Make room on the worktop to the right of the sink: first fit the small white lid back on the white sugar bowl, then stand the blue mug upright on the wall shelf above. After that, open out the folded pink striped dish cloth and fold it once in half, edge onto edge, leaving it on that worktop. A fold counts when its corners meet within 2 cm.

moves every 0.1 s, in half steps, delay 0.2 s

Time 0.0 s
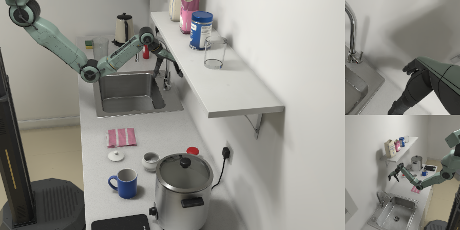C533 R503723692500600500594500534115t519487648i527625649m505626650r484626645e406716673

hold
R498504487500502500500t500503501i500496501m500496500r500496500
R496512469500506500500t500507501i500493501m500493500r500493500
R493522445500512500500t500510501i500491500m500490500r500490500
R490530425500516500500t500510500i500491500m500490500r500490500
R485534414500518500500t500510500i500491500m500490500r500490500
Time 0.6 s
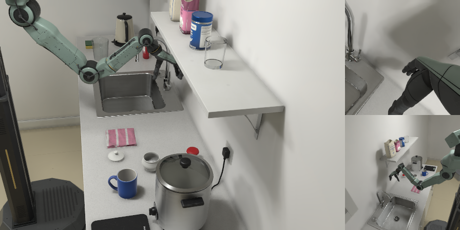C533 R502725688500600500595500531107t520493649i527619650m505620650r484620645e405717672

R479536412500520500500t500510500i500490500m500490500r500490500
R477534411500520500500t500511500i500489500m500489500r500490500
R472534411500520500500t500511500i500489500m500489500r500489500
R468536413500520500500t500510500i500490500m500489500r500489500
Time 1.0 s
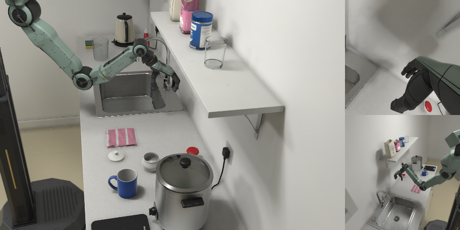C533 R498733669500600500599500517081t520506649i527606650m505607650r484607645e399722665

R467536414498520501500t500509500i500490500m500489500r500489500
R462534414498520501500t500509500i500495500m500494500r500495500
R459532416500520500500t500507500i500495500m500495500r500495500
R455532417500520500500t500502500i500496500m500496500r500496500
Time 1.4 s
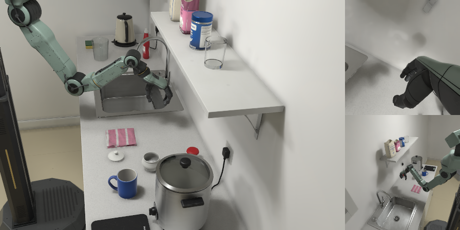C533 R491741649500600500600500501055t520519649i527592650m505592650r484593645e390728659

R451532419498520501500t500499500i500499500m500499500
R448532421498522501500t500507498i500495499m500497499
R445532424498522501500t500501500i500499500m500499500
R442530426498520501500t500503500i500497500m500499500
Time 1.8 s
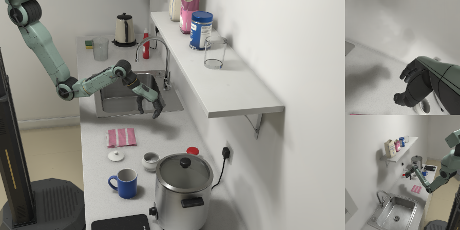C533 R481748631501600501599500486047t520522649i527589650m505589650r484589645e380732655

R438530428498522501500t500498500i500501500
R435530432500522500500t500499500
R431528436501522502500
R430526439498522501500
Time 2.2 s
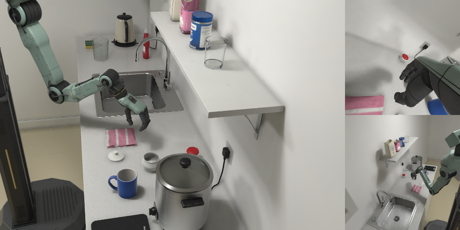C533 R468755614501600500595499469043t520525648i527587650m505587650r484588645e370737653

R431526445498520501500
R440522454498518501500
R452516466498514501500
R471510481499508503500
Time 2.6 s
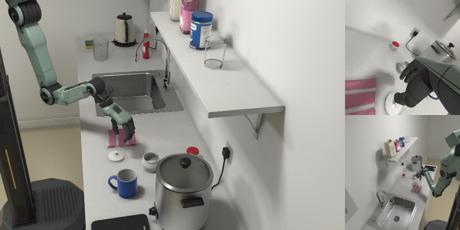C533 R452760601501600501589500455044t519524648i527587650m505587650r484588645e359740654

R490504494
hold
hold
R500504500
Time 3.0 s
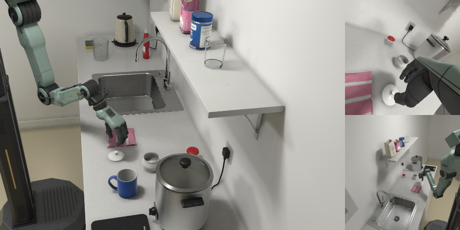C533 R447762597500600500587500450044t519524648i527587650m505587650r484588645e355741655

R499518498t500503500i500497500m500497500r500496500
R498536496t500504500i500498500m500499500
R499550494t501515497i500492499m500496499
R499554494t500501500i500499500m500498500r500498500
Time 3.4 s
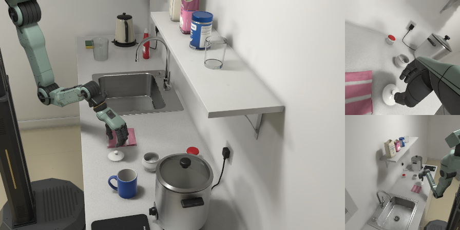C533 R447765597500600500587500450041t519526648i527586650m505586650r484586645e355741655

R498548496t500501501i500497501m500496501r500497500
R499540498t500500501i500499500m500500501r500497500
R500534500t501514497i500491498m500496499
R500528500t499500500i500499500m500498500
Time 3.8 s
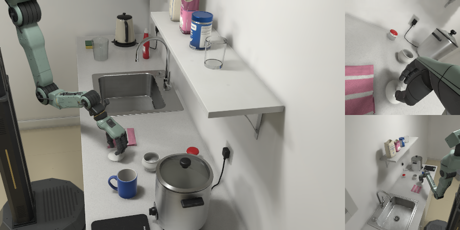C533 R447776596499600500587501450032t520531648i527582650m505583650r484583645e352742657

R500516500t499496501
hold
hold
hold
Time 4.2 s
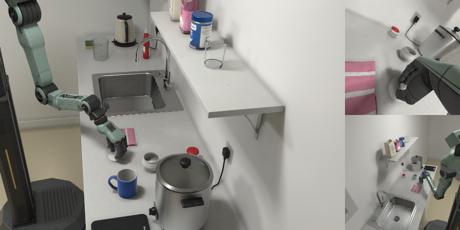C533 R447781596500600500587500450028t519533648i527580650m505581650r484581645e351742658

Rt500503500i500496500m500496500r500497500
Rt500505500i500495500m500494500r500495500
Ri500495500m500494500r500495500
Rt500504500i500495500m500494500r500495500
Rt500504500i500495500m500494500r500495500
Rt500504500i500495500m500494500r500495500
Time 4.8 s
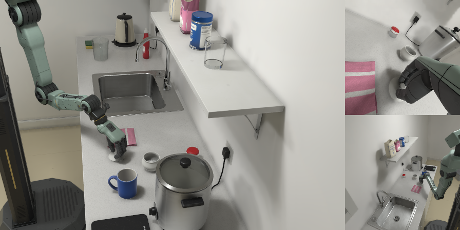C533 R447781596500600500587500450020t519536649i527575650m505575650r484577645e351742658

Rt500499500i500494500m500499499r500495500
Ri500494500r500495500
Rr500495500
Rt501510498i500497498m500496499r500494500
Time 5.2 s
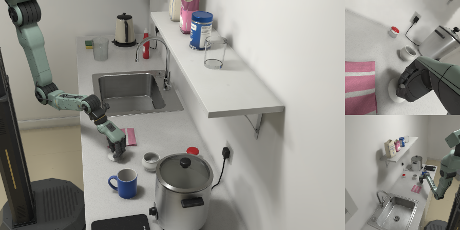C533 R447781596500600500587500450013t519538649i527569650m505571651r484571646e351742658

Rt502515496i500496498m500495499
Rt501512497i500498498m500497499
Rt501511497i500495498m500496499
Rt501512496i499493497m500495498
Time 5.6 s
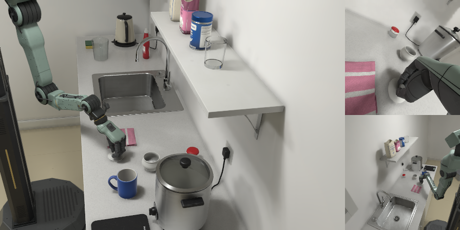C533 R447781596500600500587500450011t520539649i527568650m505570650r484564646e351742658

Rt501514496
Rm501494498
Ri500492498
R500490500t501514496
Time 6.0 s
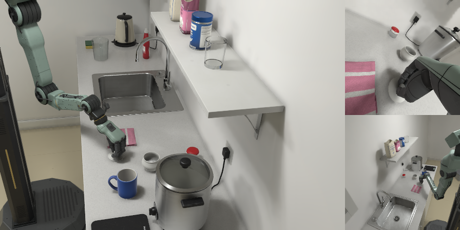C533 R447781596500600500587500450010t520540648i527568650m505570650r484563646e351742658

R504472498i500492497
R515452495t501515496m500493497
R530434489i499492497
R547426482
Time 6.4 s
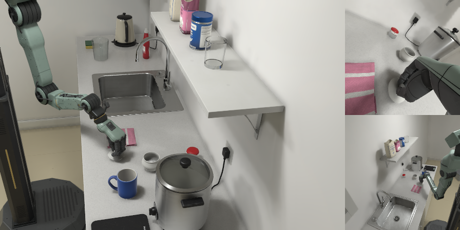C533 R447778596500600500587500450010t520540648i527567650m505570650r484563646e352742657

R564428475t501516495i499491497
R578446473m501492497
R587470468
R592488466t501517494i500490496m501492496
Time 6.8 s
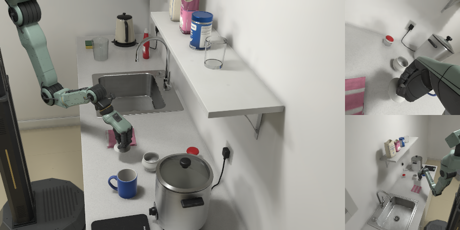C533 R457763592500600500587500450009t520541648i527568650m505570650r484563646e363738649

R595498467
R583502470
R568504475
R551510482
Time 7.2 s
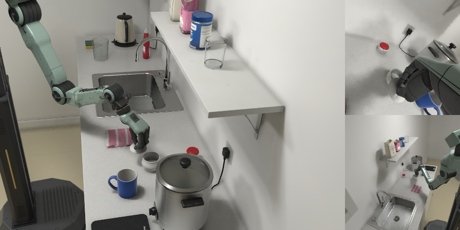C533 R477759585499600501587501450009t520540648i527567650m505570650r484563646e381729640

R534516488
R519514493
R508508498
hold
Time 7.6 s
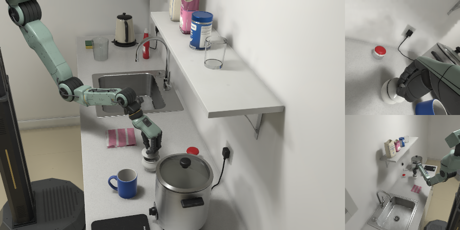C533 R489761580499600501587501450009t520541648i528567650m505570650r484563646e390722636

hold
R497500499499500498500
hold
R500500500
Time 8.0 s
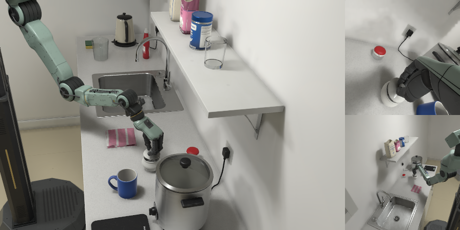C533 R490762580500600500587500450009t520541648i528567650m505570650r484563646e390721636

R500504500
R500510500
R500514500t500517495m500491496
R500514500
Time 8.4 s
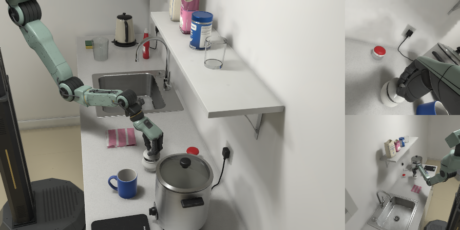C533 R490763580500600500587500450009t520541648i528567650m505570650r484563646e390722636

R500514500
R500512500
R500510500
hold
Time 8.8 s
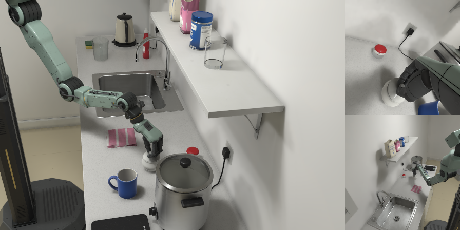C533 R490766580500600500587500450009t519540648i528567649m505570650r484563646e389722636

hold
Rt500509498i500496499m501495498
Rt500499500i500499500m500499500
R498504501i500501500m500501500r500501500
hold
Rt500500499i500501500m500501500r500502500
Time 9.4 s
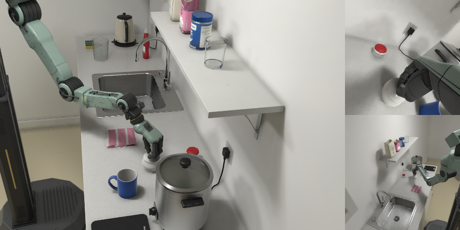C533 R490766580500600500587499450011t519538649i528568650m505570650r484563646e389722636

Rt500499500i500501500m500501500r500502500
Rt500495500i500506500m500506500r500505500
Rt500494500i500510500m500508500r500509500
Rt500497500i499509500m500508500r500510500
Ri499504500m501503500r500509500
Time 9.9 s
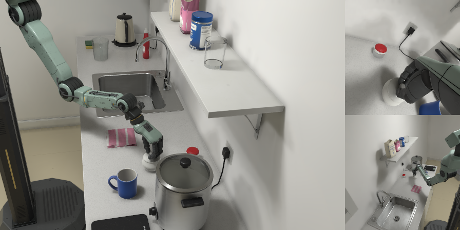C533 R490767580500600500587500450019t519535649i528572650m505574649r484568645e389722636

R500488500t500499500i500502500m501502500r500508500
R500470500t500496500i500505500m500504500r500508500
R500460500t500492500i500508500m500507500r500509500
R500462500t500490500i500510500m500509500r500510500
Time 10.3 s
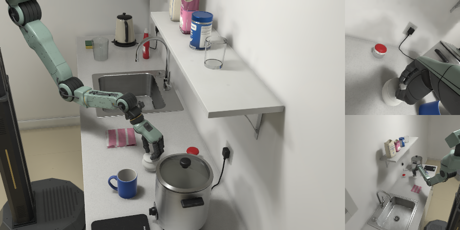C533 R490765580500600500587500450028t519533648i527579650m505580650r484580645e389722636

R500472500t500489500i500511500m500510500r500511500
R501486502t500489500i500511500m500511500r500511500
Rt500489500i500511500m500511500r500511500
R500500500t500489500i500510500m500511500r500510500
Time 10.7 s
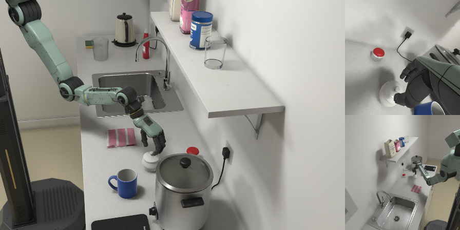C533 R490758580500600500587500450052t519521648i527592650m505592650r484593646e390721635

Rt500489500i500510500m500511500r500510500
Rt500489500i500510500m500511500r500510500
Rt500489500i500511500m500510500r500511500
Rt500489500i500511500m500510500r500511500
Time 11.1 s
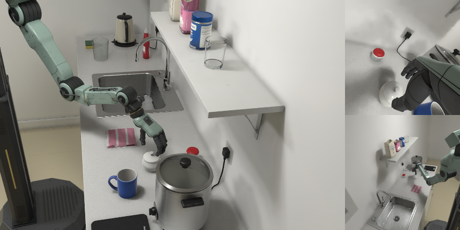C533 R490758580500600500587500450080t519507649i527606650m505607650r484607646e390721635

R494500492503504496500t500491500i500508500m500508500r500508500
R486498480507508492500
R474498466510514488500
R466496454514518484500
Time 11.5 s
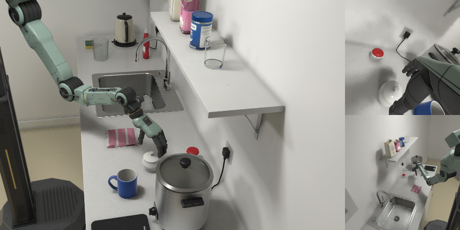C533 R489758579502600501586499448107t519493649i527619650m505619650r484619646e390721635

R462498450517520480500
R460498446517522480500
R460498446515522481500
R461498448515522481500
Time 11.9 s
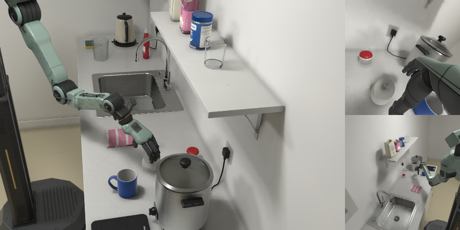C533 R482758569515598511577495437108t519492649i527620650m505619650r484620646e383724631

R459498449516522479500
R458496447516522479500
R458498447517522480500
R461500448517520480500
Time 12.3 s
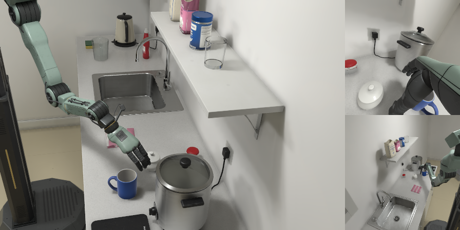C533 R474757557533592519564493424108t519492649i527620650m505619650r484620646e376726628

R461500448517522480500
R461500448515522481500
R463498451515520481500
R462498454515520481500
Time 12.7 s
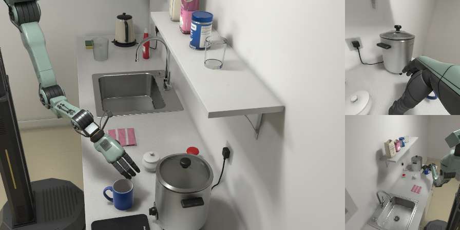C533 R466756546550583524550495413108t519492649i527620650m505619650r484620646e369727625

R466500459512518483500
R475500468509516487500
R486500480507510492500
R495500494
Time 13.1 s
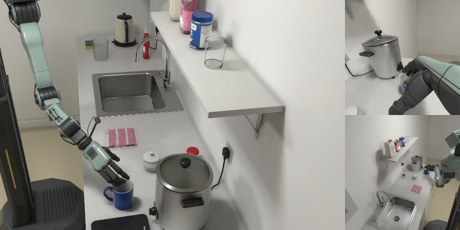C533 R459755536564573524537499407108t519492649i527620650m505620650r484620646e364728622

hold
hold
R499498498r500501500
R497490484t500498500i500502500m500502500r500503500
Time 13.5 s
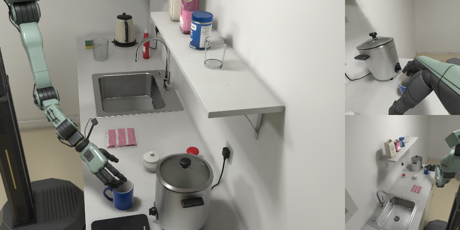C533 R458755534567571524534500406108t519492649i527620650m505620650r484620646e363728622

R497482466
R497486439
R496504424t501501500i500499500r500499500
R508538447
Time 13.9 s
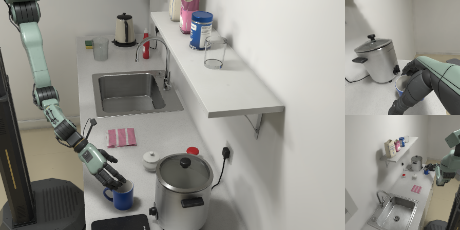C533 R457753529567571524534500406112t519490648i527622650m505621650r484622646e364726619

R518570482t500502500i500498500m500498500
R522570505t500502500m500499500r500497500
R520554510t500509502i500495501m500497500
R520540508t500502500i500499500r500499500
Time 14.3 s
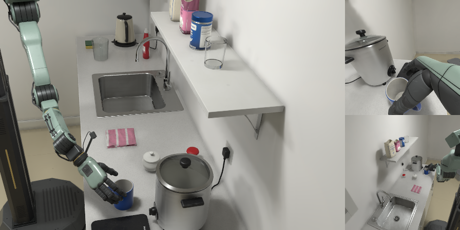C533 R459763520566570525534501406108t520492649i527619650m505620650r484621646e367718609

R517530507t500505501i500497501r500499500
R511516504t500497499i500501499
R503506501
hold
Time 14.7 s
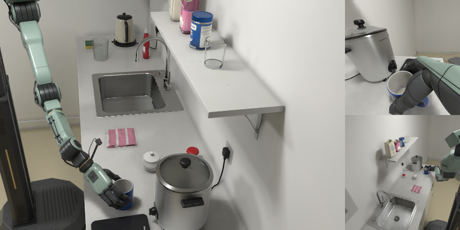C533 R464771521567571524534500406100t520498650i527616651m505618650r484619646e370716608

Ri500501500
hold
hold
Rt500503500i500495500m500496500r500497500
Rt500505500m500495500r500496500
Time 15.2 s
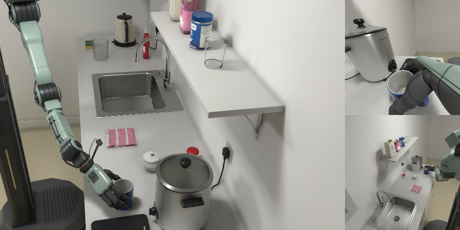C533 R464771521567571524534500406104t520495649i527618650m505618650r484618646e370716608

Rt500505500i500495500m500495500r500496500
Rt500505500i500495500m500495500r500496500
Rt500505500i500494500m500495500r500496500
Rt500504500i500495500m500495500r500496500
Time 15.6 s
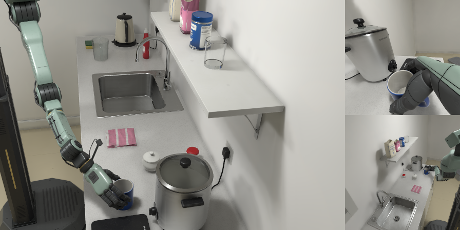C533 R464771521567571524534500406095t520499649i527613650m505613650r484615646e370716608

Rt500504500i500494500m500495500r500496500
Rt500504500i500494500m500495500r500496500
Rt500504500i500495500m500495500r500496500
Rt500504500i500497500m500499500r500495500
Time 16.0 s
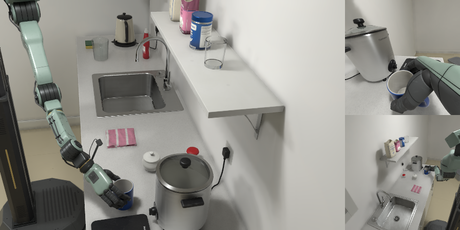C533 R464771521567571524534500406083t520505649i527606650m505607650r484610646e370716608

Rt500517500i500491500m500496500r500493500
Rt501530498i500485499m500493499
Rt502533497i500482499m500491499
Rt502533496i499479498m500488498r500498500
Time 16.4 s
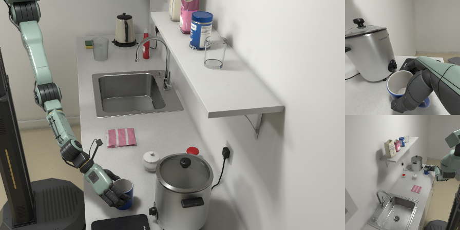C533 R464771521567571524534500406079t520506649i527603650m505605650r484603646e371716608

Rr500495500
hold
hold
R500494500
R500480500e500482500
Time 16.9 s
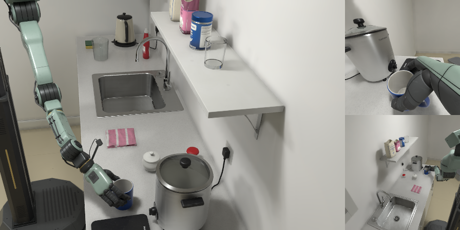C533 R464771521567571524534500406076t520508649i527603650m505605650r484600646e370716608

R500464500e500464500
R498452501e500458500
R499452503e499460503
R498458501e500460500
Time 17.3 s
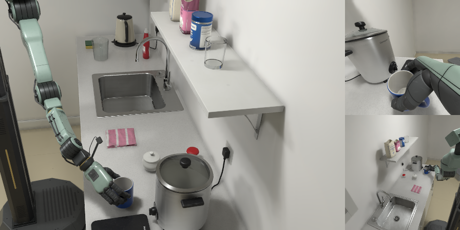C533 R464767521567571524534500406076t520508649i527603650m505605650r484600646e370712608

R500474500e501466497
Re501482497
hold
hold
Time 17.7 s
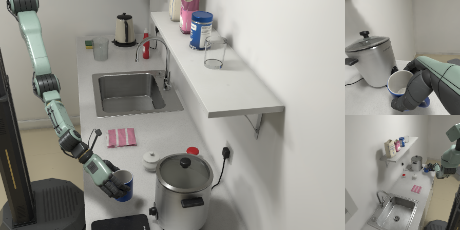C533 R464758521567571524534500406076t520508649i527603650m505605650r484600646e370703608

hold
R498496501
R499488503t500533496m501489499r500496499
R497470508
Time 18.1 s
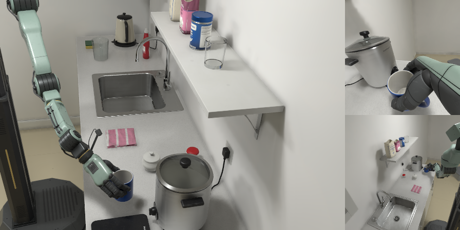C533 R464759521567571524534500406076t520508649i527603650m505605650r484600646e371703608

R496446515
R496422520
R496404524
R498396528
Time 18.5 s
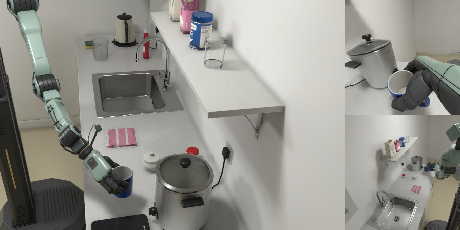C533 R463753523567571524534500406076t519508649i527603650m505605650r483600645e369706611

R502396532
R506396535
R509398540
R510400544
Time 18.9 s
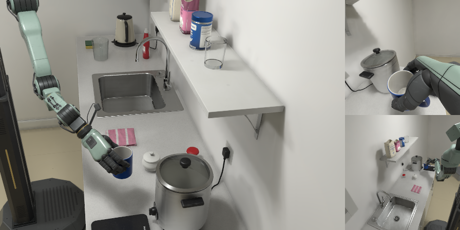C533 R463731528567571523533500406076t519508649i527603650m505605650r483600645e368710615

R513400545
R514400547
R515402548
R517402548
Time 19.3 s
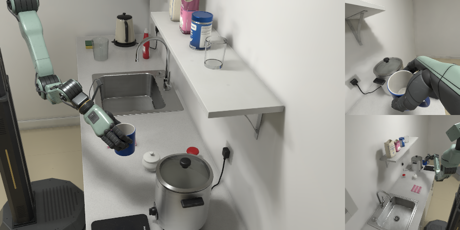C533 R465709538567571523533500406076t519508649i527603650m505605650r483600645e371709616

R517402548
R520402550
R520402550
R521404552
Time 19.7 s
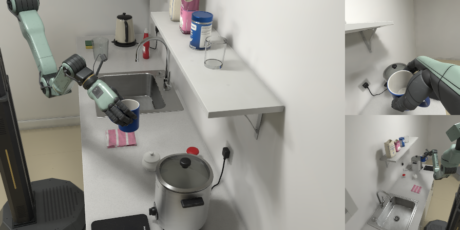C533 R468688548567571523533500406076t519508649i527603650m505605650r483600645e377706615

R521406552
R524406553
R524406553
R525408555
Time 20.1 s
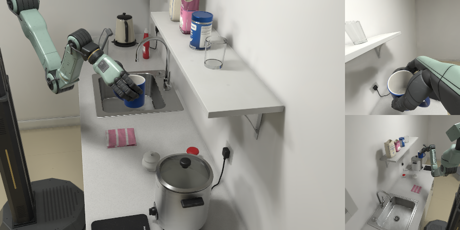C533 R473667559567571523533500406076t519508649i527602650m505605650r483600645e386698613

R525410555
R527410556
R527410556
R528412557
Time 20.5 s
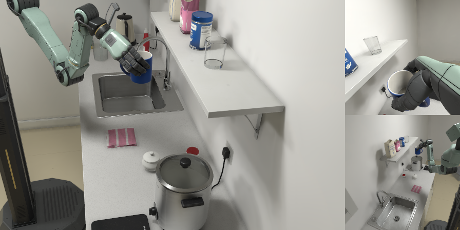C533 R478647571567571524533500406076t519508649i527602650m505605650r483600645e398686612

R527414556
R526416554498498496500t502533496m500489499
R522422549497498495500
R517438539497498495500
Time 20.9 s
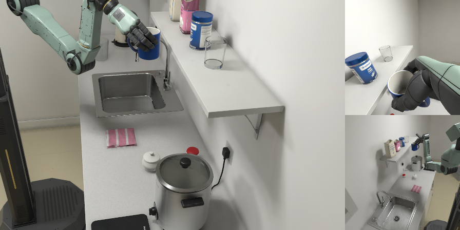C533 R485628583567571524534500406076t519508649i527602650m505605650r483600645e410672614

R510458524
R503482512
hold
R499500498
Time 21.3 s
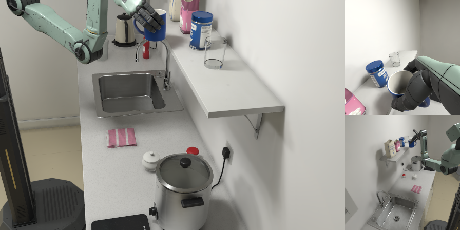C533 R489614592569569523535497406076t519508649i527603650m505605650r483600645e417662618

R499498498499500498500
hold
hold
hold
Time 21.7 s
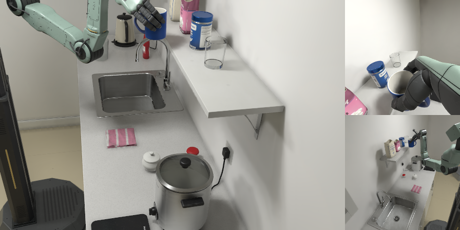C533 R489614592569569523535497406076t519508649i527603650m505605650r483600645e418662618

R509500482501502502500
R519500462501506502500
R530500443501508502500
R540502427501510502500
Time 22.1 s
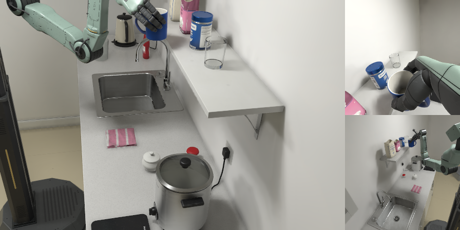C533 R491614590569569523534497406076t519508649i527603650m505605650r483600645e417662617

R544502418501512502500
R547502419501512502500
R551502432501510502500
R555502449501510502500
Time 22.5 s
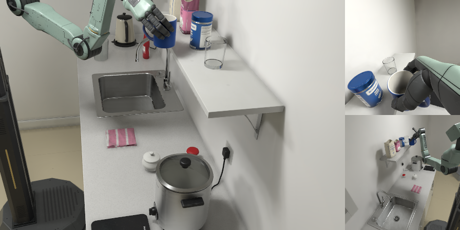C533 R500615573569570519527499404076t519508649i527603650m505605650r483600645e417656614

R559502471
R563502492
R562504503
R555504508
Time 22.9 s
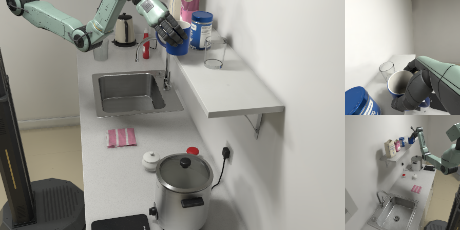C533 R513616563568571517523501403076t519508649i527603650m505605650r483600645e419646612

R539508507
R523514506
R511516504499502498500
R504516503
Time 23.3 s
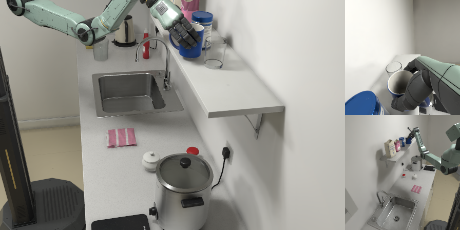C533 R524618564568571516522501402076t519508649i527603650m505605650r483600645e422641616

R501510502
hold
hold
R500502500t500517500i500490500m500494500r500498500
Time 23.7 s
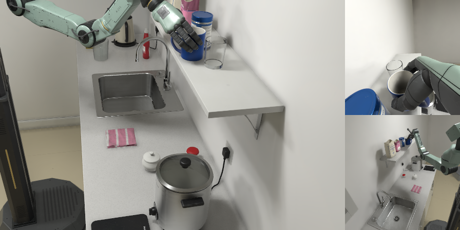C533 R525621564569571515521500402076t519508649i527602650m505605650r483600645e422643617

Rt499500500i500499500m500499500r500500501
R500502500t500499500i500501500m500501500r500501500
hold
Rt500501500i500501500m500501500r500502499
Rt499500500i500501500m500502500r500502500
Rt499496500i500505500m500505500r500505500
Rt499492500i500509500m500508500r500511500
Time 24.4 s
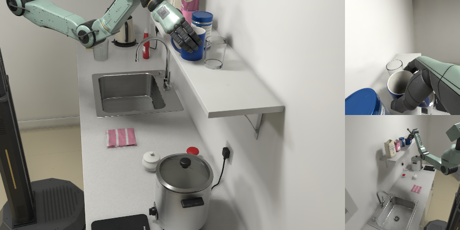C533 R525621565569571515521500402081t520505649i527604650m505606650r483601645e422643617

Ri500508500r500511500
Rt500497500m500502500
hold
hold
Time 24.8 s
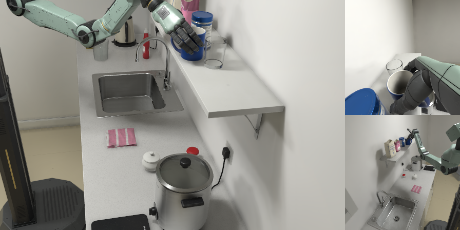C533 R525622564569571515521500402097t519498649i527613650m505614650r483613645e422644617

R490498498
R473496495
R453494490
R432492484
R422490482t500501500
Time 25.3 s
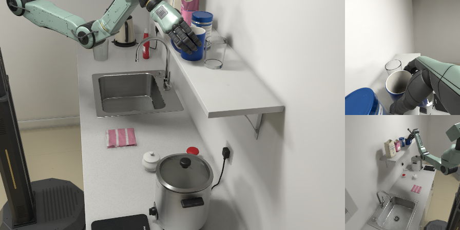C533 R522621564569571515521500402097t519498649i527614650m505613650r483614645e421645616

R422490482
R436492487
R451496491
R471498494
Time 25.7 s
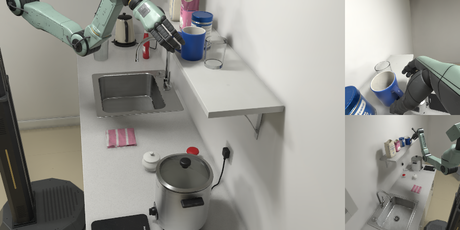C533 R506619560570570515521500402096t519499649i527614650m505613650r483614645e416652611

R487498497
hold
hold
R495522498t500501500i500497500m500498500r500498500
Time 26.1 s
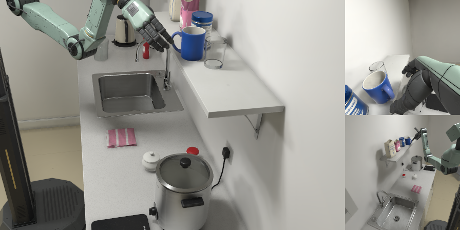C533 R499618559569571515521500402096t519499649i527614650m505613650r483614645e413654608

R490546498499496503500t500504500i500494500m500495500r500494500
R487572502496492506500t500508500i500491500m500492500r500491500
R489588510495488509500t500510500i500490500m500490500r500490500
R492600520496484511500t500510500i500490500m500489500r500490500
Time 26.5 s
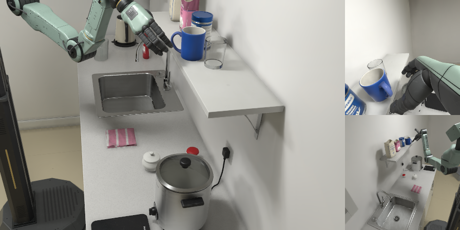C533 R498623559568571516522500403091t519500649i527611650m505611650r483611645e412658608

R494602528495480512500t500510500i500494500m500495500r500495500
R494600534493478512500t500503500i500495500m500495500r500495500
R494598538493476512500t500502500
R493598541494474514500t500501500m500499500
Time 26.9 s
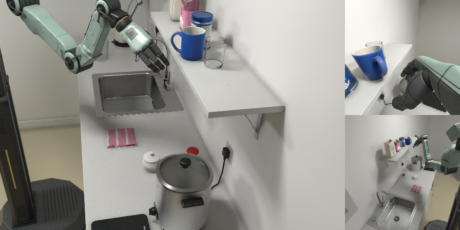C533 R496645563560577520534498406067t519513649i527599650m505599650r483599645e407673611

R493596544494474514500t501512499i500493500m500497499
R492594546493472512500t500501500i501500500m500499500
R492594551493472512500t500499500
R488592553493472512500i500503500
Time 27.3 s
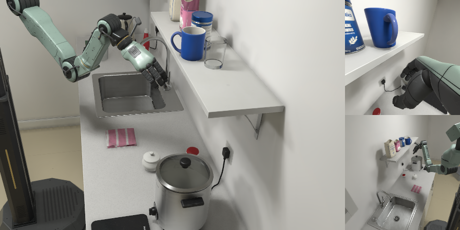C533 R494667572548584526551497414059t520518649i527594650m505597650r483597645e402686617

R487590555492470511500
R484590554492470511500
R482588558494468510500
R480586559494468510500
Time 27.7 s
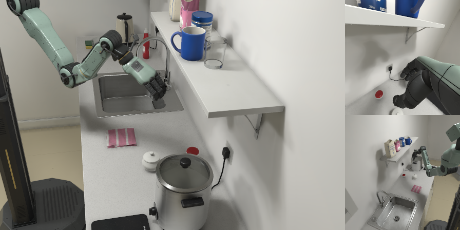C533 R491688584534589529569497428060t519517649i527596650m505596650r483597645e396698624

R478586560494468510500
R474584562493468508500
R471582563493468508500
R470580566495466507500
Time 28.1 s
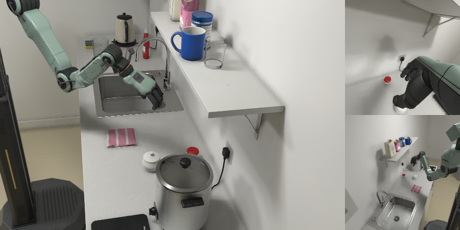C533 R486708597520593531585500447060t519517649i527596650m505596650r483597645e390707631

R469578564494464505500
R465578564495464503500
R463576565495466503500
R459576567495466503500
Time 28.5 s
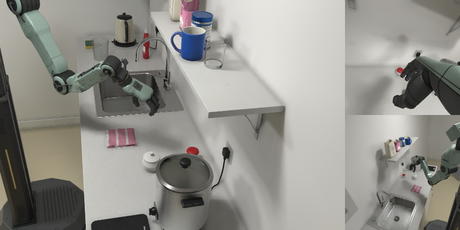C533 R479726611507596528596501471060t519517649i527596650m505596650r483597645e382715639

R457572568496464502500
R454570569496464502500
R453568568496464500500
R450566567497464499500
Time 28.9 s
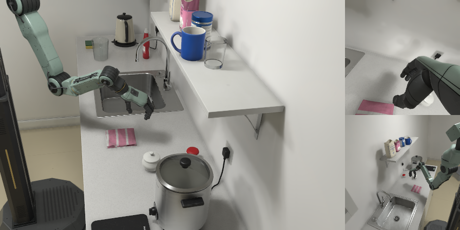C533 R469743626499597525600502498060t519517649i527596650m505596650r483597645e372722648

R449564568497464499500
R446562567498464496500
R443560566498464496500
R441556567500464496500
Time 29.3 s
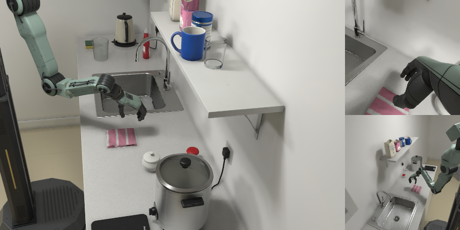C533 R458758641493598520597502525060t519517649i527596650m505596650r483597645e362727655

R440552565500464496500
R449544554500470496500
R459534543502478495500
R477518522501488497500
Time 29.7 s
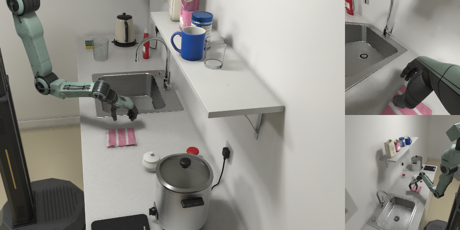C533 R445771655491598516586499551060t519517649i527596650m505596650r483597645e350730662

hold
R502500499
R500500500
R500502500
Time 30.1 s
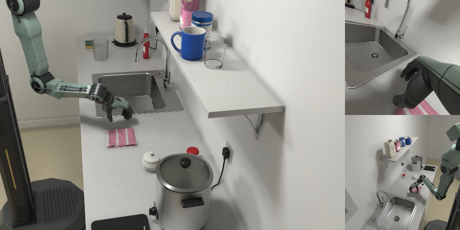C533 R439775661492598516580497560060t519517649i527596650m505596650r483597645e345731665

R500518500
R500536500
R500546496
R503542487
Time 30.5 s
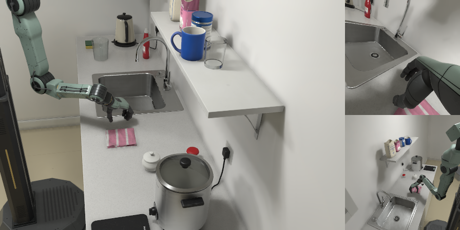C533 R440777661492598516580497560060t519517649i527596650m505596650r483597645e345731665

R507524474
R508508462
R509500455
R509500455
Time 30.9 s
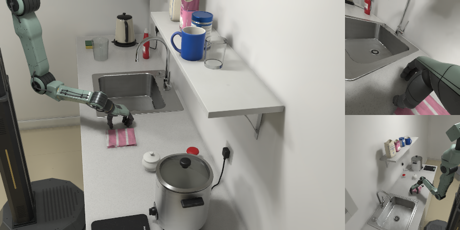C533 R440785658492598516580497560060t519517649i527596650m505596650r483597645e346731664

R510500457
R510496462500498500500
R506474477499496498500
R504454489497492499500t500502500i500498500m500498500r500498500
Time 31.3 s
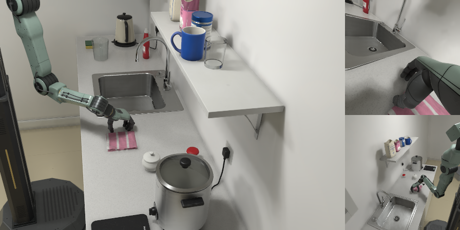C533 R442785648492598516580497560060t520517649i527596650m505596650r483597645e351730660

R507462483496480497500t500506500i500495500m500495500r500495500
R513480471498468496500t500509500i500492500m500492500r500492500
R517492463498464496500t500511500i500490500m500490500r500490500
R518498460496464495500t500511500i500489500m500489500r500489500
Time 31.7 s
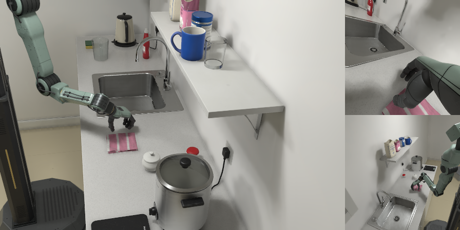C533 R444778644493599514575496566056t520519649i527593650m505594650r483594645e356729657

R516498461496464495500t500503499i500498500m500498500r500494500
R515496462496466495500t501515496i500491498m500495498r500494500
R515496462496466495500t500501500i500498500m500497500r500499500
R516498461497464495500t500500501i500497500m500496500r500498500
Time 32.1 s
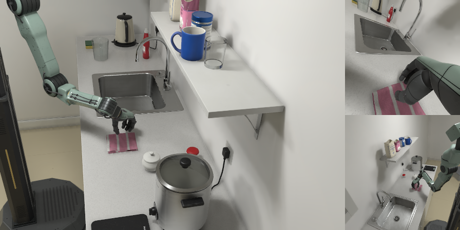C533 R447777635493599510553495585032t520531649i527582650m505582650r483582645e368724648

R516498461497464495500t500499500m501500500
R516498459496464495500t501515496i500491498m500496499
R516496461496464495500t500500501i500499501m500499501
R515496462496464495500t500504500i500498500m500498500
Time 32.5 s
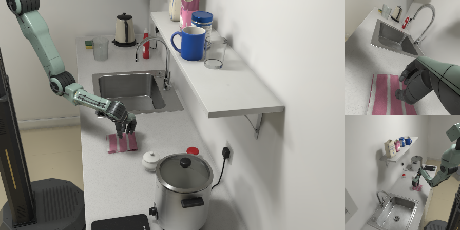C533 R451777626495600506528496596026t520534648i527579649m505579649r483580645e379717640

R515498462495466494500t499492502i500504501m500501500
R514498464496468495500
R512496470496472497500
R509496478496480497500
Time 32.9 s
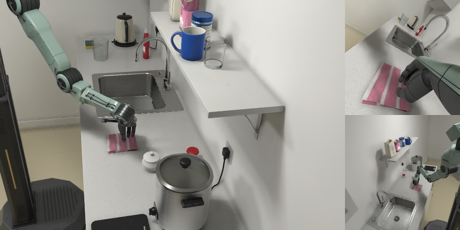C533 R454777617498600502501498600018t520539648i527576649m505577649r483579645e390708633

R504498489497490499500
R499500498499496498500
hold
R500500500
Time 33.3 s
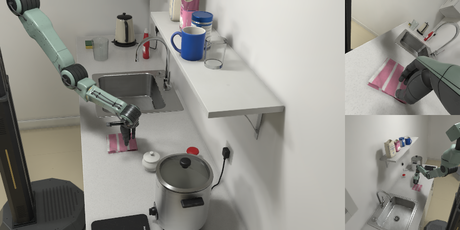C533 R456776612500600500485500599024t519534648i527578650m505578649r483579645e396701629

R500502500
R500514504
R499528507500498500500
R498530505
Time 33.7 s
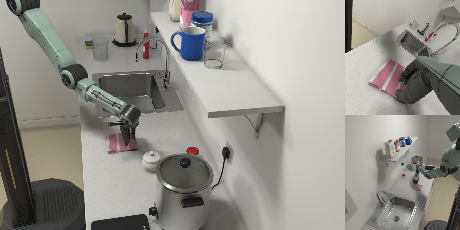C533 R456776612500600500484500599025t519534648i527578650m505578649r483579645e396701629

R499524503500498500500
R501522502
R501520502t500502500i500499500m500499500r500498500
R499512503t500505500i500496500m500496500r500495500
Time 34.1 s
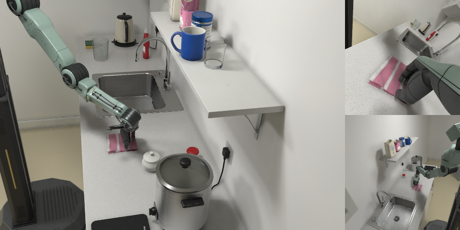C533 R456782613500600500483500599025t519534648i527578650m505578649r483579645e398699628

R498502505i500495500
R497502508t500504500i500495500m500496500r500495500
R498502510t500504500i500495500m500496500r500495500
R498502510i500495500m500496500r500495500
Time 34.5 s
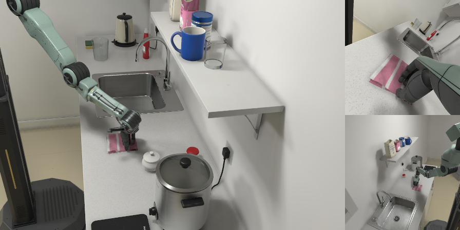C533 R456785613500600500483500599018t519538648i527575650m505575649r483575645e398699628

R499502507t500504500i500495500m500496500r500495500
R499502507t500504500i500495500m500496500r500495500
R497502508t500505500i500494500m500496500r500495500
Rt500505500i500494500m500496501r500495500
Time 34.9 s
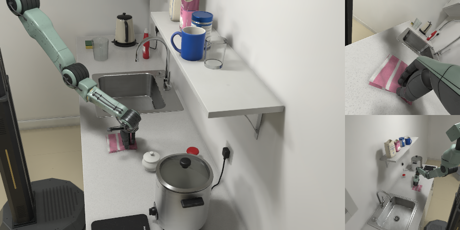C533 R456785615500600500483500599009t519541649i527569650m505570649r483569645e397700630

Rt500506500i500493500m500496501r500495500
R499502503t501506500i500494499m500495500r500495500
Rt501507499m500494499r500496500
Rt501504499m500496499
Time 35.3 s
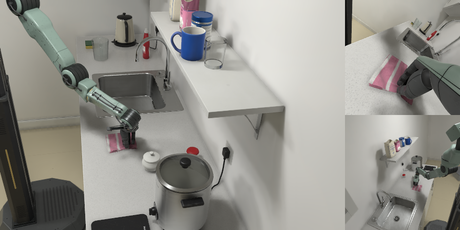C533 R456785616500600500483501599000t519545649i527563651m505565650r483562646e397701630

Rt501511497i500493498m500498499
Rt502517494i499490496m500497498
R499500503t502521493i499489496m501496498
R498486505498500501500
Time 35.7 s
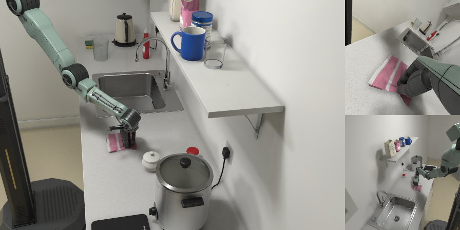C533 R456785616500600500483501599000t519546650i528560650m505561650r483559646e397701631

R496470506
R493464508493500499500
R487464509487502497500
R483468511487502495500
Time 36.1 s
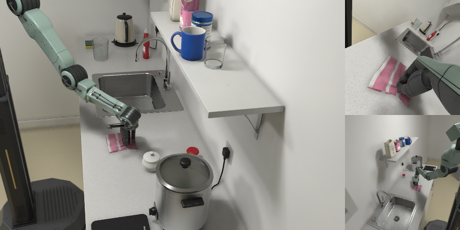C533 R455781617500600499483501599000t518548649i527557649m506562650r483559646e395704632

R487474509488502495500
R490480507489504496500
R495490504
R498496501497502499500
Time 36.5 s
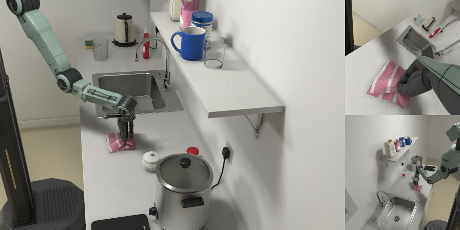C533 R453774618504599489484511598000t518548649i528557649m506562650r483559646e387712639

R500500500
hold
hold
R496494506497502495500
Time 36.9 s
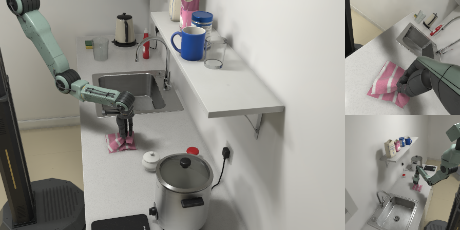C533 R452773619504599486486515598000t518548649i528557649m506562650r483559646e384714641

R492486515492506488500
R485478525486508485500
R483474533482508482500
R480470545480506483500
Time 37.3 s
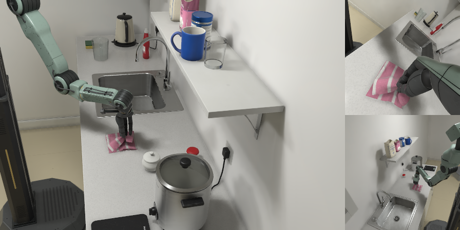C533 R451771620508598483489518598000t518548649i528557649m506562650r483559646e381717643

R477466562480504486500
R474468575479500488500
R475480590480498496500
R479496602484496503500
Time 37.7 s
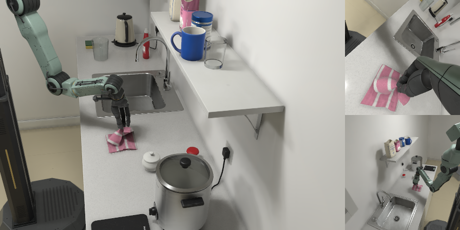C533 R448764629520593468497533594000t518548649i528558649m506562650r483558646e368725654

R487518605490496512500
R494538597497496517500
R500554582503494523500
R506560566504494522500
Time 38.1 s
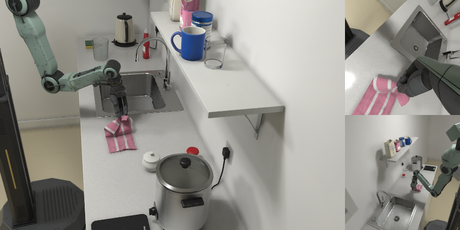C533 R443763650519588457494545589000t518548649i528558649m506562650r483558646e360728664

R509560549504496513500
R509554536
R507546528
R505536520
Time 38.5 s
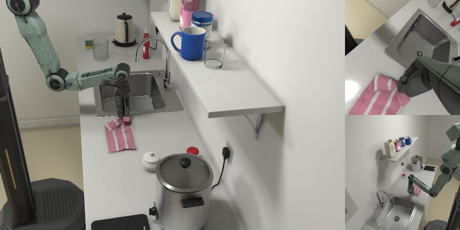C533 R443776666508590458485543589000t518548649i528558649m506562650r483558646e364727668

R503520512
hold
hold
hold
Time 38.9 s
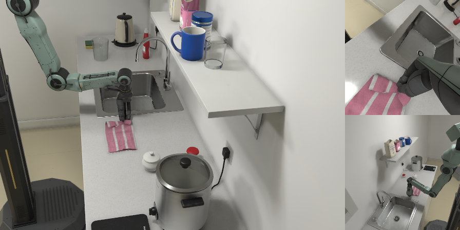C533 R445784671508591458484542589000t518548649i528558649m506562650r483558646e364727669

hold
hold
hold
hold
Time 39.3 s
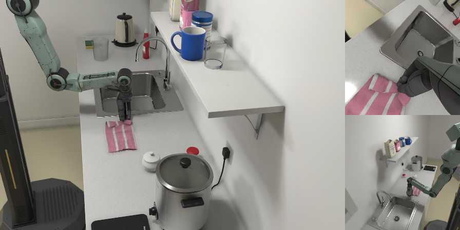C533 R445784671508591459485542589000t518548649i528558649m506562650r483558646e364727669

R500500500492500497500
R499498503483500497500
R498498505476500496500
R499500507470500493500
R499500507465500493500
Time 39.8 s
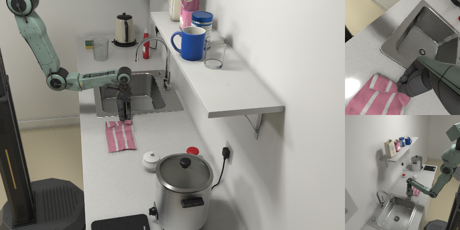C533 R445783670509587451485550586000t518548649i528558649m506562650r483558646e364728670

R499500507465500493500
R498500505467500492500
R498500505470500493500
R500500504476500496500
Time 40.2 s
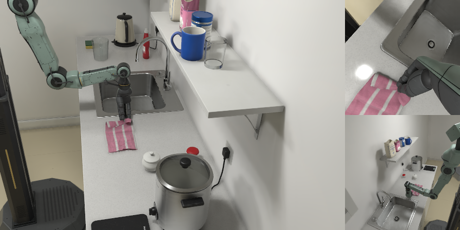C533 R444783671514571431489571570000t518548649i528558649m506562650r483558646e361728674

R500500504483500497500
R501500502490500498500
hold
hold
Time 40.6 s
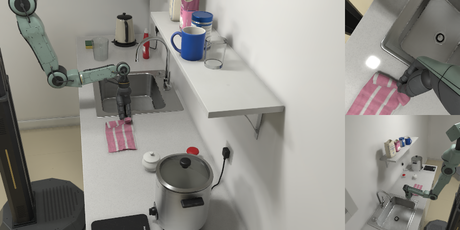C533 R444782671516558420491582557000t518548649i528558649m506562650r483558646e361728677

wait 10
Rt503518494
Rt503512495i499497498m500499498r500503500
Rt502501498i500507501m500506499r500509500
Rt502492500i501514501m500510500r501511500
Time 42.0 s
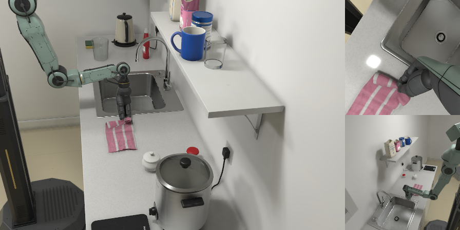C533 R445782671516557420491582557000t518548649i528558649m506562650r483559646e361728677

Rt503491500i500515501m500510501r501509499
Ri500509499r500508500
Ri500505499m499504500
Rt500499500m499504500
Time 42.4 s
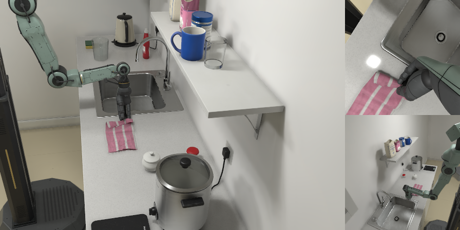C533 R445782671516557420492582557010t520541649i528570650m506570650r484570645e361728677

R499500503i500502500m499505500
R495490513m500505501
R494478525502500499500t500498500i500502500m500507501r500501500
R493474521511506499500m500504501r500502500
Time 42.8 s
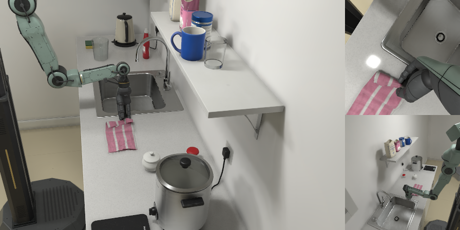C533 R444781671516557420492582557015t520539649i528573650m505573649r484574645e361728677

R491474509520510499500m500500501
R492478497526514498500m500498500
R494482492530516498500
R496486487530516498500
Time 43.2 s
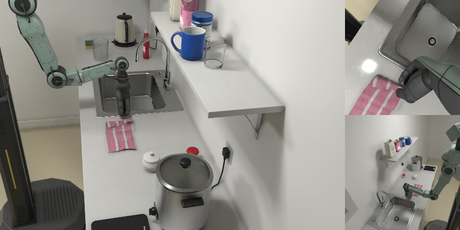C533 R443776675513566426495575566020t520537648i528575650m505577650r484576645e360728677

R496488487529514499500
R494488487529514499500
R493488486530516498500
R493488486530516498500
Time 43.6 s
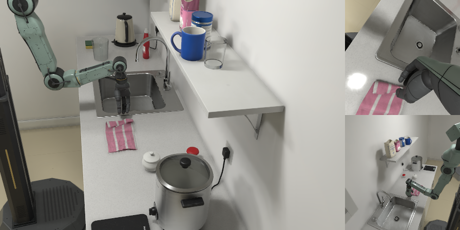C533 R441774674506581442505558581019t520537648i528575650m505576650r484576645e359729673

R493490486529514499500
R493490486529514499500
R493490486530516498500
R493490486530516497500
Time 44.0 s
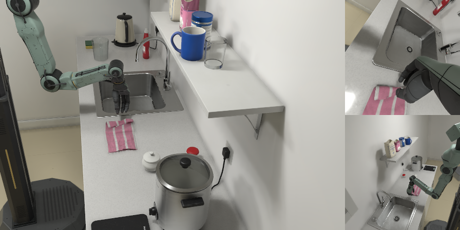C533 R439772671501592462515537591019t520537648i528575650m505576650r484576645e356729669

R493490486528516498500
R493490486529514499500
R494492487527512500500
R495494489521512498500
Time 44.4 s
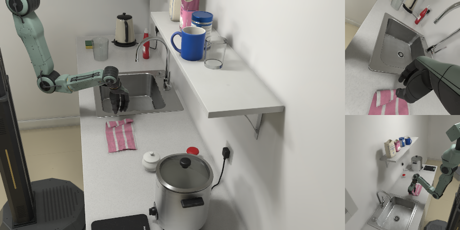C533 R438769669500599484527515595019t520537648i528575650m505576650r484576645e353730666

R496496491517510498500
hold
hold
R500500500500500500500
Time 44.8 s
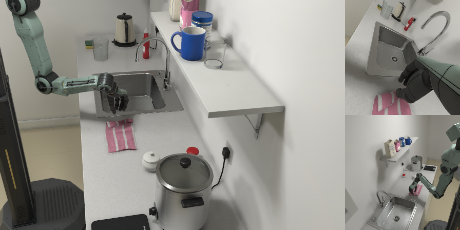C533 R437768668500600500535500594019t520537648i528575650m505576650r484576645e351730664

hold
Rt500501500m500498500r500499500
R498506492500494500500t500504500i500497500m500496500r500496500
R497512481500486500500t500503500i500499500m500499500
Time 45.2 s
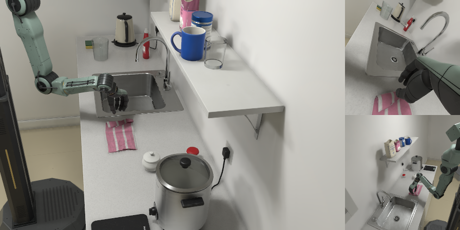C533 R437768668500600500535500594019t520537648i528575650m505576650r484576645e351730664

R498520468501480502500t499500500i500501500m500499500r500499500
R497526462501474502500t500501500i500498500m500499500r500499500
R496530455500470500500t500504499m500498499
R495530453501470497500t500500501i500501500m500499500
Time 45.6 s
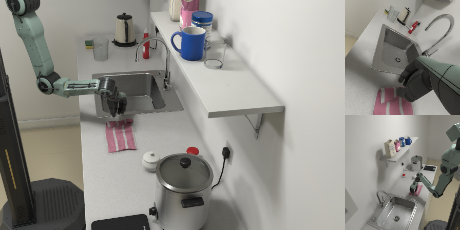C533 R436772663500600501523499597015t519539648i528575650m505573650r484573645e354730662

R494530456500474496500t500499500i500501500
R493530463497478495500t500504499i499497500m500498500
R497528475497484499500t500501500i500498500m500499500
R498526487499490503500t500499500i500499500
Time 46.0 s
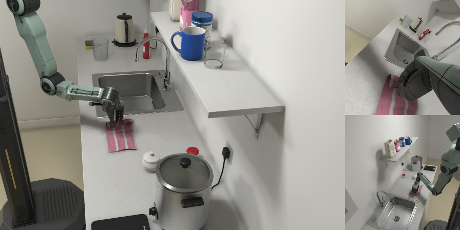C533 R435779653502600502502498600013t520540649i528574650m505572650r484572645e360728658

R500526496500494504500m500501500
R502522499500496504500t500497500i500502500m500502500r500502500
R501512502t500497500i500503500m500503500r500503500
R500504504i500502500r500502500
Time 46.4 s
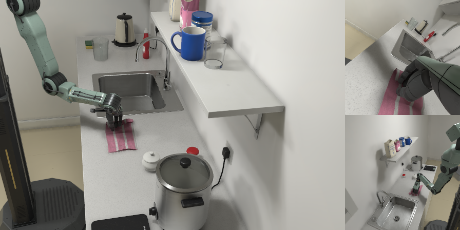C533 R434785650500600502494498600012t520541648i527572650m505571650r484572645e363727656

R499502507t500495500i500505500m500505500r500504500
R499502507t500496501i500504501m500502500r500502500
R499502507t500493501i500508501m500504500r500504500
R499502507t500495501i500506501m500502500r500502500
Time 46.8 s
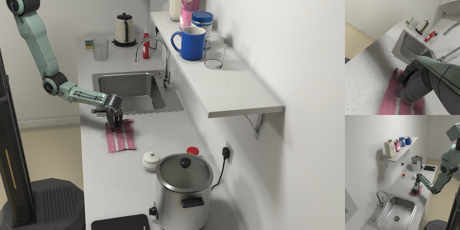C533 R434785651500600501494499600019t519537648i527575649m505576650r484576645e364727656

R499502507t500492500i500509500m500505500r500505500
R499502507t500496500i500504500m500501500r500501500
R499504507500498500500t500494500i500506500m500504500r500504500
R499502507t501495500
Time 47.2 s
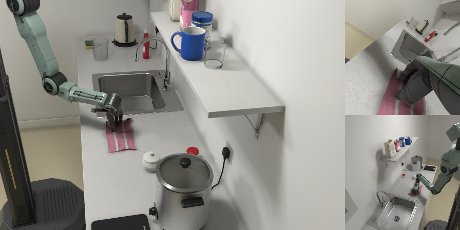C533 R434785653500600501494499600031t519531649i527582650m505580650r484581645e363727657

R499502507500500500500t501492500i500508500m500506500r500506500
R501504506t501495500i500505500m500503500r500503500
R498502505t500493500i499507500m500505500r500505500
R498502505t500493500r500503500
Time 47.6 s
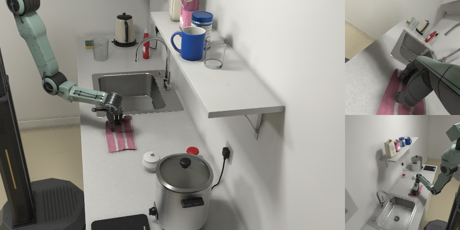C533 R434785654500600501493499600042t520525649i527588650m505585650r484585645e363727657

R499502507t500491499i500508500m500506500r500506500
R501502506t500493500m500503500r500503500
R501502506t500492500i500507500m500506500r500505500
R499502507t500494500i500506500m500506500r500504500
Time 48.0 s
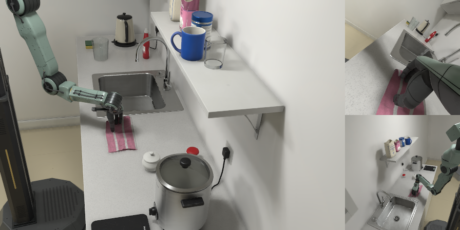C533 R434786655500600501493499600055t519518648i527594649m505590650r484591646e362727658

R499502507t500491500i500508500m500509500r500507500
R499502507t500494500i501505500r500504500
R499502507t500492500i501506500m501508500r500505500
R500502504m501506500
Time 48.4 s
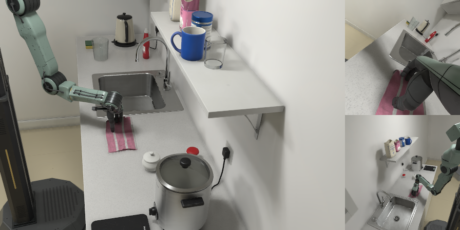C533 R434786657500600501493499600070t519511648i527602650m505598649r484597646e362727658

R500502504t501492500i500506500m501509500r500506500
R499500507t501492500i500506500m500509500r500506500
R500486504
R501468502t500499500i500502500
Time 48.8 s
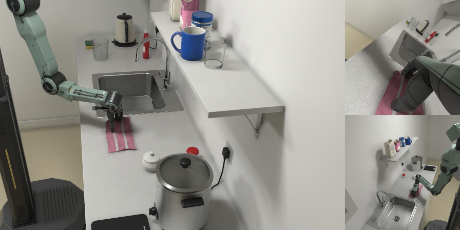C533 R434786658500600501493499600084t520504648i528608650m506606649r483603646e362728659

R500460500499502498500t500510501i500495501m500497501r500497500
R498464501t500517501i499490501m500493501
R498478501t499502500i500499500m500499500r500501500
Rt499497500i500500499m499498500
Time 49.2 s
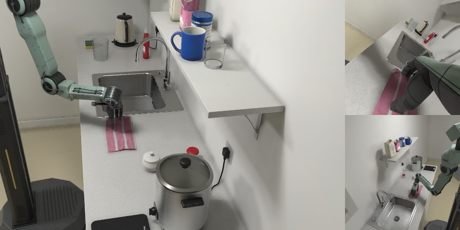C533 R434779658501600501494499600083t520506649i528608650m506609650r483604646e361728659

hold
Ri500499500
R500498500499502498500i500498501m500499500r500499500
R499496503500508500500t500504500i500494501m500496500r500495500
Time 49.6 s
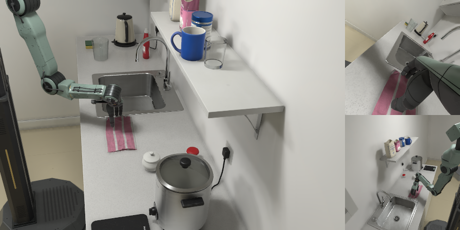C533 R434777659501600501494499600080t519507649i527606650m505606650r483606646e361728659

R498492505500514500500t500507500i500491500m500493500r500492500
R499490507500522500500t500510500i500490500m500490500r500490500
R497490508499528503500t500510500i500490500m500489500r500489500
R497492508499534503500t500509500i500490500m500489500r500489500
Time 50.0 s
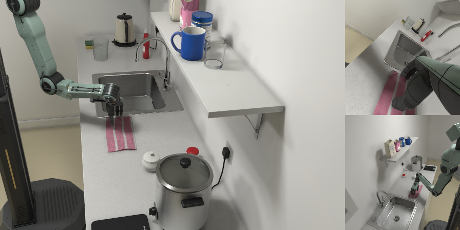C533 R434776659501600500502500600069t519511649i527598650m505600650r483599646e359728660

R497494508499536503500t500509500i500490500m500489500r500489500
R497496508499536503500t500509500i500490500m500490500r500490500
R496498506497534504500t500510500r500494500
R498498505497534504500t500511500i500493500m500494500r500494500
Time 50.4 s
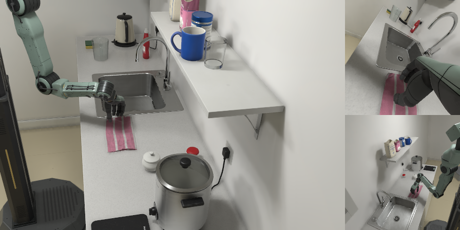C533 R433774661499600499528501596043t519523649i527585650m505586650r483585646e353730662

R498498505497536504500t500505500m500495500
R498498505497536504500t500501499i500498499m500499499
R499500507499534503500t500505499i500497499m500498499
R498500505499534503500t500502500i500500499m500499500
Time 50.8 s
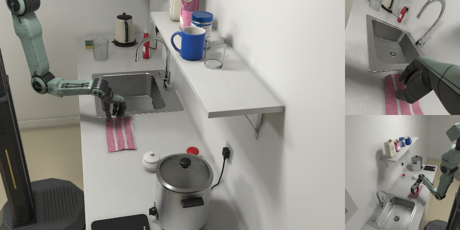C533 R432774662495600498553504585025t520533649i527577650m505578650r483578646e346731665

R498500505497536504500i500501500
R498500505497536504500
R498498505497534504500i500500501
R498500505497534504500
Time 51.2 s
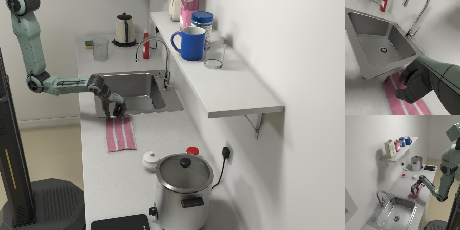C533 R432774663491600499574507567023t520535649i527577649m505577650r483578646e339731668

R497500504497536504500
R497500504497536504500
R498500505497534504500
R498500505497534504500
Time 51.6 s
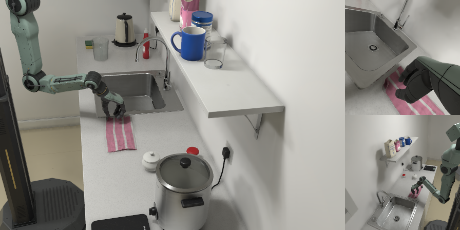C533 R431774664488599500589511544023t519535649i527577650m505577650r483578646e333732670

R497500504497534504500
R497500504497536504500
R498502505497536504500
R500500504497534504500
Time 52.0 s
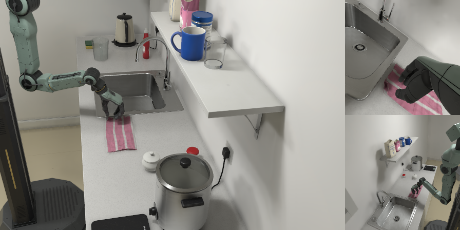C533 R431773665485599502597514519023t519535649i527576650m505577650r483578646e329731671

R498500505499534503500
R497500504498536505500
R497500504498536505500
R498500505497534504500
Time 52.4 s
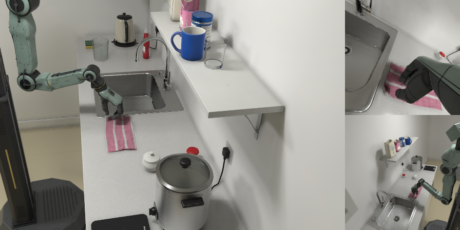C533 R430774667483598505598517492023t519535649i527576650m505577650r483578646e326731671

R498500505497532504500
R497500504497528504500
R499500503499524503500
R501500502499514503500
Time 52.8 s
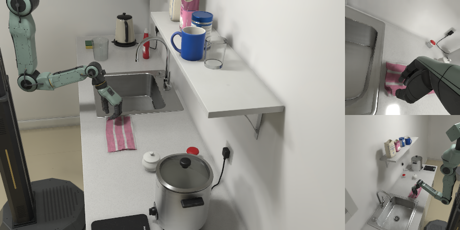C533 R430774668482598508592520466023t519535649i527576650m505577650r483578646e327731670

R500500500
hold
hold
R500514509t500501500i500499500m500499500r500499500
R499528516
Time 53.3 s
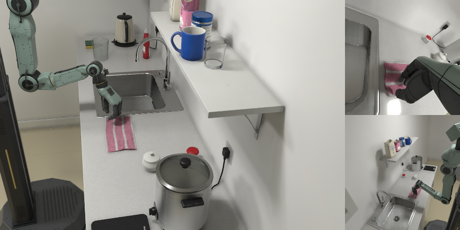C533 R430774668481598509588521458023t519535649i527576650m505577650r483578646e328731669

R499530516t500501500
R499528512
R501526506
R499524503
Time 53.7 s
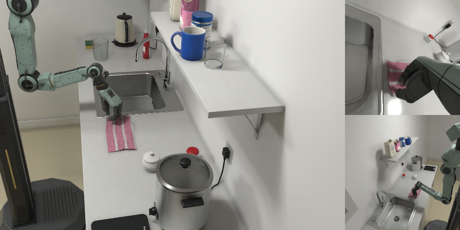C533 R429778671481598509588521458021t520536649i527576650m505576650r483577646e327731669

R500522500
R498520501t500502500i500497500m500498500r500498500
R498512501t500506500i500494500m500495500r500494500
R496506502i500495500m500495500
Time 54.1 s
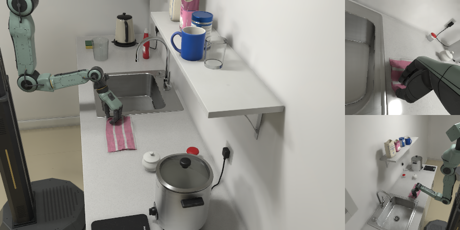C533 R430784671481598509588521458021t520536649i527576650m505576650r483577646e326731669

R494504501t500505500i500495500m500495500r500494500
R494504501t500505500i500495500m500495500r500494500
R495504503t500505500i500495500m500495500r500494500
R495502503t500505500i500495500m500495500r500494500
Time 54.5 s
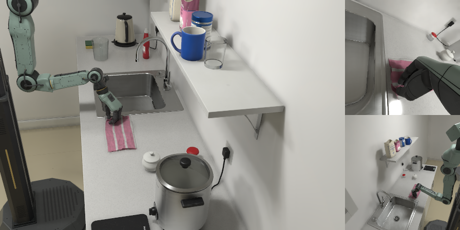C533 R429785672481598509589520458008t520542649i527568650m505570650r483570646e326731669

R495502503t500506500i500496500m500495500r500494500
R495502503t500507499i500495499m500495500r500494500
Rt500509499m500495500
Rt500508498i500496499m500499500
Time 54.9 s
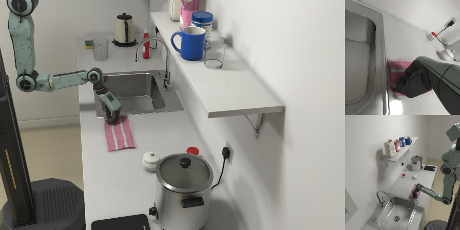C533 R428785672481598509589520458000t520546650i527563650m505564650r483562646e325731669

Rt501513496i499492498m501498499
Rt502519493i499489496m501496497
Rt502521493i499488496
hold
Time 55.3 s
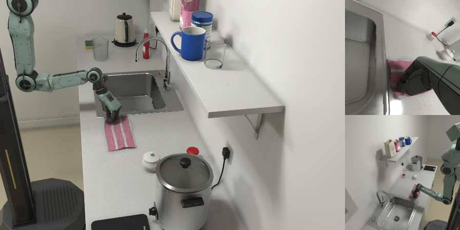C533 R428785672481598509589520458000t519548650i527562651m505561650r483559646e325731669

R499498498
R505488493m500495498
R514476484
R524468472
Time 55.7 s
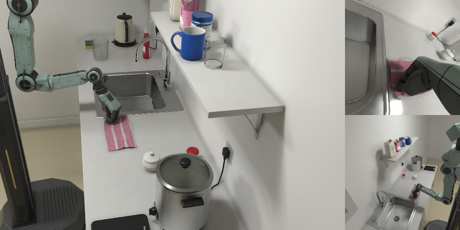C533 R428785672481598509589521458000t519549650i527562651m505561650r483559646e325731669

R530468465
R529474468
R523482475
R513490485
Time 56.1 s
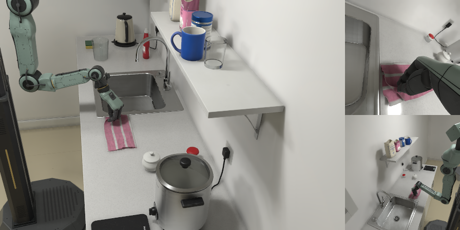C533 R433779667481598509589521458000t519549650i527562651m505561650r483558646e330731669

hold
hold
hold
R515498490501492502500
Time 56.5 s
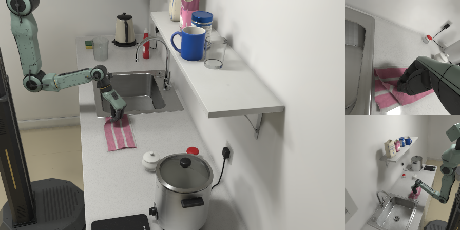C533 R436776663481598509588521458000t519549650i527562651m505561650r483558646e334732670

R535496481502484504500
R557494476503478505500
R574496479503472505500
R583496488501466506500
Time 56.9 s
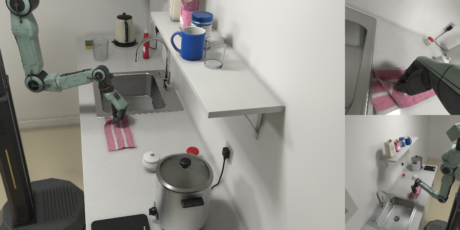C533 R439776661479597508591522464000t519549650i527562651m505561650r483558646e338731669

R582496500501464506500
R575496512501466506500
R564498517500470504500
R546498517501476502500
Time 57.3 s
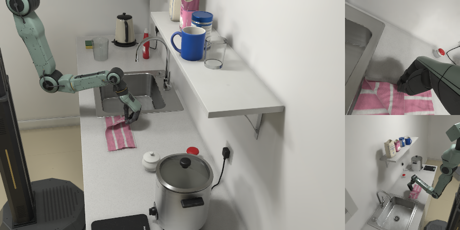C533 R456775658472596504595528487000t518549650i527562651m505561650r483558646e359729666

R531500514501484502500
R514500506500492500500
hold
R498500501
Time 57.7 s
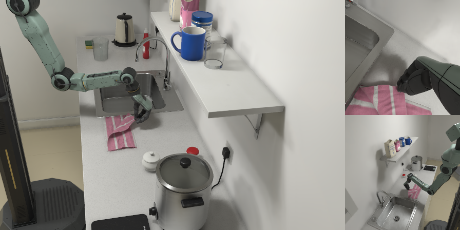C533 R467775661468595498595532506000t518549650i527562651m505561650r483558646e372725665

hold
R500500500
hold
R505500502500498500500
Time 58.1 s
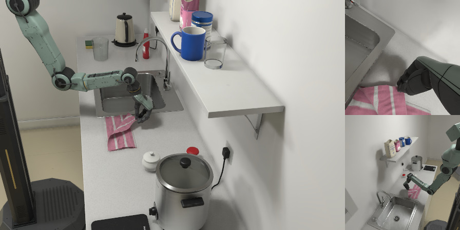C533 R468775662469595498595531507000t518549650i527562651m505561650r483558646e373724665

R519500511501492502500
R532500520500484504500
R544500532498476505500
R546502540498470505500
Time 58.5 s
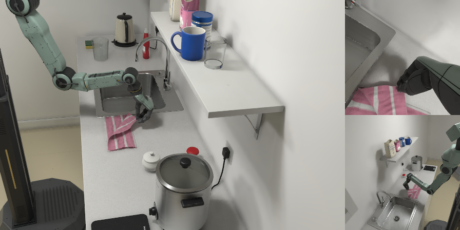C533 R469775662469595497594532509000t518549650i527562651m505561650r483558646e375724665

R539500543498470505500
R528500540499474503500
R519500531500480500500
R511500519500486500500
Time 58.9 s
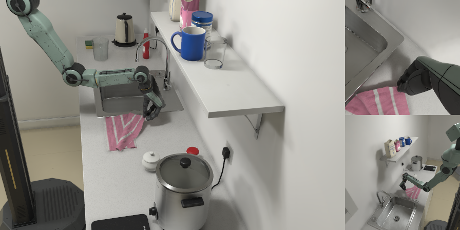C533 R479775670465593489589536528000t518549650i527562651m505561650r483558646e387717667

hold
R503500501
R500500500
hold
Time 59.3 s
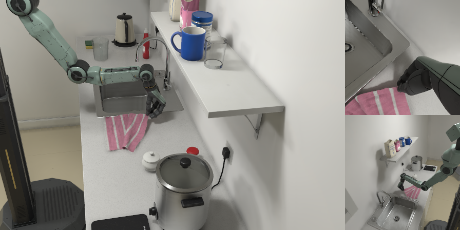C533 R482775675466593485585537537000t518549650i527562651m505561650r483558646e391715669

R501500502501498502500
R504504509499492503500
R509510518496484506500
R512514525495478509500
R516516532494472510500
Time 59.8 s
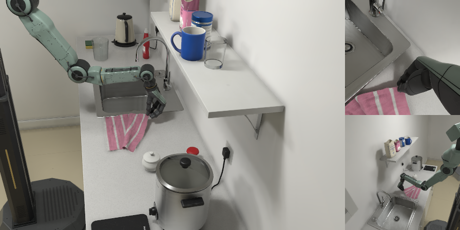C533 R482776675466593484584538540000t518549650i527562651m505561650r483558646e393714669

R516518537493470508500
R513518540493470508500
R508518543491468509500
R503516543491468509500
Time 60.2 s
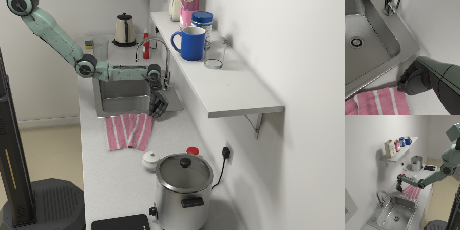C533 R485779681463589472571546553000t518549650i527562651m505561650r483558646e402707673

R501514538493472508500
R499512530494476505500
R497508521495482503500
R498504514498488501500
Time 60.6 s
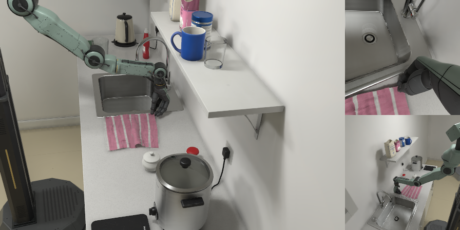C533 R486783690465584458554555564000t518549650i527562651m505561650r483558646e411697680

hold
hold
hold
R499500498t503518494i499489496m501496498r500501500
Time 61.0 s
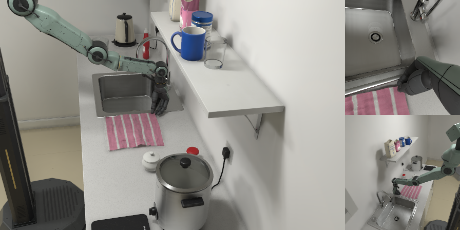C533 R486784693468582453546557568000t518549650i527562651m505561650r483558646e414694683

R496498497t502508497i500498499m500502499r500506500
R496496495t502495499i500507500m500510500r501509500
R498494496t501488499i500512499m500513500r501512500
R504482505t502486499i500513499m500511500r500509499
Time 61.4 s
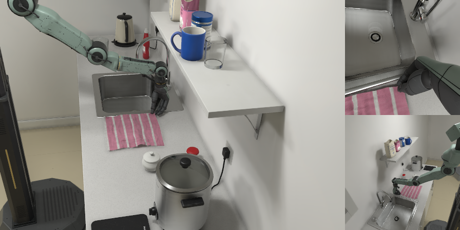C533 R486784693468582453546557568000t518550649i527562651m505562650r483560646e413695682

R505470511500502500500t500491500i500508499m500505500r500508500
R498466505502506499500t500497500i500502500m500501500
R487468495505510497500
R479470488506514495500t500499500i500501500m500502500r500502500
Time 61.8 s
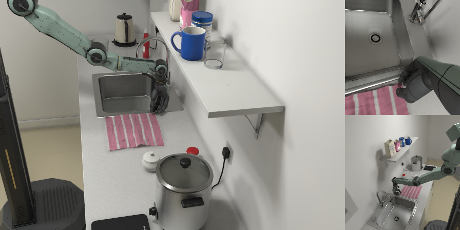C533 R486780693468583453547557568019t520537648i528576650m505575650r484573645e412696682

R470474484506518495500m500502500
R462480481506522495500
R457484481504526494500
R453492481503530492500
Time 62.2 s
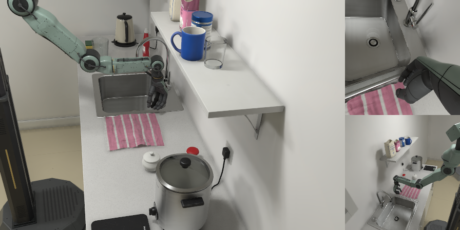C533 R482773692467586460556551565021t520536648i528576650m505577650r484576645e403706679

R449498483503532492500
R446502482503532492500
R447504483502532490500
R447504483500534491500
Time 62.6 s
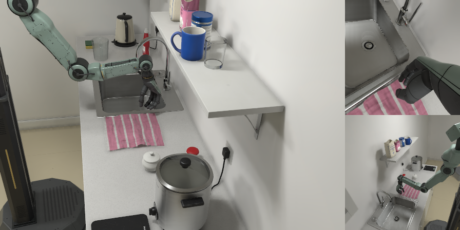C533 R472771688466589471572545553022t520536648i528577650m505577650r484577645e388717675

R447504483500534491500
R447504483502532490500
R447504483502532490500
R447504483503532492500
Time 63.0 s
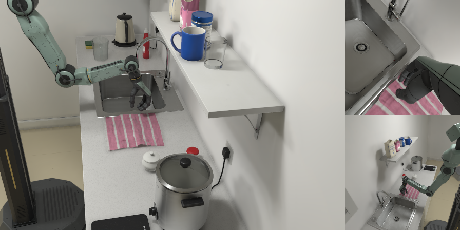C533 R460772685467592481587538533022t520536648i528577650m505577650r484577645e371725673

R447504483503532492500
R447504483500532491500
R448504485500532491500
R448504485502532490500
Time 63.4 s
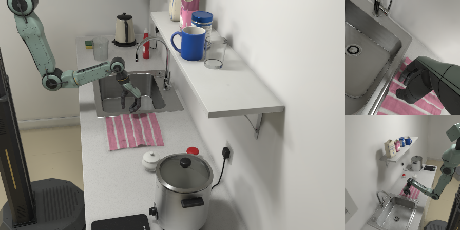C533 R449773682471595491595530511022t520536648i528577650m505577650r484577645e354730671

R447504483502532490500
R447504483502532490500
R448504485501532493500
R448504485500532496500
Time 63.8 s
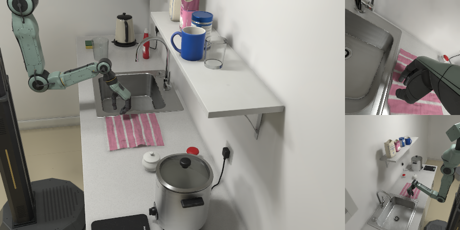C533 R438773679478597499597522487022t520536648i528577650m505577650r484577645e338732670

R454504487501530497500
R463502489501524497500
R474502493500516500500
hold
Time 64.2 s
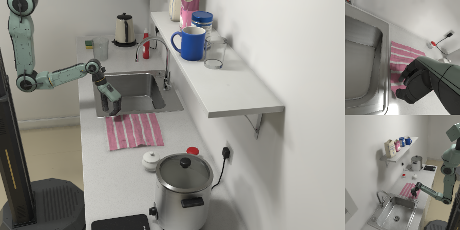C533 R427774676483598505592518464022t520536648i528577650m505577650r484577645e324731668

R498500501498502501500
hold
R500500500
R499502498500502500500
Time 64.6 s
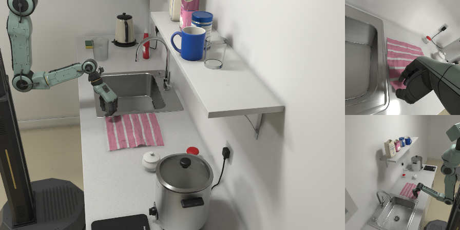C533 R423774675484599506589517457022t520536648i528577650m505577650r484577645e321730667

R495508498501508497500
R491512500501514497500
R488518499500520496500
R488522499500522496500
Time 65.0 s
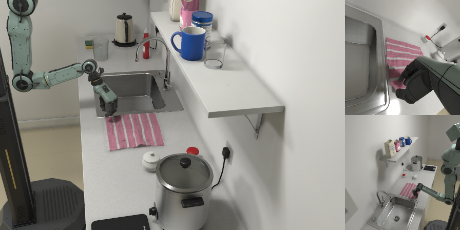C533 R423775675485599506588516455022t520536648i528577650m505577650r484577645e320730667

R491526500501516497500
R496526500499508498500
R498528501
R500524500
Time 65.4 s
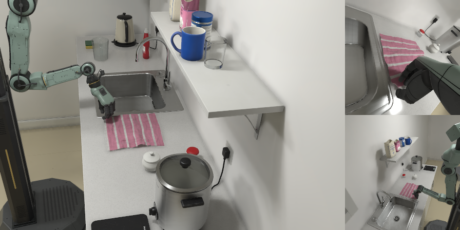C533 R421780675488599509581514443022t520536648i528577650m505577650r484577645e317730665

hold
R500502500
Rm500499500r500499500
Rt500504500i500497500m500496500r500495500
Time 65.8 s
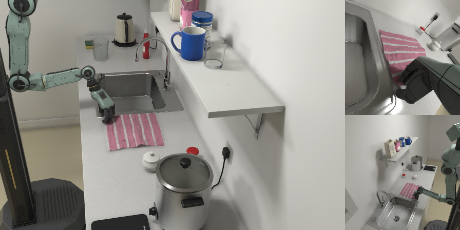C533 R421785675489599508580514442022t520536648i528577650m505577650r484577645e316730665

Ri500496500m500495500
Rt500504500m500495500r500495500
R500500500t500503500i500496500m500495500r500495500
Rt500503500i500496500m500495500r500495500
Rt500503500i500496500m500495500r500495500
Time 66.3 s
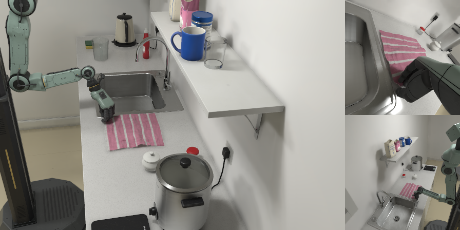C533 R421785675489599508580514442014t520540648i528573650m505572650r484572646e316730665

Rt500504500i500496500m500495500r500495500
Rt500504500i500496500m500495500r500496500
Rt500504500i500496500m500496500r500497500
Rt500504500i500495500m500495500r500495500
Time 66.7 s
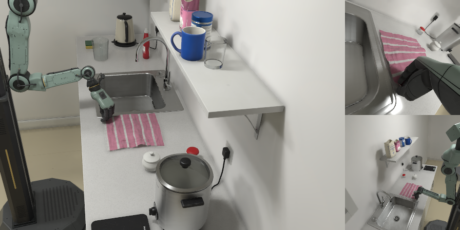C533 R421785675489599508580514442004t520543648i528568650m505566650r484565646e316730665

Rt500504500i500495500m500495500
Rt500505500i500494500
Rt500506500i500494499
Rt500505499i499496499
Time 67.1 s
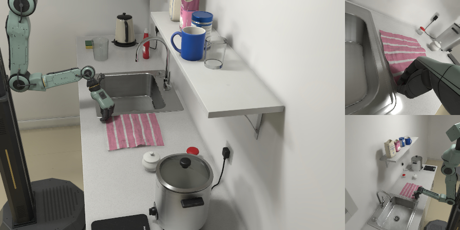C533 R421785675489599508580514442000t520546649i528564651m505560651r484560646e316730665

Rt500511496i499492497m501497498
Rt501517494i499488496m501495498
Rt501519493i499487495m500495497
Rm500496498
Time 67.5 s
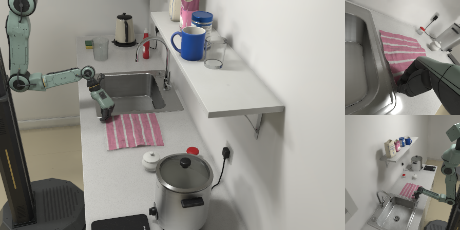C533 R421785675489599508580514442000t520547649i528563651m505558650r484559646e316730665

Rt502517494
R500502500
hold
hold
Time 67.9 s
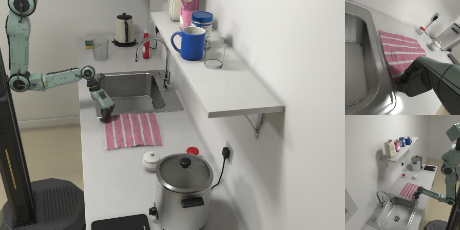C533 R421785675489599508580514442000t519550649i528563651m505555649r484559646e316730665

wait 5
R504496500499502507500
R511490499498502510500
R524480495
R535474490500500500500
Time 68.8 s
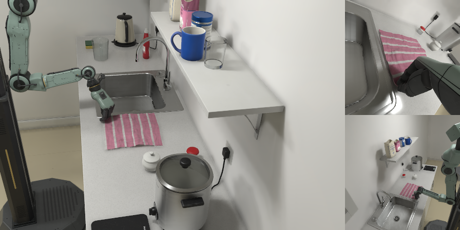C533 R421785675487599508579515441000t519550649i528563651m505555649r484559646e318730665

R549472482502500495500
R557476481503498492500
R552482483
R539488488499500498500
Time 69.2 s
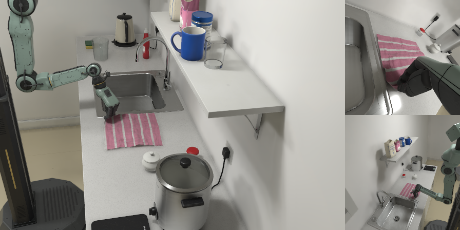C533 R428780672486599508579516441000t519550649i528563651m505555649r484559646e326731668

R521494492
R505498497
hold
hold
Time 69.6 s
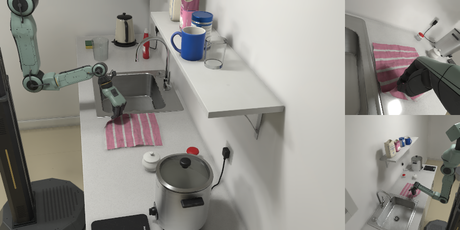C533 R437777670488599508580515442000t519550649i528563651m505556649r484559646e333731669

R515498490503506501500
R531496478505514506500
R544494463507520510500
R553496449509526509500
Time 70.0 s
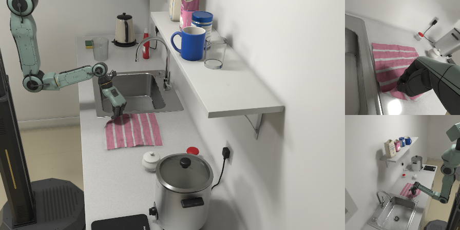C533 R438777669488599509579515440000t519550649i528563651m505556649r484559646e334732669

R551496437509532509500
R543496428508534507500
R531496422507534505500
R520498423504536505500
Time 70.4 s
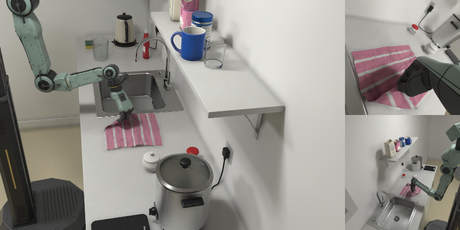C533 R449776658484597519564525428000t519550649i528563651m505556649r484559646e351730669

R510498426504536503500
R502500428504534503500
R492500428504534503500
R484500432505536502500
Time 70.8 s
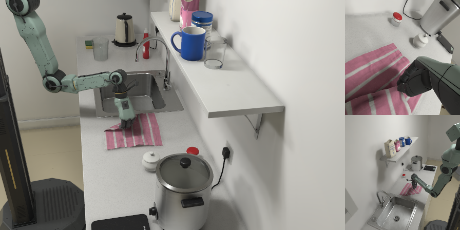C533 R454775642487595528542531415000t519550649i528563651m505556649r484559646e362728665

R480502441505534502500
R478502451503530501500
R480502463503524501500
R486502476503516501500
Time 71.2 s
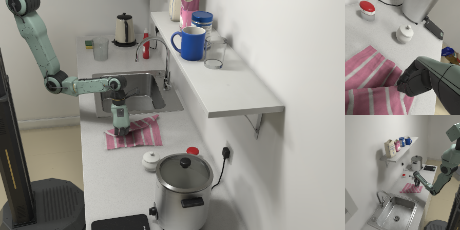C533 R451775627494593536517536408000t519550649i528563651m505556649r484559646e365727660

R492500488500508500500
R498500496498502501500
hold
hold
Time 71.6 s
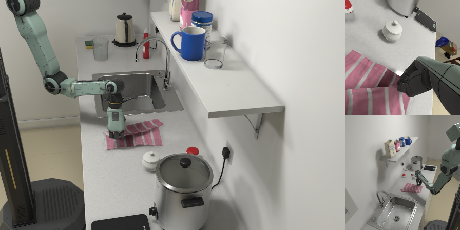C533 R448776621499592538505538408000t519550649i528563651m505556649r484559646e364727658

hold
hold
R494504492503506501500
R488510484506514499500
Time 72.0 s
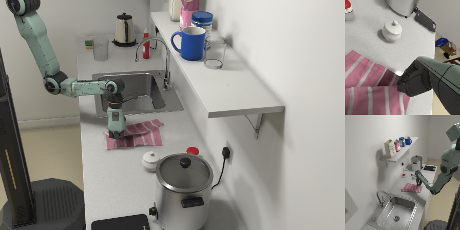C533 R448776621498593537505537407000t519550649i528563651m505556649r484559646e364727658

R482514473511520499500
R476518465513526498500
R471518463513530498500
R464520467513530498500
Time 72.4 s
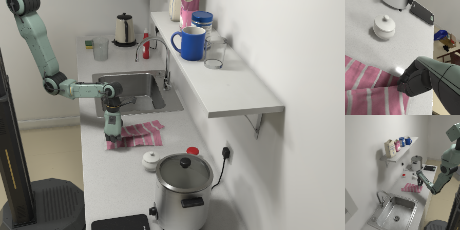C533 R445778617503590543494543410000t519550649i528563651m505556649r484559646e364727657

R462518472513530498500
R462516476510530497500
R462512481508528498500
R464512486508526498500
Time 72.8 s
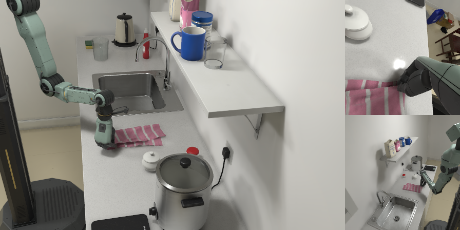C533 R438782610516585550474552418000t519550649i528563651m505556649r484559646e361727654

R471510490505522497500
R479506493504516498500
hold
R497500499
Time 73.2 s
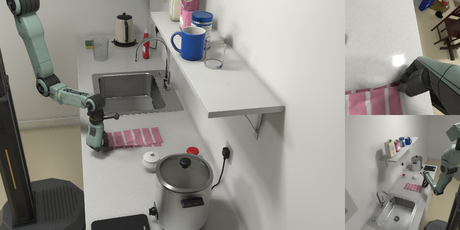C533 R431784607527582550461557427000t519550649i528563651m505556649r484559646e356728654

hold
hold
R496498493
R490496485
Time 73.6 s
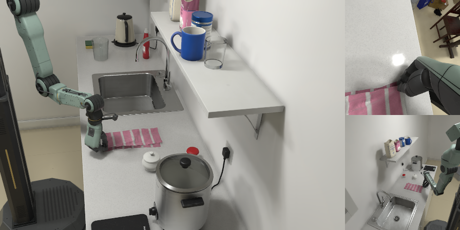C533 R431784607528582550460557428000t519550649i528563651m505556649r484559646e355729655

R489498481
R488502486
R492502493
R496502497
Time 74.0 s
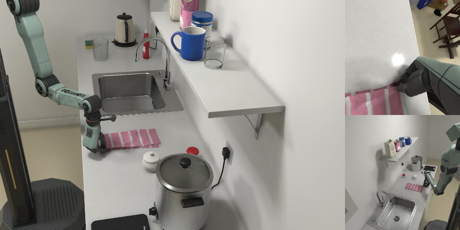C533 R429784604528582550460557428000t519550649i528563651m505556649r484559646e355728654

hold
hold
R501486502496500502500
R501472502491500504500
R501462502487500506500
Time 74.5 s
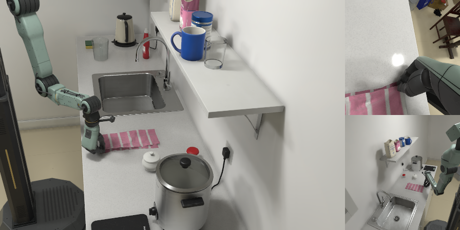C533 R428784603528582550460557428000t519550649i528563651m505556649r484559646e355728654

R502458504487500509500
R502464504488500508500
R501474502491500504500
R500486500495500503500
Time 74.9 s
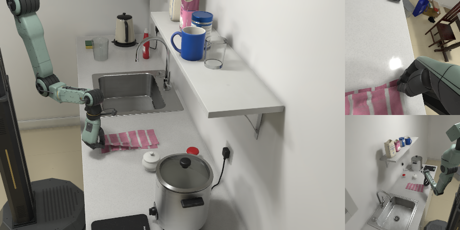C533 R428777603524587542458549424000t519550649i528563651m505556649r484559646e355728655

hold
hold
hold
R499502498502500499500
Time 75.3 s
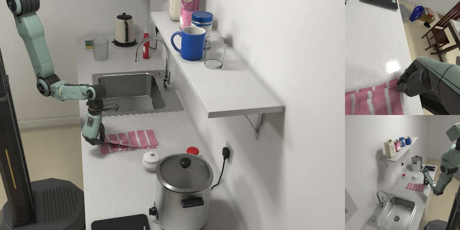C533 R428773603522590538456544421000t519550649i528563651m505556649r484559646e356728655

R496514491505500497500
R494528483511500495500
R493536481513500494500
R493536481512500492500
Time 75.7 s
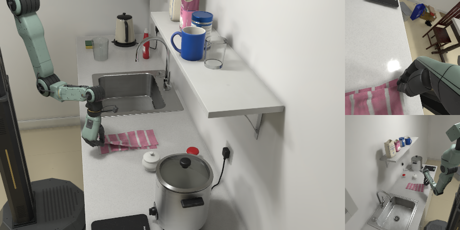C533 R427776602523588541457547423000t519550649i528563651m505556649r484559646e356728655

R493534486512502492500
R496528491509502496500
R497516495505500497500
hold
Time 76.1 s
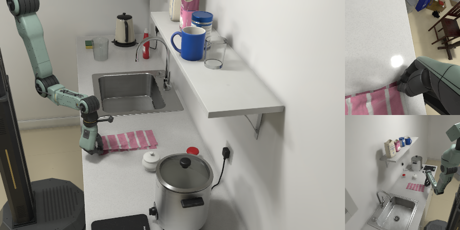C533 R426783599528582549460557428000t519550649i528563651m505556649r484559646e355728652

hold
hold
R502498504i498488496
R503496505t501509496i499493497m500503500r499504500
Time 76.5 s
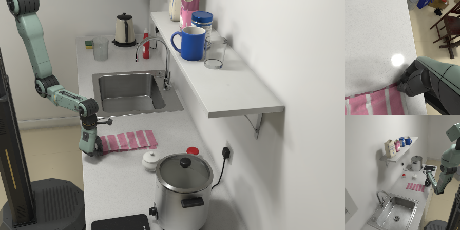C533 R426784598528582551460558429000t519550649i528563651m505556649r484559646e355728651

R503496505t501497499i499504499m500507499r500509500
R502494504t501501500i500499499m500505501r500503500
R497482495498500501500t501497501i500501499m500507502r500503500
R499466489496498502500t500493501i500504499m500508501r500505500
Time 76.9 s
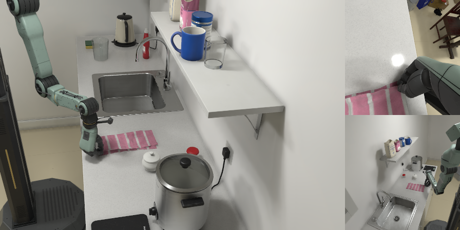C533 R427784599528582550460558429000t519549648i527565651m505560648r484565646e355728652

R521454497489492505500t501489500i500509499m500510500r500509500
R546452511482486509500t500488499i500512499m500511500r500510500
R573466526478482509500t500490499i500511500m500511500r500510500
R594484536475480508500t500491500i500509501m500510500r500510500
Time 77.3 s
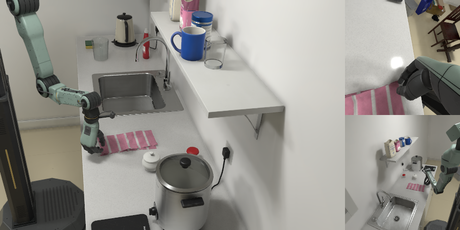C533 R429776598524585546462552424011t520540649i527571649m505570649r484571646e357727651

R603498541477480507500m500507500
R604504540476482505500
R606508539476482505500
R604508540478482504500
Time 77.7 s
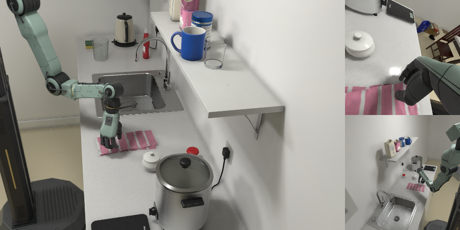C533 R449773606512594532471535411033t520530648i527582650m505582649r484583646e369724652

R604510540478480504500
R602510539477482503500
R594508536479484502500
R585508532481484503500
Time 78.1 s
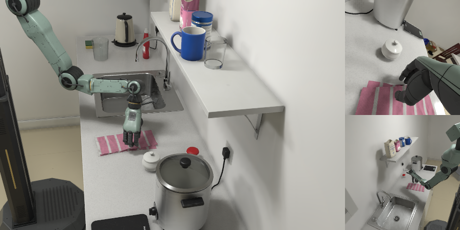C533 R472776614504599516484517403034t520530649i527582650m505583650r484583646e385718656

R573508526484488503500
R560506522487490502500
R537504513491494500500
R513502505
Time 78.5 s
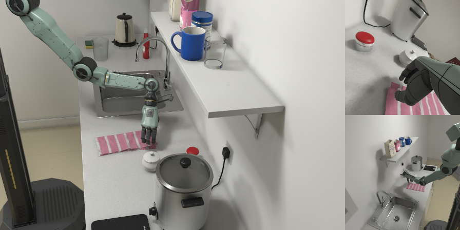C533 R490777620499600503494503400034t520530649i527582650m505583650r484583646e402707660

hold
hold
R499500498
hold
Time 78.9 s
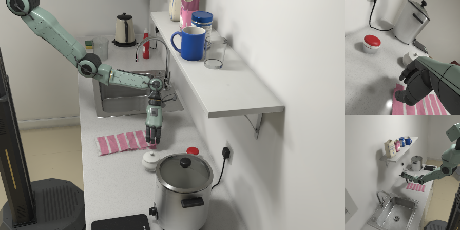C533 R493778621500600500496500400034t520530649i527582650m505583650r484583646e407702661

hold
hold
R500498500
hold
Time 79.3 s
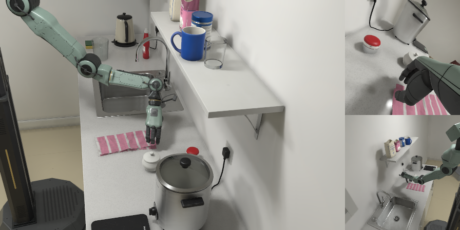C533 R493778621500600500496500400034t520530649i527582650m505583650r484583646e407702661

hold
R500504500500498500500
R496514500502496499500
R492524502
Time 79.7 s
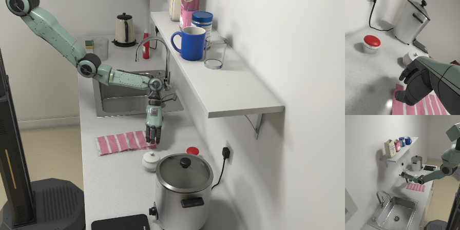C533 R493777621500600500496500400034t520530649i527582650m505583650r484583646e407702661

R494526501502498499500
R496524502
R498522501
R500518500t500502500i500499500m500499500r500499500
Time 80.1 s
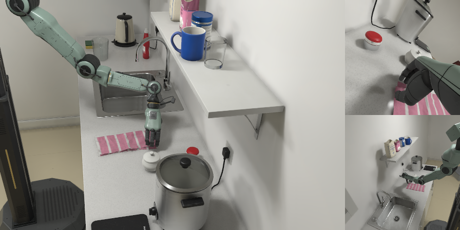C533 R492782621500600501498501400034t520530649i527582650m505583650r484583646e406703661

R499510498t500503500i500498500m500499500
R500504496t500507499i500496499m500499500r500494500
R500502496t501512497i500493498m500497499
R500502496t501515496i500492498m500496499r500495500
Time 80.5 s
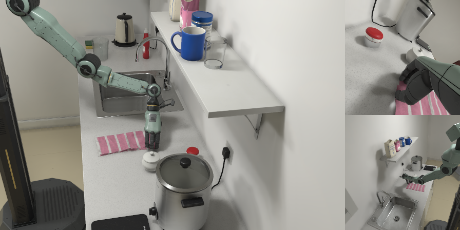C533 R492785621500600501498501400031t520532649i527581650m505582649r484582646e407702661

R500502496
Ri500496500m500498500
R499500498m500498500r500498500
R500500496t500502500i499497499m500498500r500498500
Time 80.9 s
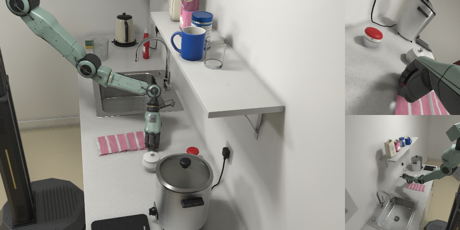C533 R492786620500600501498501400009t521547645i527573648m505578648r484576646e407702660

Rt500502500m500498500r500497500
R500500500t500503500i500498500m500498500
Rr500498500
Rt500500501
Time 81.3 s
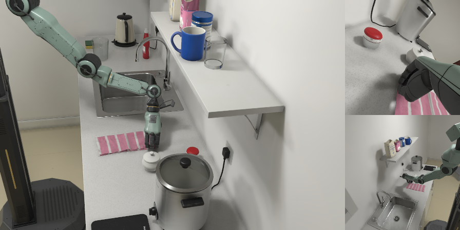C533 R492786619500600501498501400004t521549645i527569647m505575648r484573646e407702660

Rt500497501r500498500
Rt499495502i500501501m500500501r500498500
R498500501t499494502i500502501
Rt499495502i500502501r500499500
Rr500499500
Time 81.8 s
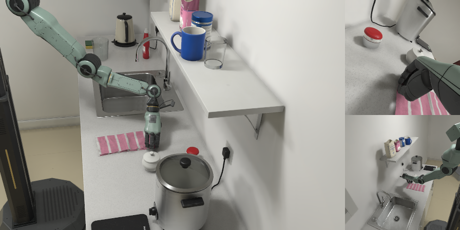C533 R492786619500600501498501400005t520548646i527569648m505574649r484571646e407702660

Rt500497501r500499500
Rt500497501r500499500
Ri500501501
R500496500t500497501
R498486501r500499500
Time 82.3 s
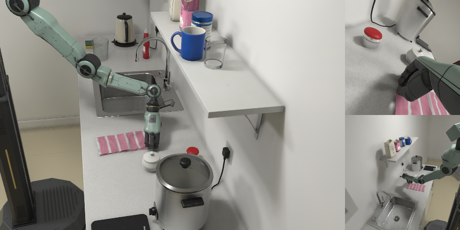C533 R492786619500600501498501400010t520544647i527571649m505574649r484569646e407702660

R497474504t500498501i500501500r500501500
R495466512t500496501i500503500m500502501r500504500
R492468515t500495500i500505500m500503501r500508500
R491474513t500495500i500505500m500503500r500508500
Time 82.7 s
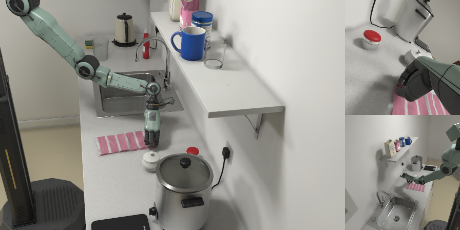C533 R492782620500600501498501400014t519540649i527572650m505574649r484569646e405704661

R493482508i500503500m500502500
R497492504t500498500
hold
hold
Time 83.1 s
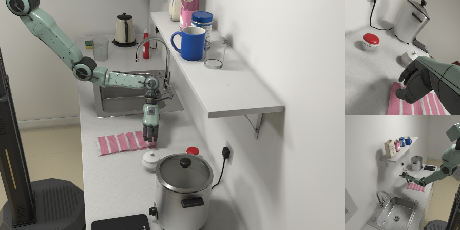C533 R490776623501600501498501400023t519535649i527578650m505578650r484578646e401708662

hold
R494484505500498500500t500497500i500503500m500503500r500503500
R487466511500496500500t500493500i500506500m500506500r500507500
R481450516500494500500t500491500i500509500m500509500r500509500
R477440520500492500500t500489500i500510500m500510500r500510500
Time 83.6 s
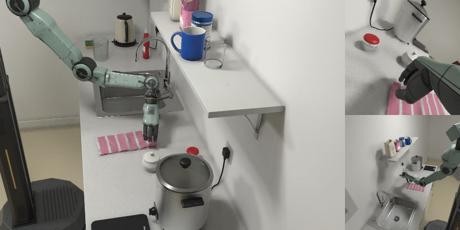C533 R489775623500600501499501400025t519534649i527578650m505578650r484579646e400708662

R475436521498492501500t500489500i500511500m500511500r500510500
R475434521498492501500t500489500i500511500m500511500r500511500
R477434520499492503500t500489500i500511500m500511500r500511500
R478440520499494503500t500489500i500510500m500511500r500511500
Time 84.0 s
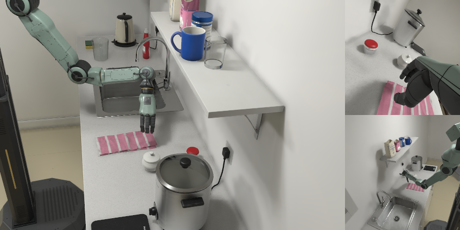C533 R485763627501600501504501400050t519522649i527591650m505591650r484591646e393714664

R483450515500494500500t500489500i500510500m500511500r500511500
R486464512t500489500i500510500m500510500r500510500
R492482506501498502500t500489500i500511500m500510500r500510500
Rt501489500i500511500m500510500r500510500
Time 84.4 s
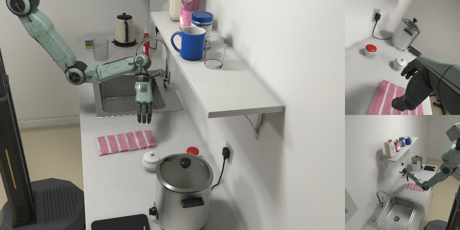C533 R480749631501600500510500400078t519508649i527605650m505605650r484606646e390716666

Rt501490500i500509500m500511500r500511500
Rt500491499i500509499m500510500r500510499
Rt500494499
Rr500503500
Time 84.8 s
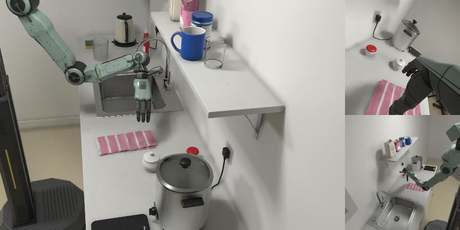C533 R479747632500600500511500401108t520493649i527620650m505619650r484620646e389716666

hold
hold
hold
hold
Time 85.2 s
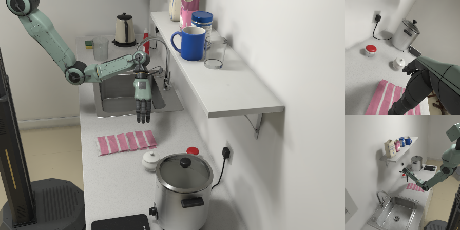C533 R479747632500600500510500401115t520487647i527623650m505625650r484626646e389716666

hold
hold
hold
hold
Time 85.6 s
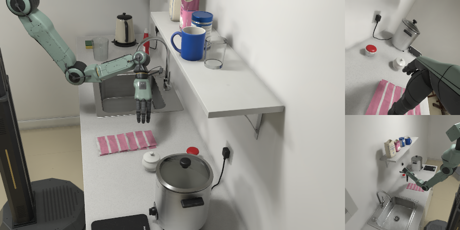C533 R479747632500600500510500401115t520487647i527623650m505625650r484626646e390716666

hold
hold
hold
hold
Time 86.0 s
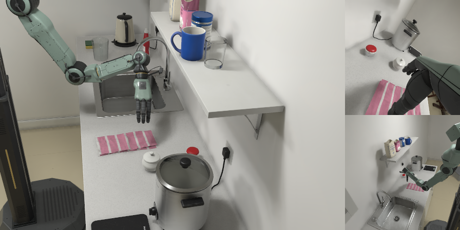C533 R479747632500600500510500401115t520487647i527623650m505625650r484626646e390716666

done
